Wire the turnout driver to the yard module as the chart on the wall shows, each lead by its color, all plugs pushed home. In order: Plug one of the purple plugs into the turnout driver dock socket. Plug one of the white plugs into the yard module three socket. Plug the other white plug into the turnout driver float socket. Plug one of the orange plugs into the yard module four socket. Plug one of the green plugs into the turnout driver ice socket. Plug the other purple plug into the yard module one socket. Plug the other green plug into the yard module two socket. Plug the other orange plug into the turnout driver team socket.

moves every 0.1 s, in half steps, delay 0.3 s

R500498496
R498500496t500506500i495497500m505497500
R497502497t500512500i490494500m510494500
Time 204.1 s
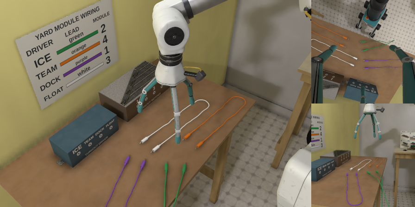C542 R508658410500600500425500434175t500404700i583548700m417548700e591560435

Rt500512500i490494500m510494500
Rt500511500i491495500m509495500
Rt500511500i490495500m510495500
Rt500511500i491495500m509495500
Rt500511500i491495500m509495500
Rt500511500i491494500m509494500
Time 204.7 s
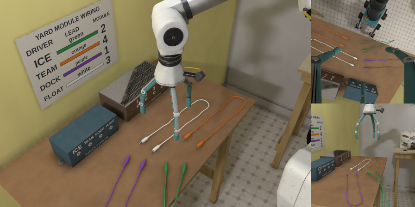C542 R508658410500600500425500434150t500419700i571541700m429541700e590560435

Rt500511500i491494500m509494500
Rt500511500i490494500m510494500
R499498494t500511500i490495500m510495500
Rt500511500i490495500m510495500
Rt500512500i490494500m510494500
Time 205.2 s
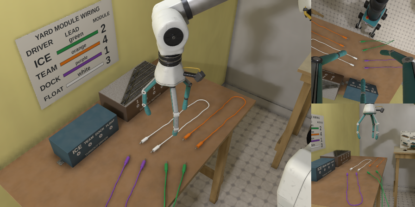C542 R508658410500600500425500434114t500438700i555532700m445532700e590560435

Rt500512500i490494500m510494500
Rt500512500i490494500m510494500
Rt500512500i489494500m511494500
Rt500513500i489494500m511494500
Rt500513500i489494500m511494500 B501503500
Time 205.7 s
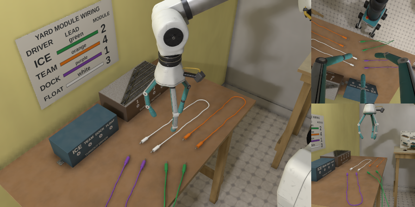C542 R508658410500600500425500434076t500458700i539523700m461523700e590560435

Rt500506500i489494500m511493500 B505514500
Rt500505500i495497500m505497500 B511529500
Rt500502500 B515541500
Rt500509498i492495497m508495497 B515543500
Rt500501500i498498500m502499500 B513535500
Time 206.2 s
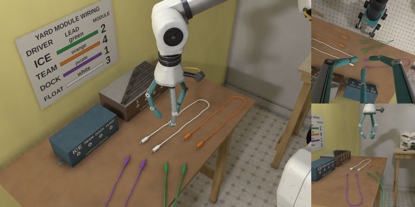C542 R507658410499600500425499434037t500477700i522513700m478513700e588560434

B508519500
hold
Ri501501500
hold
hold
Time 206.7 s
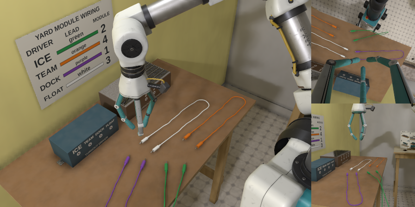C542 R484659400501600501425501434026t500481700i517509699m483510699e568560426

hold
hold
hold
hold
hold
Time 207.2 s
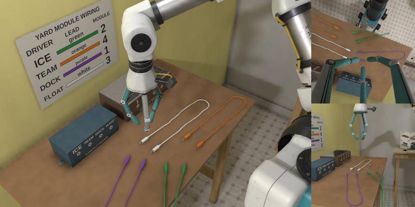C542 R489658404500600500425499434028t500480700i518510699m482510700e571560428

hold
R493518503500484500500 B500500500
R482536508499468498500
R472552511501456497500
R470554512501454497500
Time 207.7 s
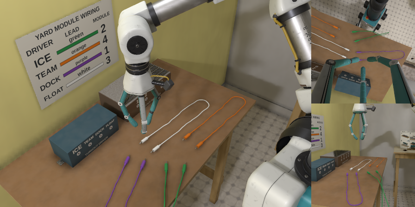C542 R488658402500600500425500434028t500480700i518510699m482510700e570560427

R473552513501454497500
R475552512499456498500
R473554513499456498500
R473554513502454499500
R473552513502454499500
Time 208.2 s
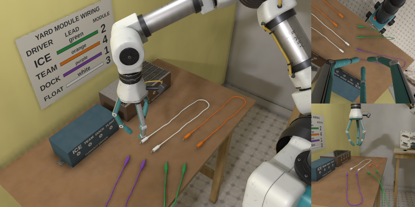C542 R483668405502600500447501415028t500480700i518510699m482510700e562568432

R475552512502454499500
R475554512502454499500
R475554512502454499500
R475552512502456499500
R473552513502456499500
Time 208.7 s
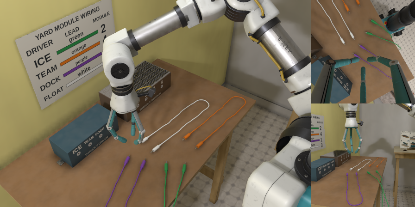C542 R477681409504600501480502402028t500480700i518510699m482510700e554579435

R475556512502454499500
R476562509504454498500
R481570507504456498500
R485574505502458499500
R490570502502466499500
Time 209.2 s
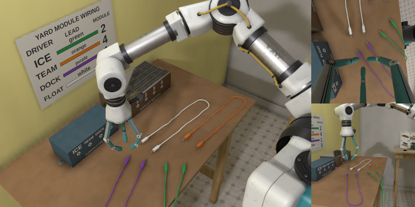C542 R471693412504600503516502401028t500480700i518510699m482510700e547590437

R496558502503474501500e485530500
R499534498
R500514496
R500502496500498500500
hold
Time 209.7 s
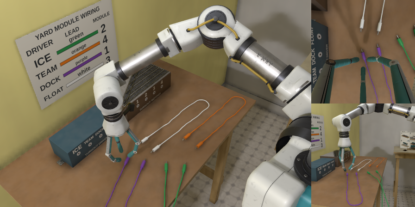C542 R468709414504600505544503410028t500480700i518510699m482510700e541600438

hold
R501506497
R501516497
R504522498
R501524497
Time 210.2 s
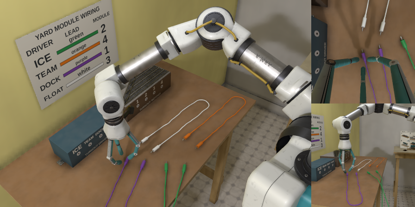C542 R468711414504600506547503412028t500480700i518510699m482510700e541600437

R503522497
R501522497
hold
R499506498
hold
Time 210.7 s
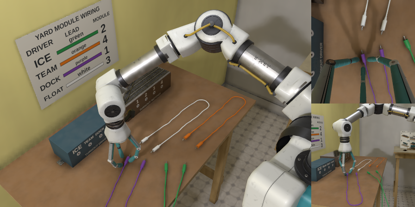C542 R468716414504600506547503412028t500480700i518510699m482510700e540603438

hold
Rt500506500i496498500m504497500
R501498497
Rt500506500i496498500m504497500
Rt500506500i496497500m504498500
Rt500506500i496497500m504498500
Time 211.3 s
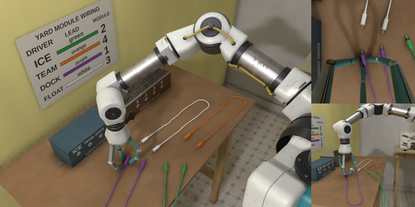C542 R468717414504600506547503412026t500482700i517510699m483510699e540604438

Rt500506500i499500500m505498500
R499498498t500500499m505498500
Rm505497500
Rm505497499
Ri499499499m506497499
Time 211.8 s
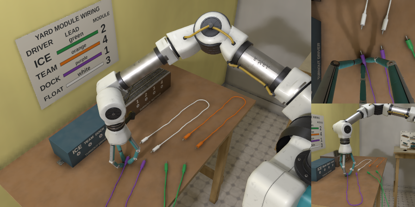C542 R468717414504600506547503412013t500490700i513508700m489506700e540604438

Rt500502499i496497498m504499498
Rt500507498i489494496m509495496
Rt500511496i483490494m515492493
Rt500512495i481489492m517492492
R500498496502502499500t500511496
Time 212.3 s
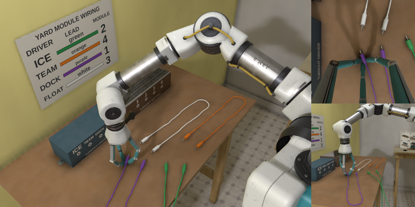C542 R468717414504600506547503412009t500490699i514508700m494502700e540604438

R500500496504500498500
R498500496507500497500
R497500495511500495500
R497502495515500493500
R499502494515500493500e475506474
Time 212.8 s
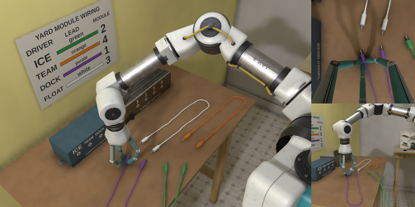C542 R468718414504600507546504411005t500493698i513507699m496501698e539604437

R499502494513500494500
Re492516497
hold
R501502497
hold
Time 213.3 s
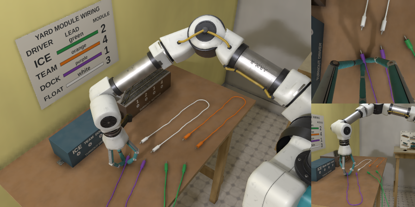C542 R468718414509598516547510412005t500493698i513507699m496501698e535604432

R501502497
hold
hold
R501492497
R501482497500498500500
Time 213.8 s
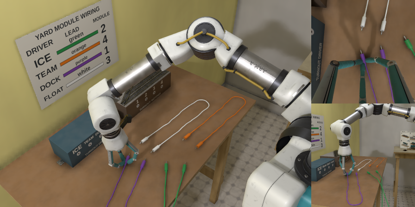C542 R468718414509598517547511412005t500493698i513507699m496501698e534605432

R499466498501492502500
R500454500500484504500
R499446503501474506500
R500446504499466507500
R497452508500460509500
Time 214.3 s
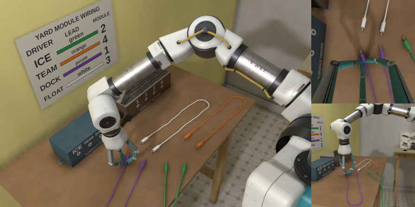C542 R468715414509598517548511413005t500493698i513507699m496501698e535603432

R496464511500458509500
R496474511500456509500
R496482511500456509500
R494486511498456510500
R495488513497458508500
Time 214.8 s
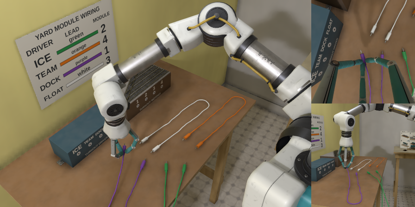C542 R467705416498598518568514428005t500493698i513507699m496501698e542596436

R496490515497458508500
R493492514495458509500
R493494514495456509500
R492498517495456509500
R490502518495456509500
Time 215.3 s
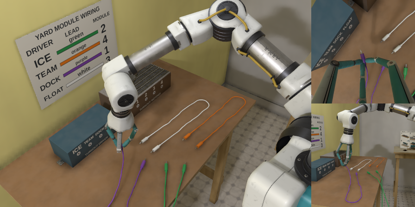C542 R465702419486598514587519454005t500493698i512507699m496501698e550596443

R487508519494458507500
R484516518494462507500
R483524516494468505500
R488520512497480503500
R494508505499490503500
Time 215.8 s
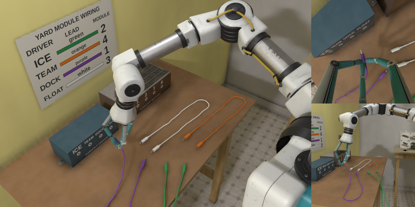C542 R462702423477597503596523485005t500493698i512507699m496501698e557603452

R497498499
hold
hold
R492502506495496498500
R483506515489492496500
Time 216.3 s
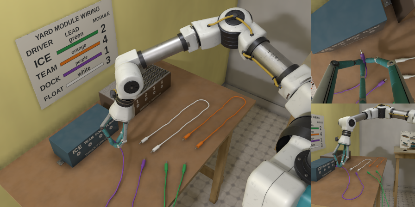C542 R460705425475597497597525499005t500493698i512507699m496501698e559609455

R475510522485490496500
R471508524486490498500
R472506521488492499500
R475502518
R480500514
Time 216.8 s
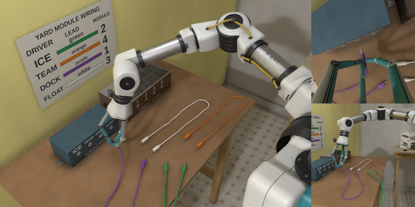C542 R458707427477597491597524501005t500493698i512507699m496501698e558614455

R484498509
R488498508
R492498506t500509497i482488492
R495498503
hold
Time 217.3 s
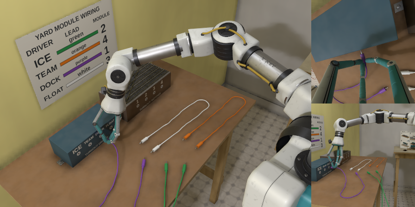C542 R452708431478596485597523504005t500493698i512507699m496501698e555620454

hold
hold
R495498503t500515494i475483488m524488488
R492498506t500518493i472481486m527487486
R490498507
R489498509i472481485m528486485
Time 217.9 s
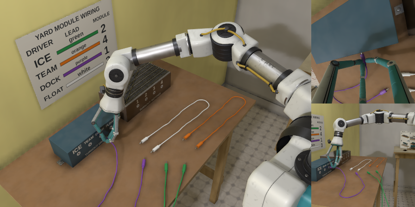C542 R451708432478596485597523504005t500493698i512507699m495501698e555621454

R488498508
R487498510i472480485m527486485
R486500513
R487500515
R486498517t500514494i473478485m528484485
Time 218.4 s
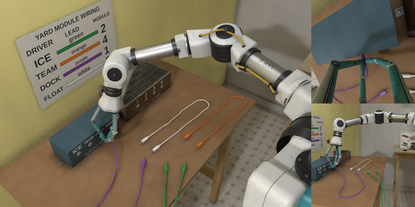C542 R450707433478596485597523504004t500494697i511508699m495502698e553621453

R484498518
hold
hold
Rt500517492i473481486m528484485
hold
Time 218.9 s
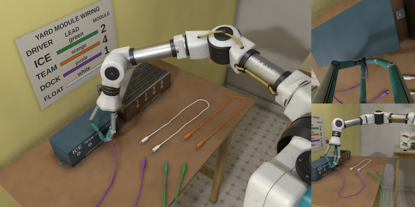C542 R449707434478596484597522504004t500496697i511509699m495503698e552622452

R491498513
R492498512
R497498508
R502498504
R506498499
R509498496t500513495i479485491m521488490
R510496493t500505498i492496497m507497497
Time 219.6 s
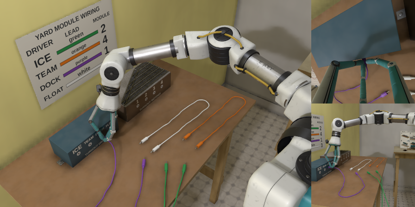C542 R448707434478596484597523504004t500496697i510510699m495503698e552622452

R509492491t500501500i500502500m499502500
R513480490t500500499i500503500m498502501
R513470490500498500500t500499500i501503500m497502501
R513462490500496500500t500494500i505502500m493504500e508478503
R516460486501492497500t500489502i508502500m490506500e509474500
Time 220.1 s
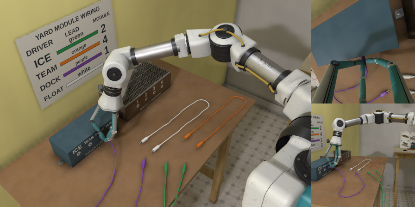C542 R450707433477596485597523504006t500494697i511510699m494503698e554621454

R524458480503480497500t500489502i506500500
R531460472505468496500t500493502i502499501m495503501
R536468473506460495500t500497501i499498500
R540478477506456495500t500498500
R542488487507456497500t500499500
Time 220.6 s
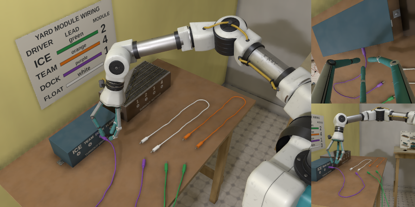C542 R454699430480597484597522512027t500482699i519512699m484509699e556616454

R546494494507454497500
R548500500507456497500
R549504502509454496500
R549504502510456498500
R549504502508456498500
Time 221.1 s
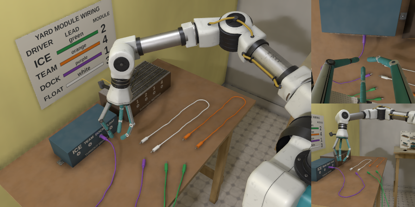C542 R464696427488598484588518544028t500480699i518511699m483510700e560613456

R549504502508456498500
R550506503508454498500e530498513
R551506501509454500500e530492513
R551506501509454500500
R551508501507456501500
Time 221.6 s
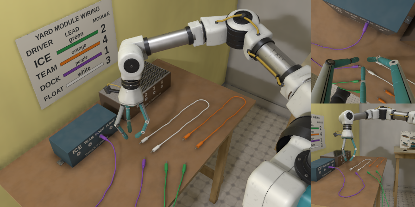C542 R476697429494599488567513573028t500480699i518511699m483510700e565612459

R550508503507456501500
R549514502508456503500
R549520502508454503500
R547532501508454503500
R545542501506456504500
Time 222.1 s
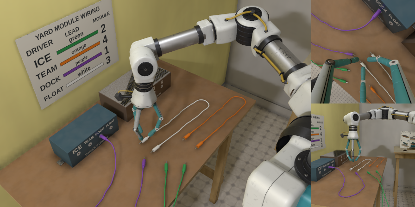C542 R487699430496600492538509592028t500480699i518511699m483510700e573611461

R539546499506462504500
R532544498504468505500
R519528498503480503500
hold
R501502497
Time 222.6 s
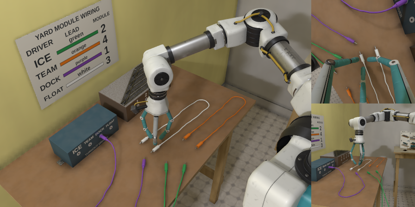C542 R497708431495600496505504600028t500480699i518511699m483510700e581615465

hold
hold
R501506497
R502514495
R502522495
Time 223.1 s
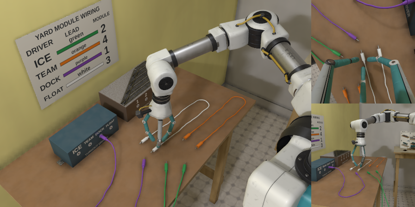C542 R499711431494600497499503600028t500480699i518511699m483510700e583617466

R500524496
R500522496e498508501
R501520497t500502500i498498500m503498500
R501514497t500505500i496497500m505497500
R499508498m505497500
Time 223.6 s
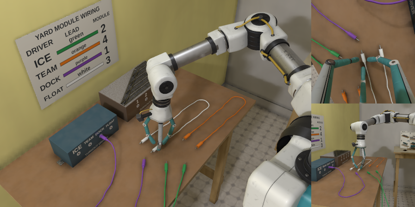C542 R499715431494600497499503600028t500480699i518511699m483510700e583619466

R499504498498500501500t500505500i496498500m505497500
R501502497495500504500t500505500i496498500m505497500
R502502499493502510500t500505500i496498500m505497500
R504502498492502512500t500505500i500501500m505497500
R504504500492500512500t500499500m505497500
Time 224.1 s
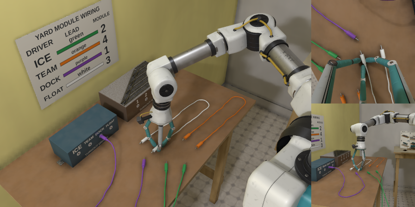C542 R499717431494600496499504600016t500486699i513508699m488506700e582619466

R503504501492500510500m505497500
R502504499493500508500t500498500m505498500
Rt500505499i494496498m504499498
Rt500510497i488493496m509496496
Rt500514495i481489493m515493493
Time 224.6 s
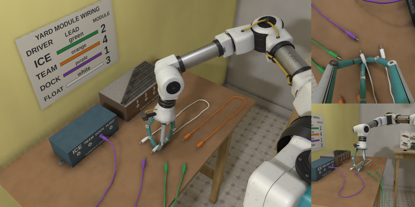C542 R499718431485598490499510600011t500488700i515509700m494502699e589622468

R498502496i481489492m516492493
hold
hold
R500492496m515493493
R501482497500502500500
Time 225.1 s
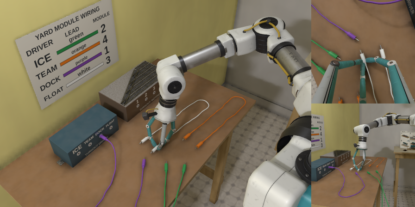C542 R499718431484598489499511599005t500493698i513508699m496501698e591623468

R502466504499510498500t500508497i485491494m513495494
R504456514498520496500t500506498i487493495m511496496
R506446523497532495500
R507444530496538495500
R510450537496542495500e529474500
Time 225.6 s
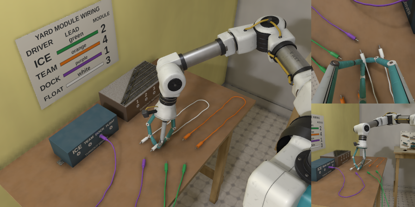C542 R499715432484598489502511599005t500492698i513508699m496501698e592622468

R512462545496542495500
R515474552496544495500
R517486556496544495500
R517490561494544496500
R517492561494544496500
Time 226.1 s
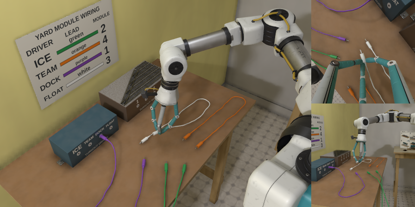C542 R501704440485598491532514594006t500492698i513508699m496501698e597617468

R517492561495544498500
R517494561495544498500
R517492561495542498500i488492495m512497495
R517492561495542498500e524498500
R516492559496542500500
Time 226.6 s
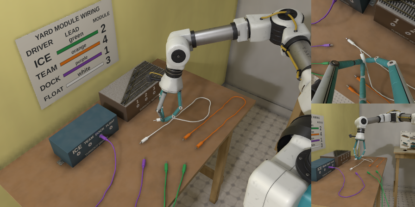C542 R505703454484598491562517576006t500492698i513508699m496501698e604617468

R516492559496544500500
R518494558496544500500
R517494561494544501500
R517494561494544501500
R516494559495544503500
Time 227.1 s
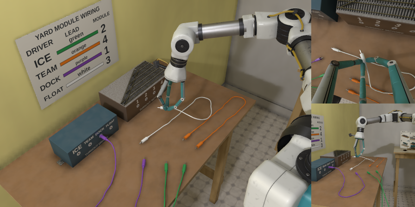C542 R509702469482598492584520551006t500492698i514508699m496501698e609617468

R511500552495544503500
R505510544495542503500
R496522535496540502500
R489528525496536502500
R488520512499524503500
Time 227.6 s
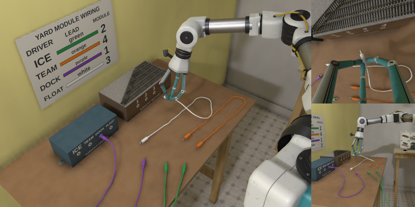C542 R512701482478597494596523518006t500492698i514508699m496501698e614618468

hold
hold
Ri486493495m512497496
R501498497500500500500
R499498498
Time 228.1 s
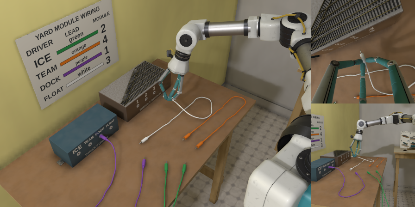C542 R510706487476597496597524498006t500492698i514508699m496501698e613620469

R491500504497500499500
R481502511495502498500e469508503
R474506516492502497500e460510503
R472506520492502497500e457510502
R473502519493502499500
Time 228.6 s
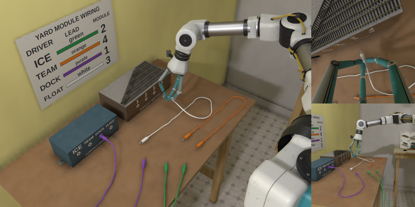C542 R509706488476597496597524498006t500492698i513508699m496501698e613620469

R474500516
R481498511
R486498509
R490498507
R491498504
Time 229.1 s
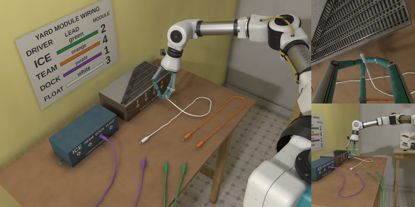C542 R504707492477597490597522495006t500492698i513508699m496501698e604622469

R495498503t500506498m513498495
hold
Ri486491494m514496494
Rt500507498i484490494m515495493
Rt500508497i482489493m517494492
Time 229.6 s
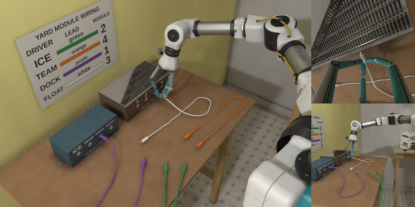C542 R502708493477597490597522495006t500493698i513508700m496502699e601623469

R497496499t500512496i478487491m521492490
R495496503t500517493i471483486m527488485
R491496504i469483485m528487484
R490498507i469482485
R488498508m527486485
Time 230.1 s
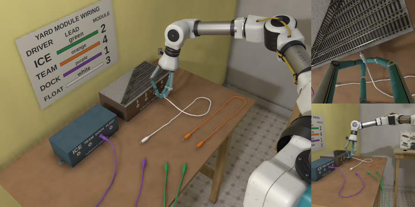C542 R502708494477597491597522495005t500494698i513508699m497502698e601623469

R488498508
R489496509
R488496512
R486496513
R484496514
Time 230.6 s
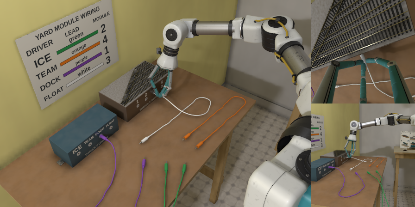C542 R500708495478597490597522496004t500495697i512509699m496503698e599623469

R485498516t500512495i472479485
R489498514t500516493i472480486m527483486
hold
hold
R496496506
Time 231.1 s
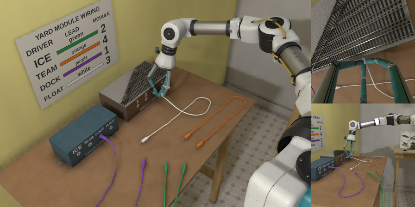C542 R499708496478597490598521496004t500497697i512511699m495504698e596624469

R501496502
R505496497
R508496494t500512495i478485490m520487490
R509494491t500505498i492496497m507496497
R510492489t500501500i500502500m499502500
R510482489t500501499i500503500m498503500
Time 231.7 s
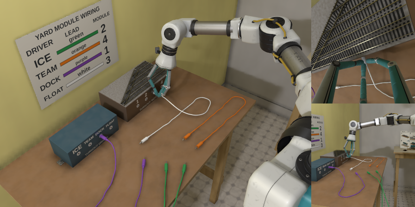C542 R499708495478597490597522496004t500496697i512510699m496504698e597624469

R513472490t500500499i500503499m497503500
R513462490500496500500t500493501i505502500m492504501
R515460489500492500500t500487502i508502500m489505501
R519460480501482497500t500488502i505500501
R524460471503472497500t500493501i501498500
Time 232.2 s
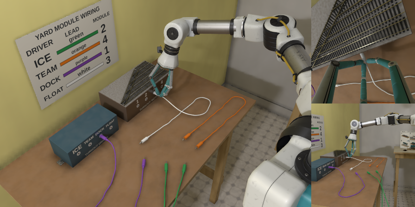C542 R501705494477597491597523495008t500495697i513512699m494506698e601622469

R521466464505462496500i498497500m498500500
R514474458506458495500e499482498
R501482453506456495500t500499500i499499500
R489490448505456496500
R481500445505456496500
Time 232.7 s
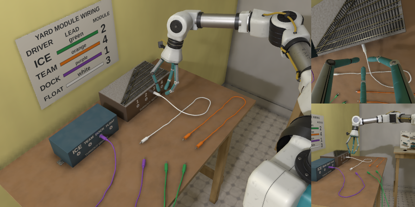C542 R506697490480597489597521511028t500481699i519511700m483510699e604618469

R477504445505456496500
R474504444507456497500
R473502442507456497500
R473502442506456499500
R473502442506456499500
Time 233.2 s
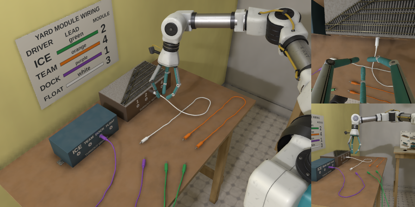C542 R504696479487598488588517544028t500480699i518510700m483510699e600616468

R476504443506456499500
R476504443506456499500
R476504443507456501500e469494495
R475504441507456501500
R476504443507456501500
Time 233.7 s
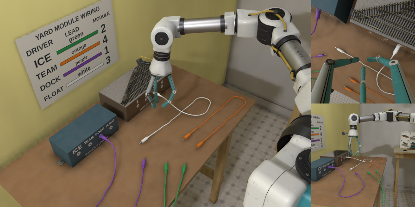C542 R499697467493599490568513572028t500480699i518510700m483510699e592615467

R476508443507456501500
R477514445506456504500
R478524446506456504500
R479534450506458504500
R480542452506458504500
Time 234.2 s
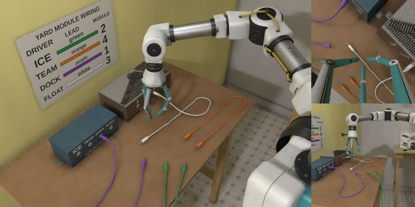C542 R493699455495600493540508591028t500480699i518510700m483510699e585614466

R483544457504462505500
R487540466503468503500
R493526479503480501500
R497512488
hold
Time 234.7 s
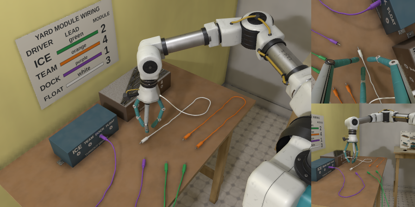C542 R489707445494600496507505600028t500480699i518510700m483510699e578618465

hold
hold
R501506497500502500500
R502514495
R504522494501502502500
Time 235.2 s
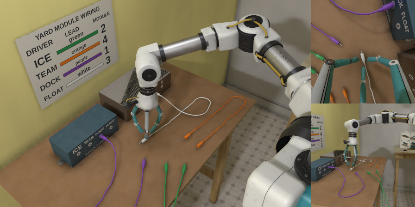C542 R488711442494600496498503600028t500480699i518510700m483510699e577619464

R502524495501502502500
R503522497
R501520497t500502500i498498500m502499500
R501514497t500504500i496497500m504498500
R499508498i496498500m504498500
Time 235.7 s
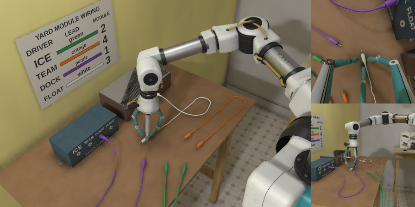C542 R488715442493600497500503600028t500480699i518510700m483510699e577621465

R499504498499500503500t500504500i495498500m504498500
R501502497495500504500t500504500i495498500m504498500
R504500498493500510500t500504500i495497500m500500501e526506508
R504502500492500512500t500504500i500500499m499500500
R504504500492500512500t500502499i495497498m503498499
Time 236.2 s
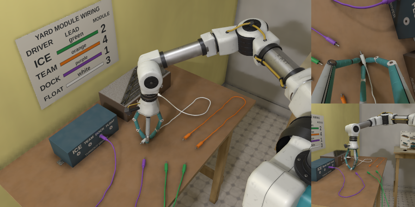C542 R488718442493600496500504600017t500485699i513507700m487508699e577623465

R504504500492500510500t500507497i488493495m511494496
R501504497493500508500t500512496i481489493m516491495
Rt500512496i481489492m516492494
R498502496
R498502496
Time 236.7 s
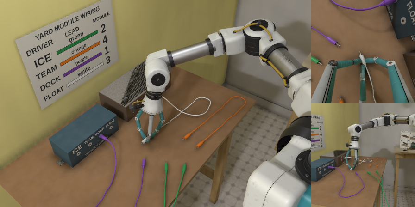C542 R488718442485598490500510600010t500489698i511507699m491504698e583625467

hold
hold
hold
R498492496
R498482496500504500500
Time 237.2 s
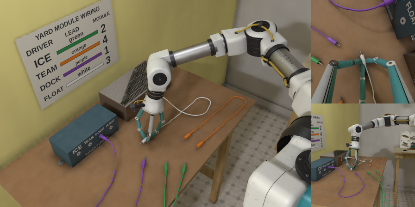C542 R488718442483598489499511599007t500491698i511507699m492502697e585626467

R496466495499512498500
R495454494498522496500t500504499i486491495m508500498
R492448493496530495500
R489448490496538495500
R485456491493542494500
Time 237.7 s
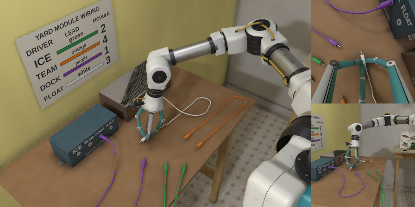C542 R488715442484598489504511599006t500492697i511507699m493501697e585625467

R482466490493542494500
R482474489493542494500
R482480489494542496500
R481486487494542496500
R482488489493544499500m509501497e487490495
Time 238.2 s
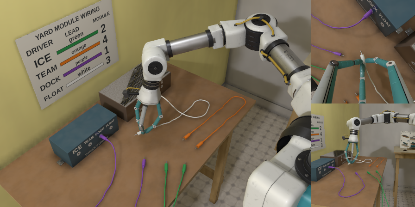C542 R485705440484598490533515593007t500492698i511507700m492501697e583619466

R480490490493544499500
R480490490493544499500
R481492487493542499500
R481494487493542499500
R482494489492542502500
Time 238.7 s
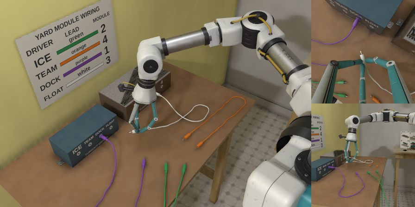C542 R481702439483598490562519576007t500492698i511507700m493502697e579616465

R482492489492542502500
R482492489492542502500
R479494488492542502500
R479498488492544502500t500503499i485491494
R480500490493544503500e491490495
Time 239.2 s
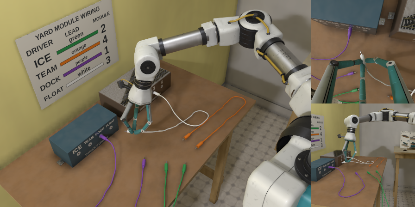C542 R476701436479597490583523550007t500492698i511507700m493502697e577615464

R481504493495542503500
R480508496495542503500
R480518500495540503500
R482524504495536504500
R488520503497524503500
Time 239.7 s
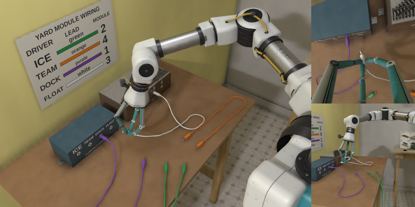C542 R471702435475596492595526518007t500492698i511507700m493502697e574613462

hold
Ri484491493m509501498
hold
hold
R491500504
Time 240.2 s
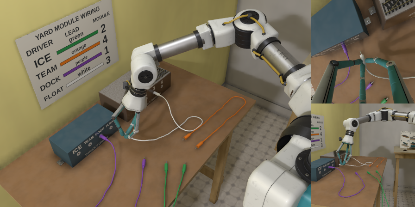C542 R468706436471596494596528498007t500492698i512507700m493502697e572614462

R481504511499502498500
R474506516
R473508517
R473504517
R474502516
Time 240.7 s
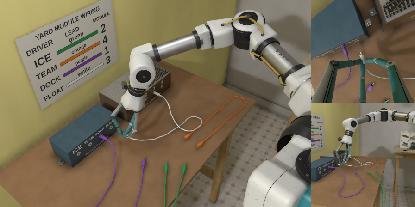C542 R466706438472596494596528498007t500492698i511507700m493502698e571615462

R480500514
R486500509
R490498507
R491498504
R493498503t500502499i483491493
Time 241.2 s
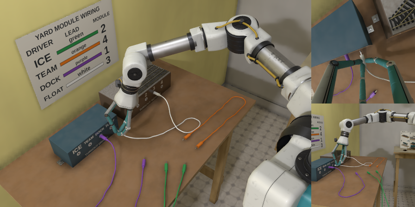C542 R461707442472596494596528497007t500492698i511507700m493502698e567618460

hold
Rt500503499i482490492m511500496
Rt500504499i481489491m513499495
Rt500506498i480488490m515498494
Rt500509497i476486489m518496493
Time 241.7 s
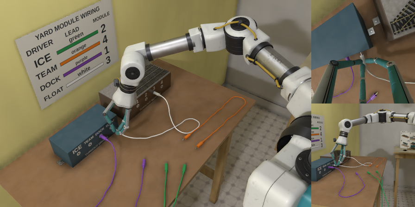C542 R459707443472596494596528497007t500492697i511508700m492503698e566619460

R496498502t500511496i473485487m521495491
R494498505m521494491
R491498509502502499500t500511496i473484487
R490498511m521494491
R488498512
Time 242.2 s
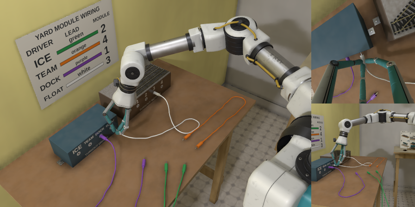C542 R459707443472596494596528498006t500493697i510508699m493503697e566619460

R490498511
R489498514
R488498517
R486498517t500509497i474482487m522492491
R485498520
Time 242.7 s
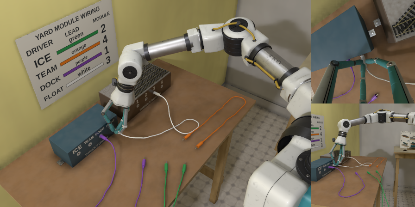C542 R458707444473596494596527497006t500494697i510509700m493504697e564619459

hold
Rt500508497i475480486m523490490
Rt500511495i476481488m520488491
hold
hold
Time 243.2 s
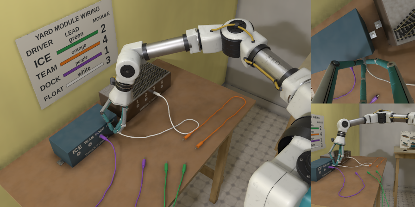C542 R456707445473596494596527498006t500495697i510511700m493505698e563620458

R498498510
R503498503
R508498498
R513498494t500508497i483484492m514494494
R514496491t500504499i494495498m505499498
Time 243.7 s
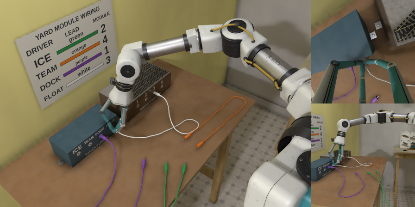C542 R456707445473596494596527498005t500495696i509512700m494501697e563620458

R513492490t500502499i500502500m499502500
R512482488t500501499i500504500m499503500
R513472490t500500499i501504500m498502500
R513464490500498500500t500494501i505502500m495504501
R515462489499492498500t500490502i507500500m492507502
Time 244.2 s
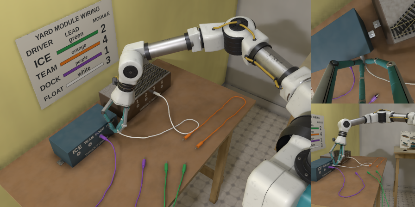C542 R458707444472596495596528497006t500493697i509510700m493501697e565619459

R520460482501482497500t500490503i506499500m493507502
R526460475502470495500t500493502i503498500m495504501
R536466473504462494500i501499500m498502501e515484504
R545474477504458494500m499501500e523486507
R554484488506456493500t500499500i501499500m499501500
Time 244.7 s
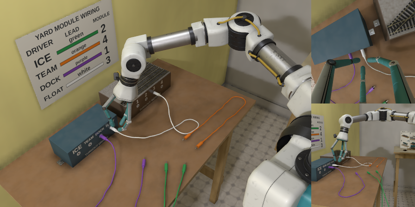C542 R462699442474596493596527503025t500482699i517512700m484509699e568615460

R565492497506456493500
R570498503505456496500
R571502507505456496500
R572506509506456495500
R571504507506456495500
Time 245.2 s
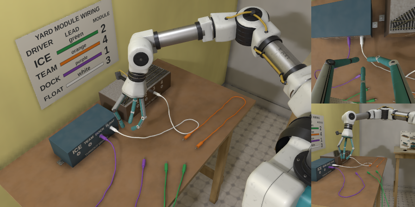C542 R474695439481598490591522535028t500480699i518510700m482510699e573612462

R571504507506456495500
R573504506507456497500
R574504508507456497500
R573504506507456497500
R573504506507456497500e556500507
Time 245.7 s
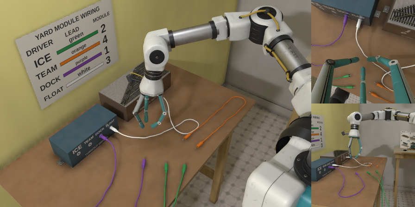C542 R491697441487599489574517565028t500480699i518510700m482510699e585613466

R571504507508456498500
R571506507508456498500
R573508506506456499500
R571516507506456499500
R569524506507456501500
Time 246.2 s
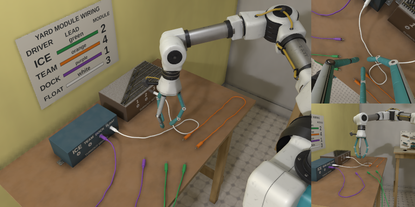C542 R507698443492599491548511587028t500480699i518510700m482510699e598613468

R563536504507456501500
R559544504507458501500
R550546503507464501500
R540540501504470500500e534514498
R523524498503482501500e523510498
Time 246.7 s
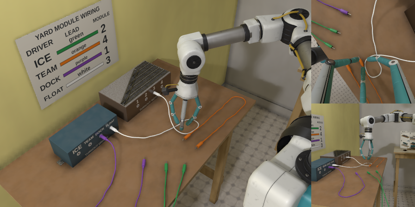C542 R523704445493600494515507599028t500480699i518510700m482510699e612617468

Re513504499
R501502497
hold
hold
R491502486504502494500
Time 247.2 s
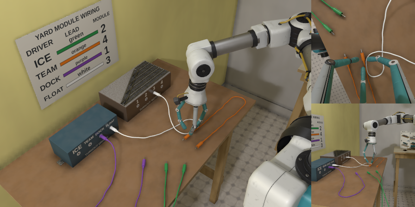C542 R529710446493600496498504600028t500480699i518510700m482510699e619620468

R485506478505504491500
R482516475507504490500
R487522482504504494500
R495526489503502497500
R499526494
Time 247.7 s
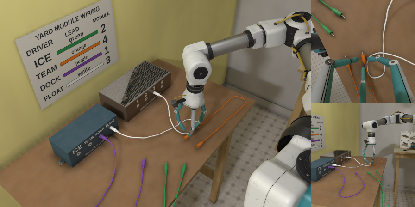C542 R528712444497600498500502600028t500480699i518510700m482510699e615619468

R504518500
R508510507
R512502512500500500500
R514500511
R511498506
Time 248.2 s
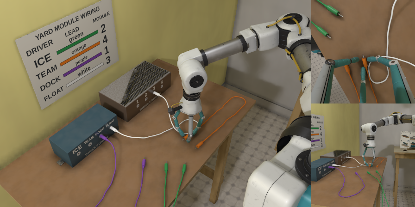C542 R528717443499600499501501600028t500480699i518510700m482510699e610621469

hold
R502496499
hold
hold
hold
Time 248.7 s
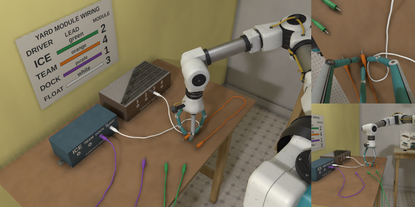C542 R530717445499600499501501600028t500480699i518510700m482510699e613622469

R501498497498502505500
R501498497496504511500t500502500i497499500m502499500
Rt500505500i495498500m504498500
R502500499498502505500i495497500
R499500498497500503500t500505500i495497500m504498500
R501502497496500506500t500505500i495497500m504498500
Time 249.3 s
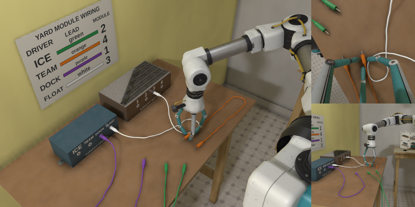C542 R530717445496600498502502600027t500480699i517510700m483510699e615622469

R504502498495500509500t500505500i499500499m504498500
R504502498494500511500t500499500m504498500
R502504499491500513500t500503499i493496498m504497499
R502506499490500511500t500508497i486492496m509495497
R502506499493500508500t500514495i480489493m515492494
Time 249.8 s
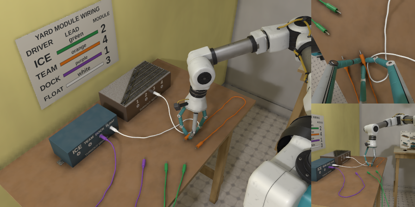C542 R530717445491600495503505600015t500488700i513507700m487508699e620624468

Rt500513495i480489492m515492494
hold
hold
hold
hold
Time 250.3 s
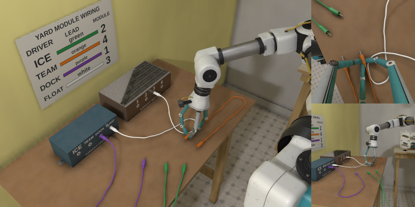C542 R530718445484598490502511599007t500491698i511507700m493502697e626626467

hold
R501494497
R502484499500502500500e505490497
R500468504499510498500
R496456511498520496500
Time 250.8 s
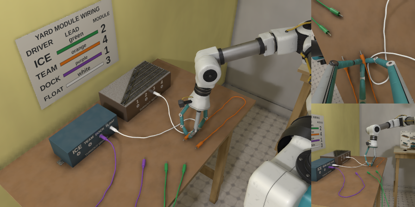C542 R530718445484598490502511599007t500491698i511507700m493501697e627626467

R495446518496530495500
R493442528496538495500
R493450536494542496500
R491460544496544495500
R491476548493542494500
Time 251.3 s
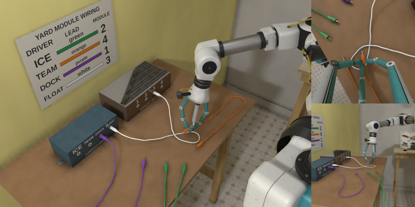C542 R529710448484598490515512598006t500492698i510508700m493500697e627623467

R489484553494542496500
R488490556494542496500
R490492555495544498500e494494501
R490494555495544498500
R491492557493544499500
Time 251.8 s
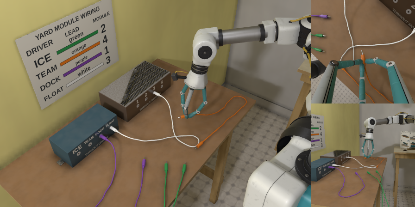C542 R527703459484598490547516587006t500492698i510508700m493500697e627621467

R491492557493542499500
R491492557494542501500
R490492555494542501500
R490492555494544501500
R491492557494544501500
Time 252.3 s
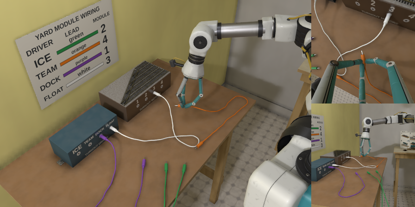C542 R525702473483598490573520565006t500492698i509508700m493500697e625620467

R490492555495544503500
R490492555495542503500
R489494553495542503500
R488502550495542503500
R487510543495542504500e488504503
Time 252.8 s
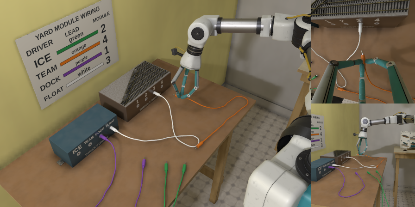C542 R523701486479597491590523536006t500492698i509508700m493500697e624621467

R486522533495540504500
R484526523495536504500
R489520509497524503500
R495508503
hold
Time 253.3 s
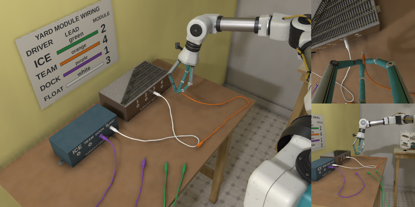C542 R520703497474596494596527504006t500492698i509508700m493500697e621621468

hold
R499498498
R497498499
R491502504504492500500
R483504510507484501500
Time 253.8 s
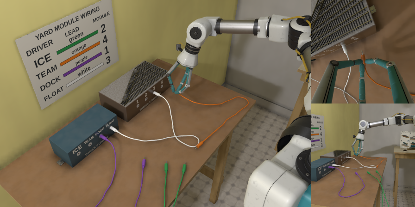C542 R518706498472596495596528497006t500492698i509508700m493500697e621623468

R476508515510478502500
R474508516511478504500
R474504516508482503500
R474500516505488502500
R480498514
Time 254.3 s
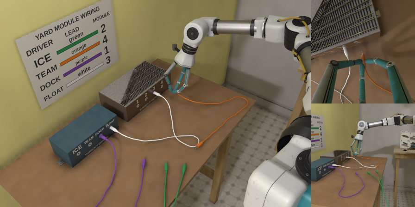C542 R515707501472596496596528507006t500492698i509508700m493500697e618623469

R484498509503498501500
R490498507
R491496504
hold
R496496500
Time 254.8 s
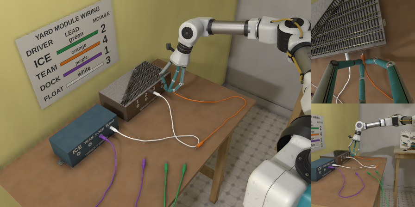C542 R511708504471596497595529515006t500492698i509508700m493500697e612625469

Ri483485492
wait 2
R495496503t500513495i478483489m517495493
R492496506t500514495i477482489m518494493
R488496508i477482488m519494492
R488496508
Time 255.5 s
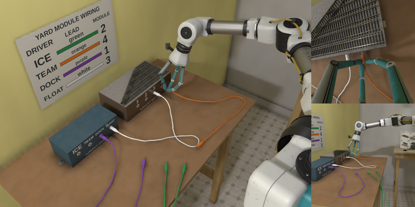C542 R510708505471596497594529515006t500492697i509509700m493500697e611625469

R489496509
R490496511
R486496513i478480488
R484498514
R484498514
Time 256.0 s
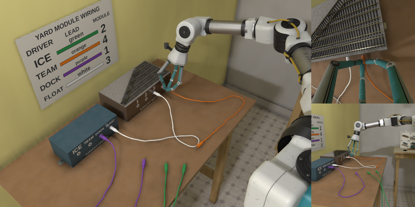C542 R509708506471596497595529515005t500494697i508510700m492501697e609625469

R486498513i479479488m521492491
Rt500512495i478481488m519492492
hold
hold
hold
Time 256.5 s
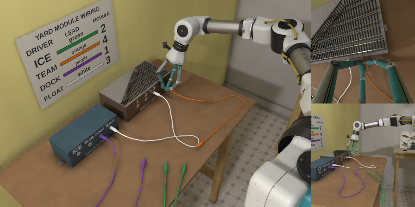C542 R507708507472596496595529515006t500495697i508511700m492502697e606626469

Ri483477490
hold
R500498500
R503496497499500498500t500509497i488482493m513496495
R504494494t500503499i496494498m505499499
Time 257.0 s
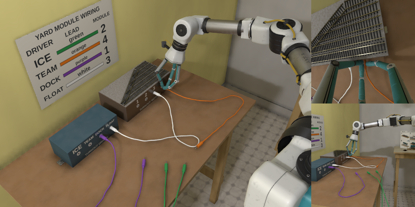C542 R506707508471596497594529515005t500495696i504514699m493499696e606626469

R507488492t500500499i500501500m500501500
R514480487t500499500i501501500m499501500
R519470485501502502500t500498500i501502500m499501500
R522466481t500495501i505501500m497503500
R524464480502506499500t500490501i510499500m493507501
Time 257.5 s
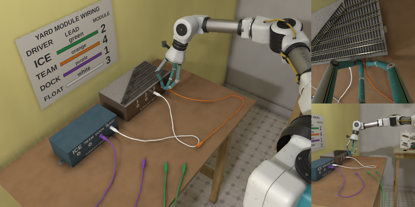C542 R507706507472596496595529515007t500494696i504514699m491499697e606625469

R529462471503514497500t500490502i510497501m493508502
R530458460502520495500t500493502i507497501m495506502e537468494
R526464437501526493500t500496501i504498500m498504501e534464493
R515474418500530491500
R500486399499530489500t500499500i501499500
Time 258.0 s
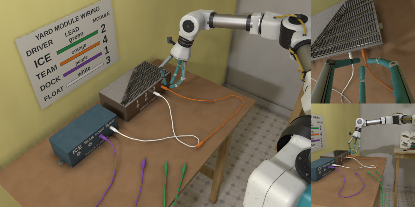C542 R512699503472596499595528510024t500483698i515512699m484507698e614622469

R489496384499530489500
R482502374500528491500
R480504370500530491500
R482504370500530491500e454468497
R480504370498530490500e443466495
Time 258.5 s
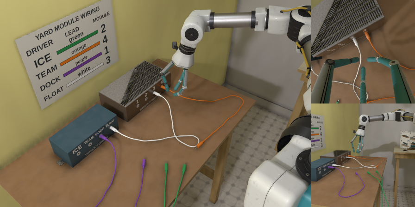C542 R514696484478597506597522489028t500480699i518511700m483510699e618614467

R480504370498530490500
R481504372496530491500
R481504372496530491500
R481504372497530493500
R480504370498530492500
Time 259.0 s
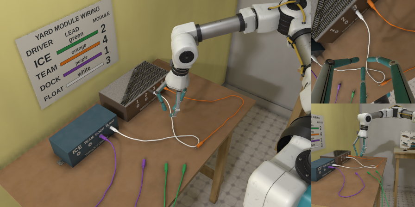C542 R510697456487599510593516467028t500480699i518510700m483510699e606606466

R481508372497530493500e404478474
R482518374496530491500
R483530382494530492500
R485542397495528494500
R488546415496524495500
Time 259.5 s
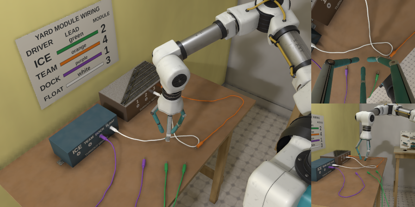C542 R507699428495599510583510446028t500480699i518510700m483510699e586601462

R491544434496520495500
R493534451497516497500
R497522469
R498508486500504500500
hold
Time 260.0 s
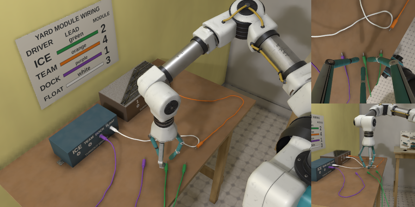C542 R504708407502600507572504430028t500480699i518510700m483510699e566602456

hold
R501506497
R503516497
R503524497500502500500
R503524497
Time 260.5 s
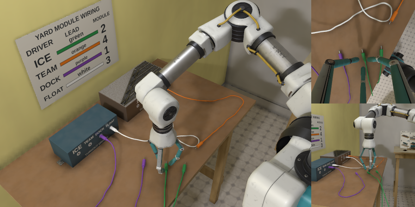C542 R504710405502600507570503428028t500480699i518510700m483510699e563604455

R501524497
R501522497t500502500i498498500m501499500
R499516498t500504500i496497500m503498500
Ri496497500
R500502496504500498500t500504501i495498500m503498501
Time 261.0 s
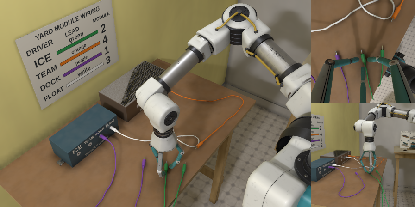C542 R504716405502600507569503428028t500480699i517510700m483510699e562607455

R500500496506500499500t500504501i495498500m503498501
R499502494510500498500t500505500i495498500m504498500
R499504494514500498500t500506500i499500500m505497500
R500504496516500497500t500502499i497498499m502499499
R500506496516500497500t500507497i490494496m508496497
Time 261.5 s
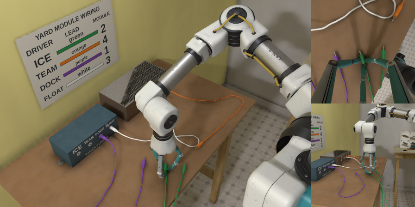C542 R504717405503600509569504428016t500486700i512507700m486508700e560607455

Rt500512495i483490493m514493495
Rt500515495i479488492m517491494
hold
Ri480487492
hold
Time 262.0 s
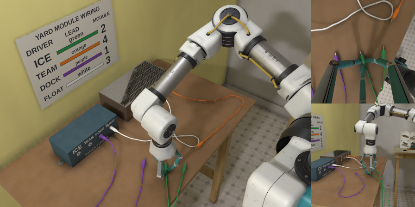C542 R504718405504598518569510428008t500491698i511508700m493502697e554605450

hold
hold
hold
R499494498
R497482497501498502500e506484499
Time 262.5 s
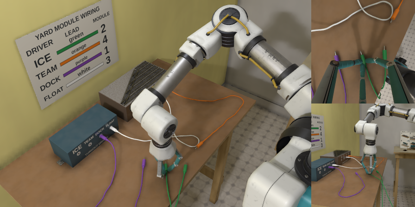C542 R504718405504598518569510428007t500492698i511508700m493502697e553605450

R490466498501492502500t500509497i483488493m511496496
R483452497500486504500t500506498i486489494m507499498
R472442496501482506500
R458440495499478507500
R440450494500472509500
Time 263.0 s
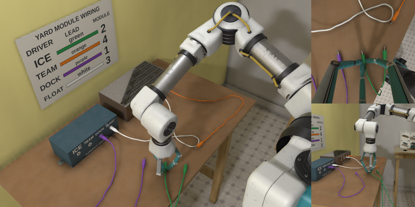C542 R503714405503598519571511430005t500493698i511509700m494501697e554603449

R422464494498468510500i485488493m508500497
R403478494497464512500
R387484495495460513500
R377488495495456513500
R372488495493456514500i484487493m509500497
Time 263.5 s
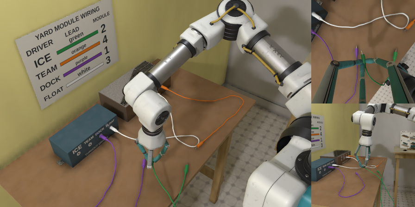C542 R490704404493598517583515446006t500493698i511508700m494501697e555598448

R372490495493456514500t500508497i483486492m511499496
R376490498493456514500t500510496i481485491m513498495e466544489
R387496499493458514500i480485490e468548488
R401504504492462512500i480485491e471550489
R427520509493468510500
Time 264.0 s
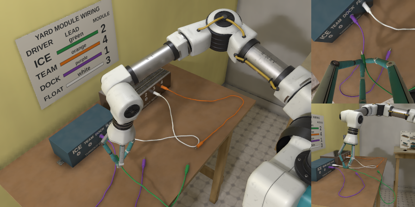C542 R462701403480598507594521475005t500493698i511508700m494501697e548606446

R451530514495474509500m513498496
R477524508496484506500
hold
hold
hold
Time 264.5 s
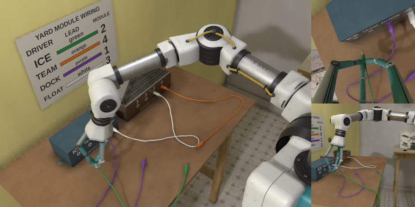C542 R443705404473596496596527499005t500493698i511508700m494501697e542617444

hold
hold
Rm514499495
hold
R496500500503496501500
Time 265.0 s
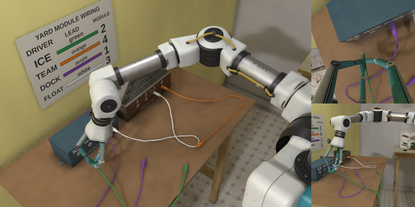C542 R443706404472596495596528500005t500493698i511508700m494501697e542619444

R488502508504492500500
R480506514506488499500
R474506516506486499500
R473506517507486501500
R475504518
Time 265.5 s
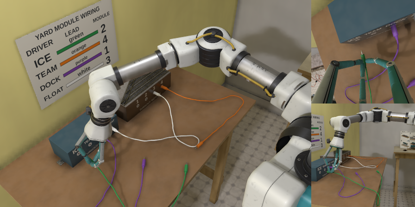C542 R441706406472596496596528503005t500493698i511508700m494501697e542619444

R478502515
R482500513501498502500
R484498509
R488498508t500509497i480484490m514500495
R493498503
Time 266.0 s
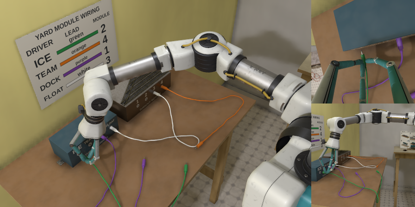C542 R436707410472596497595528511005t500493698i511508700m494501697e539622442

hold
hold
R498498501
R496498502t500511496i476481487m519498493
R493498503t500513495i474479486m521497492
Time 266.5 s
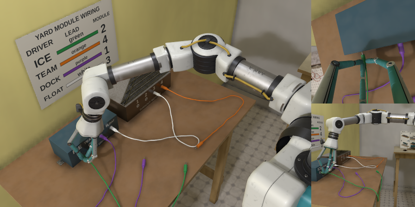C542 R434707411472596497595528512005t500494698i511509700m494502697e538623441

R492498506
R491498509m521496492
R489498509
R489498509
R487498510
R486498513
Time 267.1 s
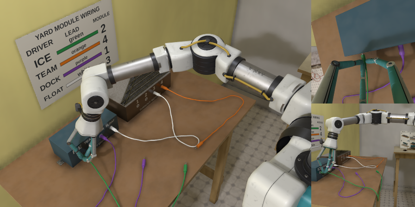C542 R433707412472596497595528512004t500495698i510509700m494502697e538623441

R485498516t500510496m521496492
R484498518
R484498518i477476486
R489500514m523495491
hold
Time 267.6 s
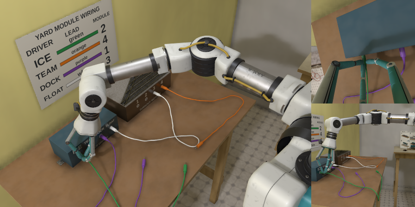C542 R432707412472596496595528512005t500496697i509511700m493504698e537624440

hold
Rt500512495i476480488m520488491
hold
hold
hold
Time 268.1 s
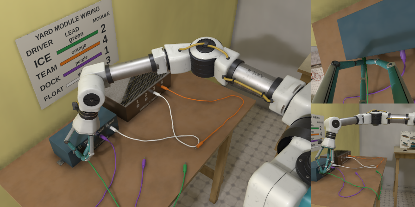C542 R431707413472596496595528512005t500496697i509511700m492505698e536625439

Ri480476488
Ri482475488
R497500508
Ri483474489
R500500504
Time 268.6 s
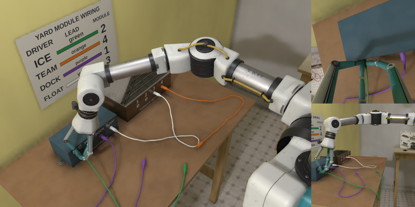C542 R430707414472596496595528512005t500496697i505514699m493500697e536625439

R504500500
R509500496
R512500492t500513495i482478489m518494492
R512498488t500507498i492489496m509498497
R513494485t500502499i500502500m500502500
R513486485t500501499i500504500m499503500
R512476488t500499500i500505500m499502500
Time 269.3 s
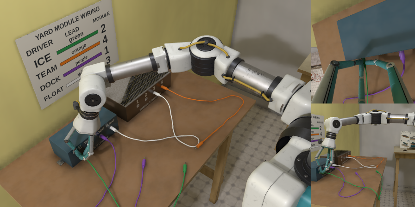C542 R431707414471596497595529512005t500493698i506510699m493497697e537624440

R513466490501502497500t500495500i504502500m497503500
R516460488501504497500t500489501i510500500m492507501
R524458480501512497500t500489501i509499500m492508501
R533458467502522495500t500493501i506498500m495506501
R547464467503532492500t500497501m498503501
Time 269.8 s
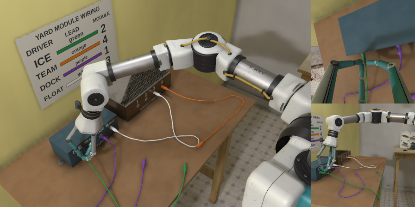C542 R434704412472596497595528511010t500492697i508513699m490501698e538621441

R560474472501538488500i501499500
R570488485501542488500t500499501i501499500
R575500496500544487500
R578506502500544487500
R579508503499544487500
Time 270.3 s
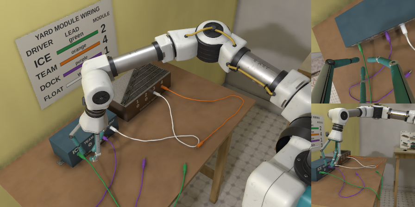C542 R442696407476597503597524494027t500480699i517511699m482510699e540611441

R579508503499544487500e524480513
R579510505499546487500e527482516
R578512506497546488500e524484513
R576518507497544488500e526494519
R571530507495542489500
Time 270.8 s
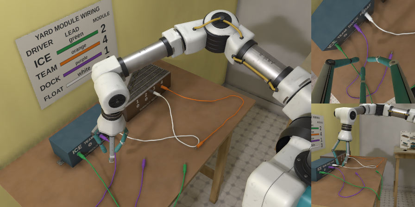C542 R461697408486599509591516462028t500480700i518510699m482510699e546605444

R566546505494542487500
R554554504495536489500
R541552503497528493500
R525536502497518495500
R513518499
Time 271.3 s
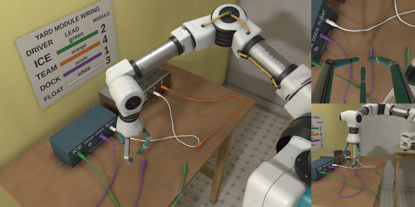C542 R478703410498600509574508433028t500480700i518510699m482510699e552604448

hold
hold
R500500496
R500508496
R499516494501498502500
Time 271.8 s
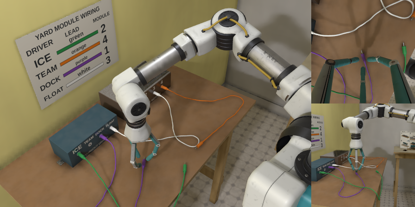C542 R484711411503600507564503423028t500480700i518510699m482510699e553608450

R499522494
R499524494500496500500
R498524496
R499520498t500503500i498499500m502499500
R499514498t500505500i496498500m504498500
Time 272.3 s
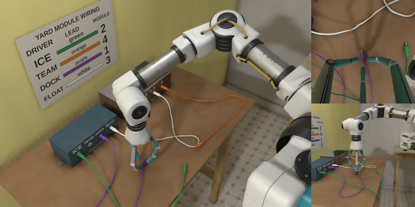C542 R484714410502600507565504424028t500480700i518510699m482510699e552609450

Rt500505500i496498500m504498500
R500504496504500500500t500505500i496498500m504498500
R500502496506500499500t500505500i496498500m504498500
R500502496510500498500t500505500i496498500m504498500
R500502496514500496500t500501500i500500499m504498500
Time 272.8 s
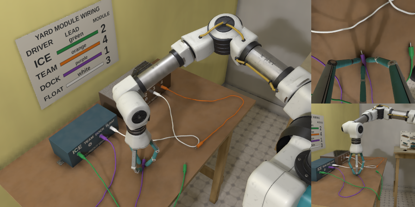C542 R484718410503600507565503424019t500485700i514508699m486508699e551612450

R500504496516500497500t500503499i496497498m503499499
R500504496516500497500t500508497i489493496m509496497
R500504496t500513495i482490493m514492494
R499504498506500499500t500513495i481489493
Ri481488492m511496496
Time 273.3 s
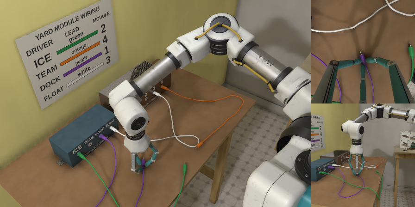C542 R484718410504599515566509425012t500489700i513508699m490505698e547610447

R501502497i483488493
Rm510497497
Ri483487493
hold
Rt500510496m511498496
hold
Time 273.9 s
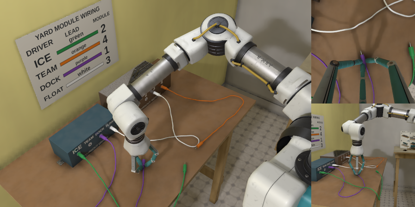C542 R484718410505598519566511425007t500492698i512508699m494502697e545609444

hold
R499492498
R500482500500498500500i483486493m511499497
R503466507499494503500
R507452515500488504500
R511442528499480507500
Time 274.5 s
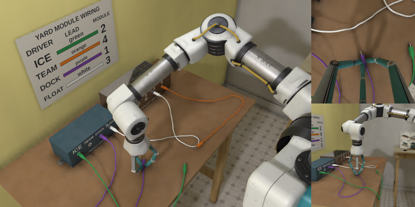C542 R484718410505598519566511425007t500492698i512508699m494502697e545609444

R512440541499474507500t501508497i481487491e561466531
R516448559498470510500e579474543
R521462574496466511500e591490550
R526476594494462511500e609508560
R527484606494460511500m510500496
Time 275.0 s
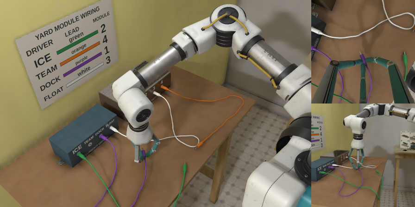C542 R485708415499598518573513433006t500493697i513507700m495503697e553603449

R529488615495458513500
R529488615495456513500
R529488615492456512500
R527490615492456512500
R522496609492458510500t501507498i480487491m510500497
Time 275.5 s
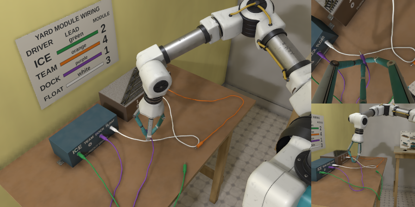C542 R489702435486598512588518456006t500493697i513507699m495503697e577604461

R515504599492460510500
R500520572493464508500
R490528546494472507500
R490524520497482503500
R494510505499492503500
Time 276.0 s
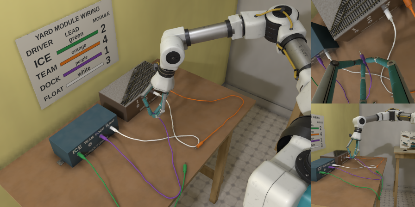C542 R494701460475597499596524485006t500493698i513507699m494503697e599615468

R497500499
Rt501507498i480486490m509501497
hold
R499498498
R491500504498504501500
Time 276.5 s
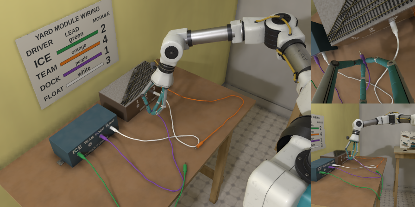C542 R493706466473596492596527497006t500493698i513507699m494503697e600621469

R484504512495506503500e489510501
R476508520491508504500e485514500
R476508520490508502500e480516500
R474504521495508503500
R475500518496506502500
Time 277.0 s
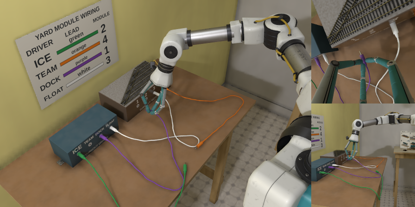C542 R491706467472596491596528495006t500493698i513507699m494503697e599621469

R478498515
R484498509t501507498i479487490m509502498
R490498507
R492498506
hold
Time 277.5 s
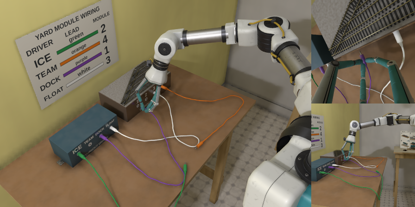C542 R486707472470595488595529489006t500493698i513507699m494503697e595624469

R496498500
Rt501506498m511501496
hold
hold
R496498502t501510496i472481485m516497494
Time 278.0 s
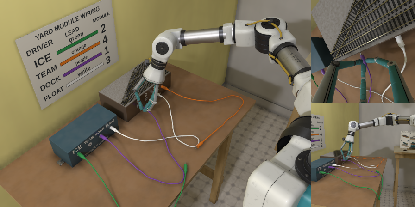C542 R484708473470595488595529489007t500494698i512508699m494505698e593624468

R494498505t501511496i471480484m518497493
R490498507t501510496i473481486
R489496509t501510496m518496493
R489496509t501509496
R487496510t501509497
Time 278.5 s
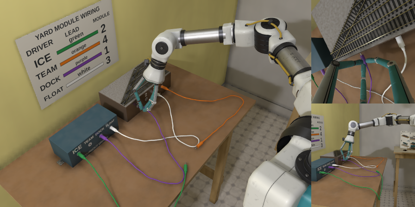C542 R484708473470595488595529489006t500495697i512508699m494505698e592624468

R486496513t501508497
R484496514t501508497i473480485
R485496516t501507497
R485496516t501507498
R489498514t501507498
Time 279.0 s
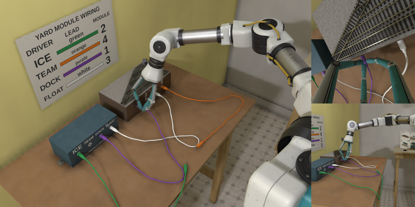C542 R482708475471595487595528489007t500496697i512510699m494507698e590625468

Rt500511495i475482489m518486491
hold
hold
R497498508
R502498504
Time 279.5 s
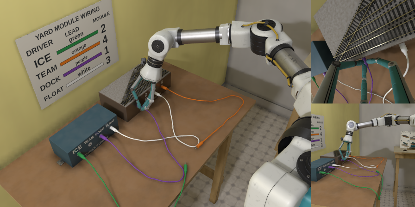C542 R481707475470595487595528490007t500497697i512512699m494508698e589625468

R506498499
R508498494t500509496i482486492m514490493
R509496491t500504499i494496498m505498499
R509490491t500501499i500503500m499502500
R511480491t500501500i500504500m498503501
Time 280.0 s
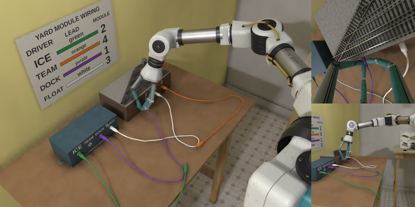C542 R482707475470595487595529489006t500496697i512510700m494505698e590625468

R513470490t500499500i500503500m497503501
R513462490t500493501i504502500m495503501
R516460486502504499500t500487502i507501500m492504501
R522460477503510497500t500489502i504499500m492503501
R531458462504516494500t500493502i501498500
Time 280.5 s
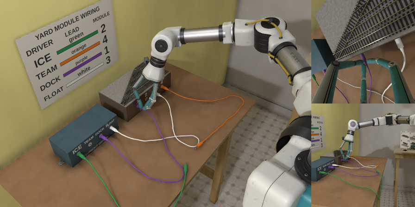C542 R484705474470595488595529489009t500495697i513512700m492507698e593623468

R538464443504522489500i499498500
R543474425506524489500t500498500m499500500e523454494
R547488406505528487500i500499500m499500500e516452492
R549498392505528487500e509454491
R549504383504530485500
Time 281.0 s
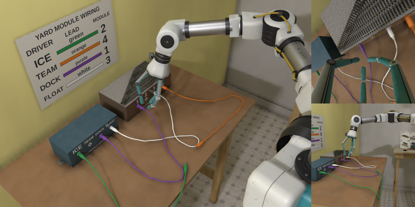C542 R489697468472596493595527481027t500481700i518511700m484510699e598616468

R549508381504530485500
R548506379502530486500
R550508378502530486500
R550508380501532484500e455464483
R550510380501532484500e447462480
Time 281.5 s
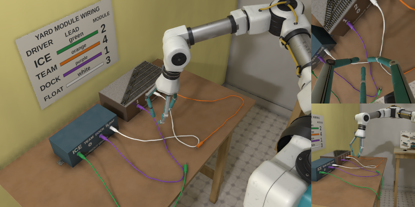C542 R501696446480598502590519461028t500480699i518511700m483510699e599606466

R548516383500532485500e439468477
R547526388500530485500
R540540405499528487500
R532550421499524487500
R523548441498518490500
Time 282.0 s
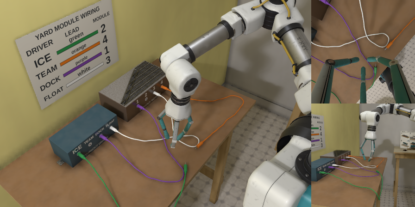C542 R513699420492599507580511441028t500480699i518510700m483510699e587597461

R518540457499514494500
R512524474498508496500
hold
hold
hold
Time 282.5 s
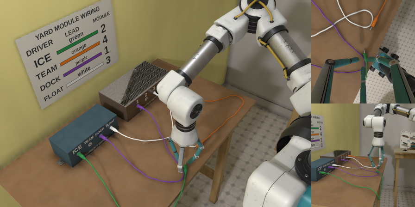C542 R520709404502600507569504428028t500480699i518510700m483510699e573599458

R498498496
R499500498
R501500511500502500500
R502502528498504501500
R504502538496506502500
R503502540496504502500
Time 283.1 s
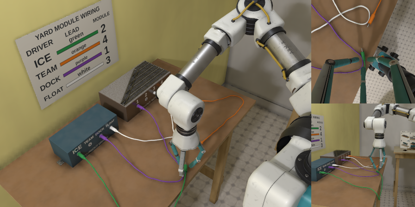C542 R521711402502600507568503427028t500480699i518510700m483510699e572600458

R503500540496504502500
R502502539496504502500
R504504538497504503500
R502510534497504503500
R502520523
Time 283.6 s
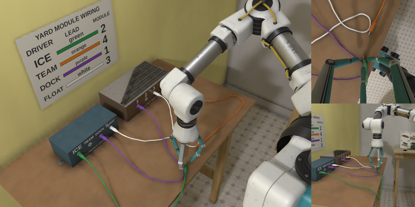C542 R522711410502600504566502425028t500480699i518510700m483510699e580602461

R500528509500502500500e505514506
R498526496e492508502
R499518487
R499508478
R499502474
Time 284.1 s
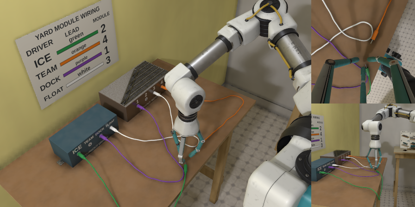C542 R522715417500600502564501423028t500480699i518510700m483510699e586605464

R497498470
R497498469
R497498469
R497498469
R497498470
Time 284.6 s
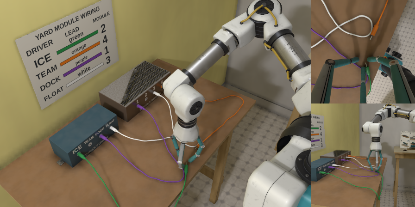C542 R522717413500600502563501423028t500480699i518510700m483510699e582606463

R497498470m499501501
R497498469
R497498470m499500500
R497498479
R499498489
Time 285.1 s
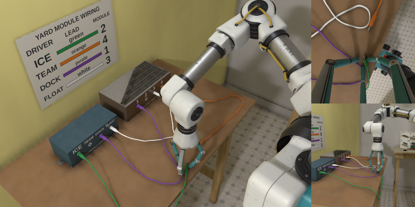C542 R521717407500600502563501423028t500480699i518510700m483510699e577605461

hold
hold
R502498495504502498500
R504498494509506496500t500503500i497498500m502499500
R503498492t500505500i495497500m504498500
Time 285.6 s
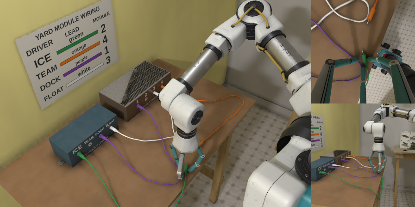C542 R521717403500600502563502423028t500480699i518510700m482510699e574605460

R501500493505502496500m504498500
R500502496504500498500t500505500i495497500m504498500
R501502497505500497500t500505500i495497500m504498500
R500502496510500498500t500505500i499499500m504498500
R499502494514500496500t500499500i500500499m504498500
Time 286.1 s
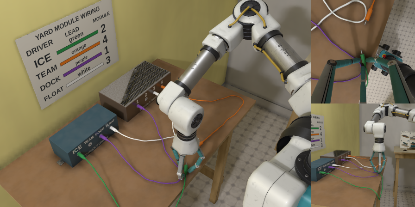C542 R521717403502600506562503421020t500484699i514508700m485508699e570604458

R497504495515500495500t500499500m504498500
R498506496515500495500m504498500
R501506497512500497500t500504499i495497498m503499499
Rt500509497i488494496m508495497
Rt500514495i482490493m513492494
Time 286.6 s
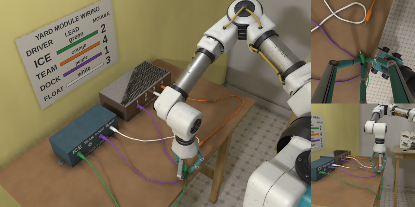C542 R521718402505599513562507422015t500487700i513508700m489506699e564602455

Rt500514495i482490493m514492494
hold
hold
Rm511496496
hold
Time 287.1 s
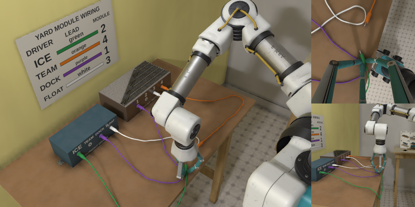C542 R522718403506598518562510422006t500491698i511508699m494501696e560601453

hold
R499492498
R500484500500498500500
R499470507501494502500t500509497i485489494m509497497e525476506
R496460515500488504500t500506498i489490495m506499498
R495450527500484504500
R494444536498480505500
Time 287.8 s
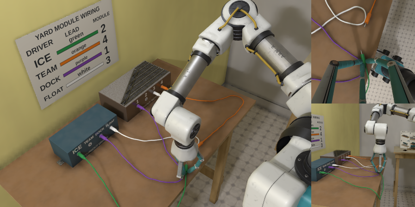C542 R522717403506598518562510422006t500492698i510509699m494501697e561601453

R491448548499478507500
R486458561499474507500
R483474578499472507500
R479484593499470507500t500507498i487490495m508498498e592514532
R479490607498468510500e597522530
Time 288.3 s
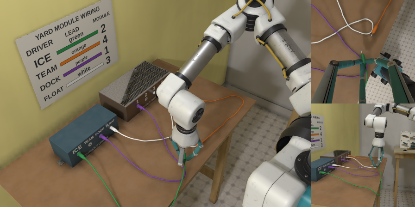C542 R520707410500598517571512430006t500492698i510509699m494501697e573595456

R476490615498466510500t500508497m509498497
R476492619496464511500
R476492619496462511500
R476492619496462511500
R474490620495464509500
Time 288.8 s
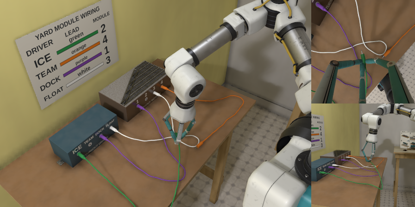C542 R515703431490598514584516449006t500492698i510509699m494500697e593598463

R473492618495464509500e540540510
R474494615495464509500
R475500604495466509500
R474508587497468508500
R476520562496472506500
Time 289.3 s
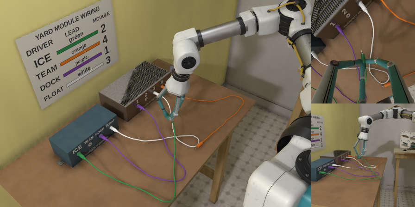C542 R508702458480598505594520473006t500492698i510509699m494500697e608608467

R478528539498476505500
R486522517497484503500
hold
R497500497501498502500
hold
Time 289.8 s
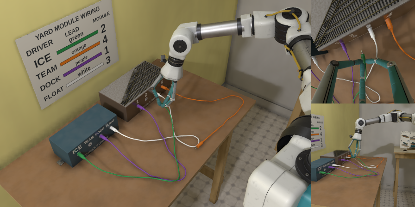C542 R503705476476597495597524495006t500492698i510509699m494500697e607616468

hold
R493500503503494501500
R484504512506486504500
R477506517508482503500
R473504519509482505500t500507498i487489495
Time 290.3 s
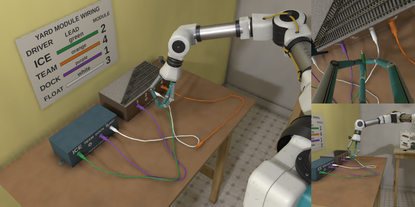C542 R502706477475597494597525498006t500492698i510509699m494500697e607618469

R475502518508486503500
R475500518505490502500
R480498514
R483498510
R490496507t500508497i487488494m510498496
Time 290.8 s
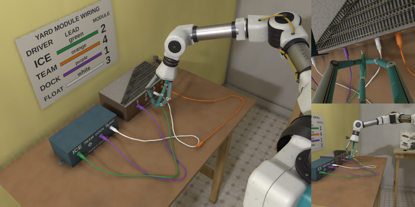C542 R497708481473596496596527511006t500492698i510509700m494500697e603620469

R491496504i486488493
Rt500509497
R496498500i485487493m511497496
Rt500510497i485486493m513497495
hold
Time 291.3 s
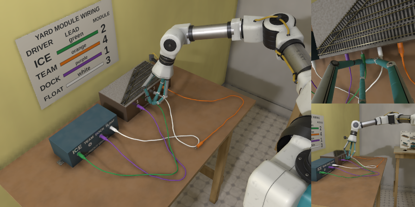C542 R494708484473596496595527513005t500492698i510509700m494500697e599621469

Rm513496495
Rt500511495i482484491m516494493
R495498503t500515494i477481488m520492491
R492496506t500516493i476481487m521491490
R490496507i477480487
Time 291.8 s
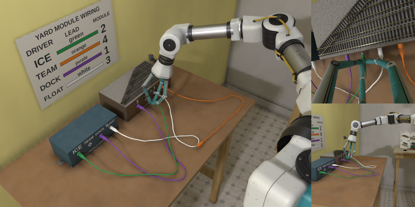C542 R493708484473596496595527513005t500493698i509509699m494501697e599621469

R489496509t500515494m522491490
R489498509m520491490
R487496510
R485498511
R484498514
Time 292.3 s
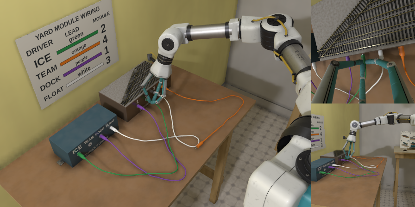C542 R492708485473596496595527513004t500494697i509510699m494501697e597621469

R485496516t500513495i479477488m522490490
R485496516
hold
Rt500514494i477481488m521490491
hold
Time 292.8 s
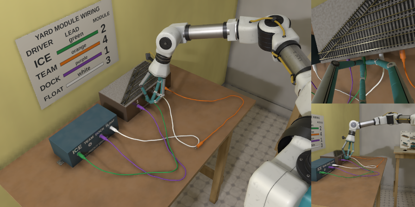C542 R491708486474596495595527514004t500495697i508511699m494501697e595622468

hold
hold
R497498508
R502498504e507494501
R505498497
R508498494t500511496i484485492m516492493
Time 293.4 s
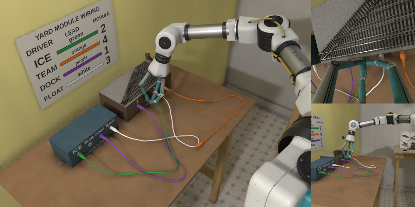C542 R490707486474596495595527514005t500495697i507512699m493502697e594622468

R509496491t500504498i494495497m505498498
R511490491t500500499i500502500m499501501
R513480490t500500499m498502501
R513470490t500499500i501503500m497503500
R513462490500498500500t500492501i507501500m493505500
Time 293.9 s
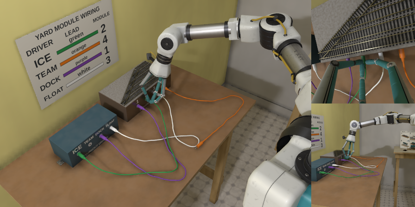C542 R491707485473596496595528513005t500493697i508510699m493500697e597621469

R516460486501492497500t500489502i509500500m492506501
R523458478501478497500t500490502i507498501m493505502
R530458469502468495500m496503502
R536466459504460494500i502498500m498502501
R543476454504456494500t500499501
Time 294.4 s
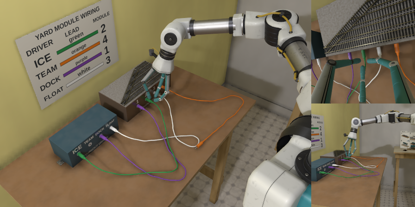C542 R495701483473596496595527516022t500484698i515512699m485507698e600618468

R545486450504454494500
R549496449504454494500
R550502446506454493500e530496499
R551504443506454493500e530492497
R551504443506454495500
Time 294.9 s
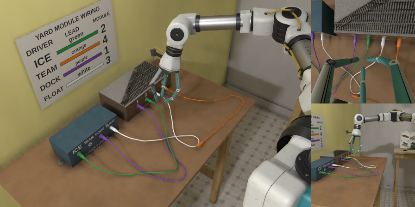C542 R504695474479597491586522546028t500480700i518510699m482510700e606615468

R551504443506454495500
R551504443506456495500
R551504443506456495500
R551504443505456497500
R551504443505454497500
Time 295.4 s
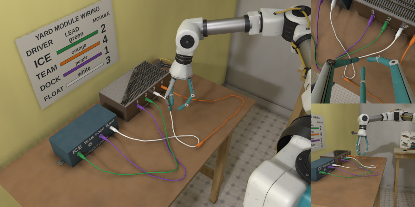C542 R516697462487599490565516574028t500480700i518510699m482510700e613614468

R553504443505454497500
R551508443507454497500e531498495
R550514446508456498500
R548522447508454498500
R547534450506456499500
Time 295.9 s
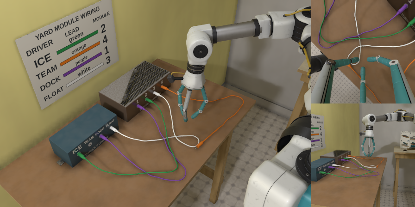C542 R528698450492599492535511593028t500480700i518510699m482510700e621615467

R544546451506456499500
R536548459505462502500
R527542468504470500500
R517526479503482501500
hold
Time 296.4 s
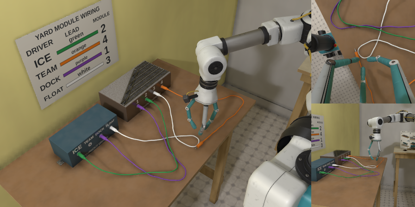C542 R539706440494600495502505600028t500480700i518510699m482510700e626616466

hold
hold
R507504506502506495500
R514512511505512491500
R513522509505512491500
R509528505504506494500
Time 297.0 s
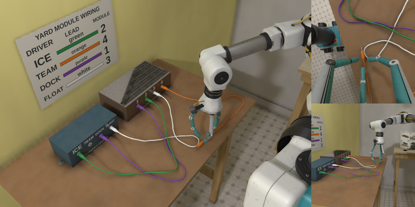C542 R542711437494600496491503600028t500480700i518510699m482510700e628619466

R504526498e492506502
R497522495e492504502
R490512487
R487504482
R484498479
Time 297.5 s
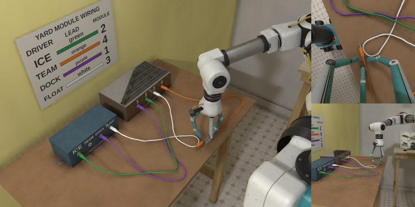C542 R544716439499600499497501600028t500480700i518510699m482510700e626620467

R484498479
R488498484
hold
hold
hold
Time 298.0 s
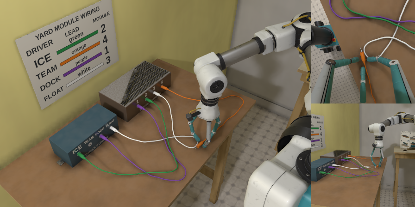C542 R542717436499600499497501600028t500480700i518510699m482510700e621620468

R501498497496502506500
R502496499494504511500t500504500i499499501m503499500
R502498499t500506500i497498501m505498500
Rt500506500i496498500
R498502496497500503500t500506500i495497500m504497500
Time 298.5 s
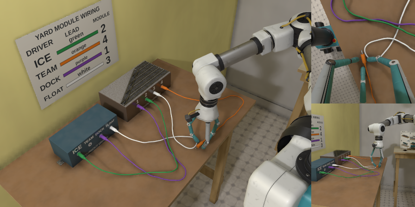C542 R541717435498600499497501600028t500480700i517510699m482510700e621620468

R499502498495500504500t500506500i495497500m504497500
R504502498493500508500t500506500i495497500m504497500
R504504500493500510500t500501500i499499500m505498500
R504504500492500510500t500500499m505498500
R504506498492500510500m505498500
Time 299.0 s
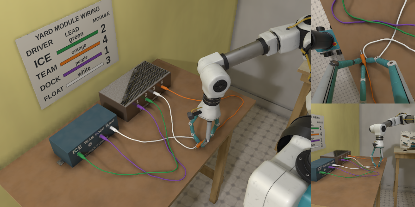C542 R540717435492600495498505600014t500489700i513509700m488506700e626622467

R504506498493500508500i499499499m505498499
Rm505498500
hold
Ri499500499m504498500
Ri499500500m504498500
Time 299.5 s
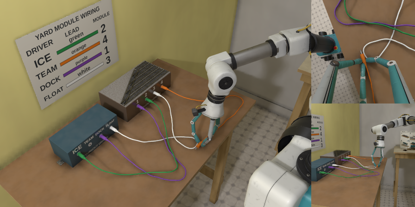C542 R541718435485598490498510599010t500490699i514508700m493503699e635624465

Rm504498500
Rt500502499i497498499m502500499
Rt500508497i490494497m508496496
Rt500513495i484491494m515492493
Rt500513495i483490493m516491492
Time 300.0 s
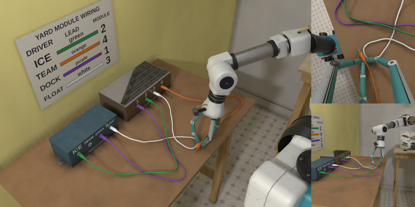C542 R541718435484598489498511599007t500490699i515508699m498500699e635625465

hold
Ri485491494
R507500497t500511497i486491495m514492494
R516500497t500510497i486492495m513492494
R525500497i487492495
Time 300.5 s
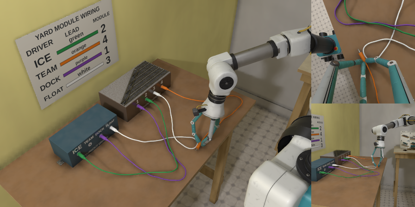C542 R541718435484598489498511599002t500493698i512507698m499501698e635625465

R525500497501500497500m512493494
R515496495508500490500t500504498i491495497m506497497
R504494494515500480500t500494500i499500500m493504500e443476515
R497494493516500482500t500488501i505503501m485509501
R495494494510498489500t500489501i506503501m484510501
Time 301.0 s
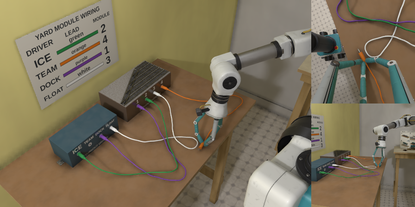C542 R544718435484598489498511599002t500493698i512507698m499501698e639625464

R497496495503488497500i506503501
R497498493500478500500i502501500
R494500492500470500500m499500500
R491498491500470500500
R494498492500478500500m501500500
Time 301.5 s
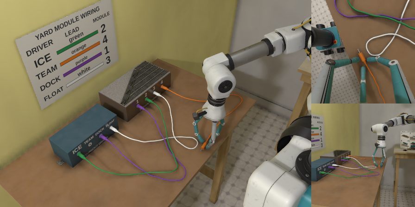C542 R545717435494600497496503600028t500480699i517510699m483510699e630622466

hold
Rm501500501
Rm501500501
hold
R499500498m501500500
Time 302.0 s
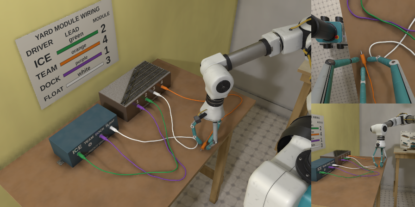C542 R544718434495600495478504598029t500480699i518510699m482510699e628622467

R498500496500498500500
R498500496500496500500t500502500i498499500m504498500
Rt500504500i496498500m505497500
R498500496t500504500i496498500
R499502498498500501500t500504500i496498500m505497500
R499502498495500504500t500504500i496498500m504498500
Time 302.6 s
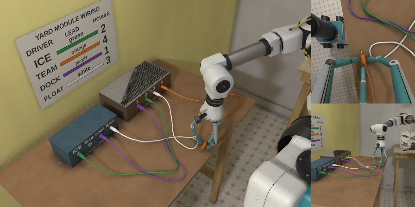C542 R544717434495600495476504597025t500481699i517510699m484509700e628622467

R502502499493500508500t500504500i496497500m504498500
R503504501491500509500t500504500i500499500m504498500
R503504501489500509500t500499500
R502506499489500509500t500499500i500500499m504498500
R501506497490500507500
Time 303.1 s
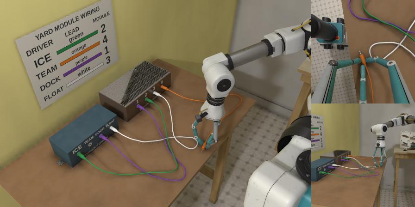C542 R544718434492599492476506597014t500487699i513507700m489506699e630623466

Rm499501501
R498504496t500505498i492496498m504498499
Rt500510496i485493495m510495496
Rt500513495i481490493m515492494
hold
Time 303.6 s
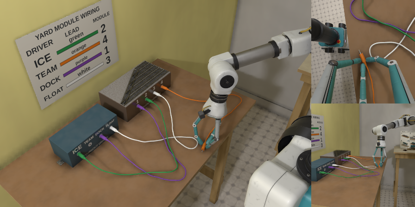C542 R544718434487598486476511596012t500487699i515507699m493504698e636625465

hold
R500494496m512495495
R497484495500502500500
R486470493499512498500
R476458491501522497500t500505499i489492496m508498498e482474504
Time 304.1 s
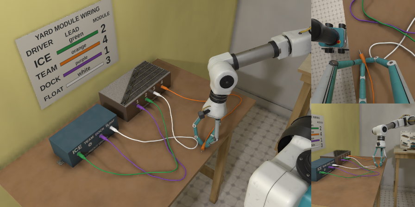C542 R544718434487598485476511596006t500491697i513507699m495501697e636626464

R465450490500532496500
R456446485497538495500
R446450483497542493500i488492495m508498497
R436458481495544494500
R425472480496544495500
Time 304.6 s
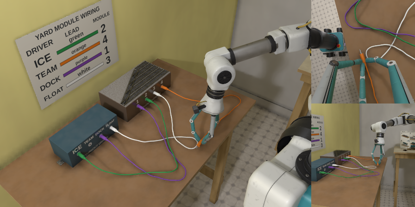C542 R539711433487598487490512599006t500491698i513507699m495501698e633622465

R417484479496544495500
R414492476496544495500
R411494475496544495500
R411494475497544497500e413484498
R411494475497544497500e413482494
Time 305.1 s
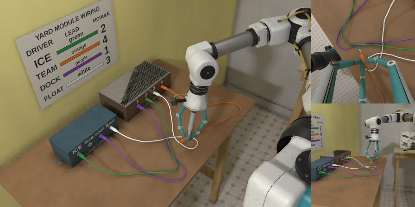C542 R524704429488598488524515596006t500491698i513507699m495501698e616616468

R410494477495544498500
R412494477495544498500
R412494477493544499500
R411494475496544500500
R411494475494544501500m509499496
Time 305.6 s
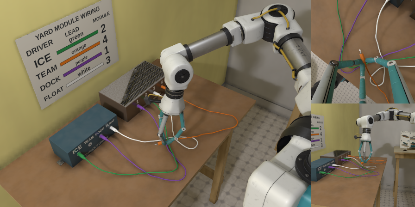C542 R504703424487598488556517581006t500491698i513507699m495501698e594612467

R411494475494544501500
R412494477494544501500e429498475
R412492477494544501500e428494472
R412492477494544501500
R414492476495544503500
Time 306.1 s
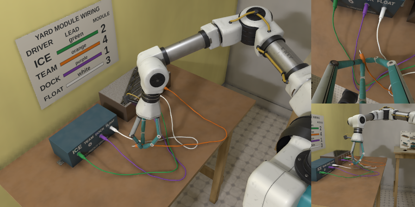C542 R483702419484598488580520557006t500491698i513507699m495501697e576612463

R414494476495544503500
R414496476495544503500
R425504481495544503500
R438512489495544504500
R456524500495542504500
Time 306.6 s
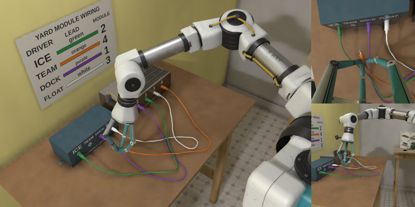C542 R464701415480597490594522526006t500491698i513507699m495501697e560611455

R469528505495538504500m508499497
R485522505497526503500
hold
R499500498
hold
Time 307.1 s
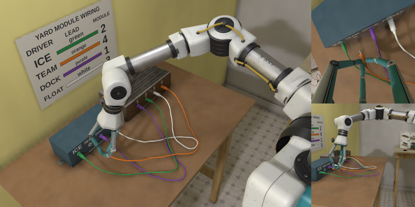C542 R452706414476597493597524494006t500491698i513507699m495501697e551613450

hold
R491502504504500498500
R483504510506498499500
R475506514508498498500
R474506516508496498500
R476504515
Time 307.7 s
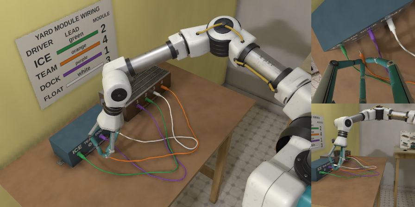C542 R451706415475597494596525491006t500491698i513507699m495501697e550614450

R476502515
R482500513
R486498509
R489498505
R491496504
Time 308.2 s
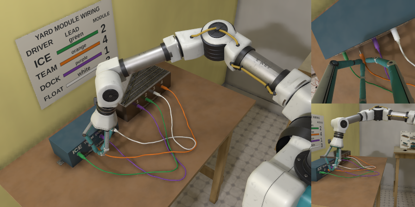C542 R445708419476597497597524494006t500491698i513507699m495501697e546615447

hold
hold
R497498499t500506498i487491495m508498497
Rt500507497i485490494m510497496
Rt500508497i483489493m512495496
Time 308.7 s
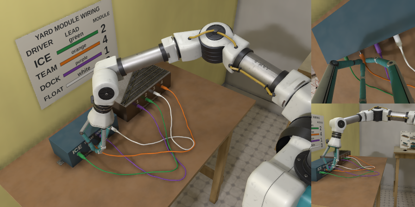C542 R443708421476597497597524494006t500492698i513508699m495502697e544617446

Rt500511495i479487490m516493493
R496498502t500516493i472482486m523489489
R494498505t500517493i471482485m524488488
R490498507
R489498509i471481485
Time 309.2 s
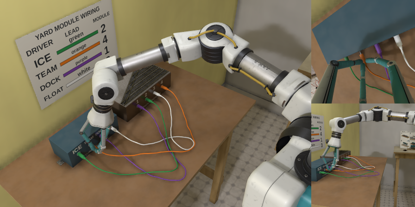C542 R443708421476597497597524494005t500493697i512508699m496502697e544617446

R488498512
R490498511
R488498512
R487498515
R486500517
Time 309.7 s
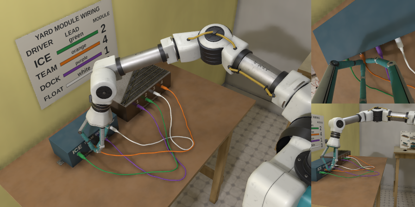C542 R441708422476597497597524494004t500494697i512509699m496502697e543618445

R486500517t500513494i473478485m523487488
R488500517
hold
hold
R497498508
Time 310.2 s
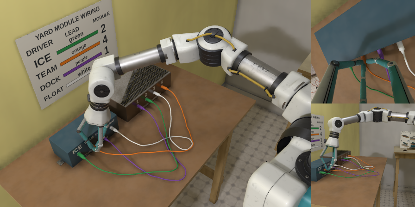C542 R440708423476597497597524494004t500495696i511510699m495503697e542619444

R502498504t500514494i472480486m524485488
R506498499
R509498496t500512495i479485490m518490491
R510496493t500505498i492496497m506497497e505488502
R509492491t500501500i500502500m499502500
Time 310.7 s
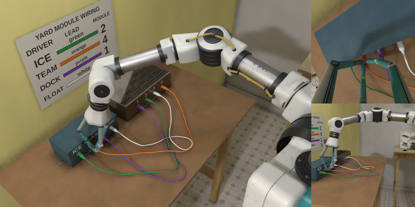C542 R440708423476597497597524494004t500495696i511509699m496503697e543619445

R511482491t500500499i500503500m498503501
R513474490t500499500i501502500m498503501
R514466491t500494501i505502500m493504501
R515464489t500490502i506501500m490505501
R521460479t500490502i503500500m491504501
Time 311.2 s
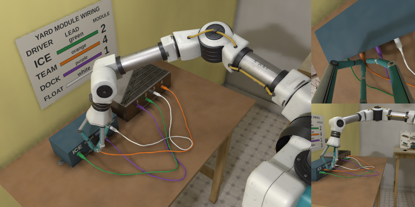C542 R442706422475597498597524494007t500493696i512510699m494504697e544616445

R528456470502500499500t500493502i501499500
R535446462503500497500m497501501
R538436458506500493500t500496501i503500500m496502501
R538428458509502487500t500491500i507504500m492505500
R533426461512502483500t500486500i512506500m488507500
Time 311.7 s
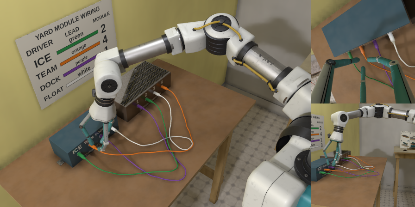C542 R447698418475597498597524494026t500481699i517511699m484509699e547610446

R526430466512502483500t500484500i514508500m486508500
R521442473511500486500t500488500i511506500m489507500
R514462483507500490500
hold
Rt500499500
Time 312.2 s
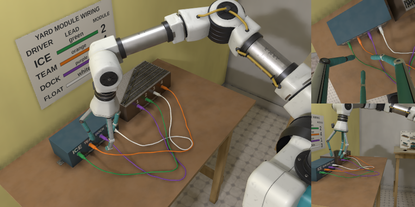C542 R455683411485599506599516494061t500463700i532518699m469518699e547597442

hold
hold
hold
hold
hold
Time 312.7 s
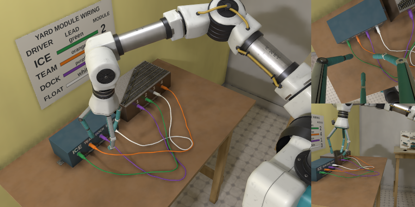C542 R456679410488599508599513494069t500459700i535520699m465521699e546594439

hold
hold
hold
hold
hold
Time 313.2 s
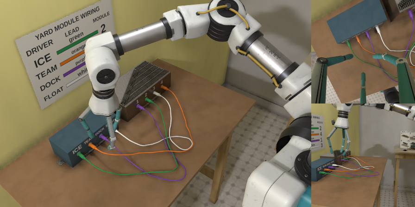C542 R456679410488599508599513494069t500459700i535520699m465521699e546594439

done
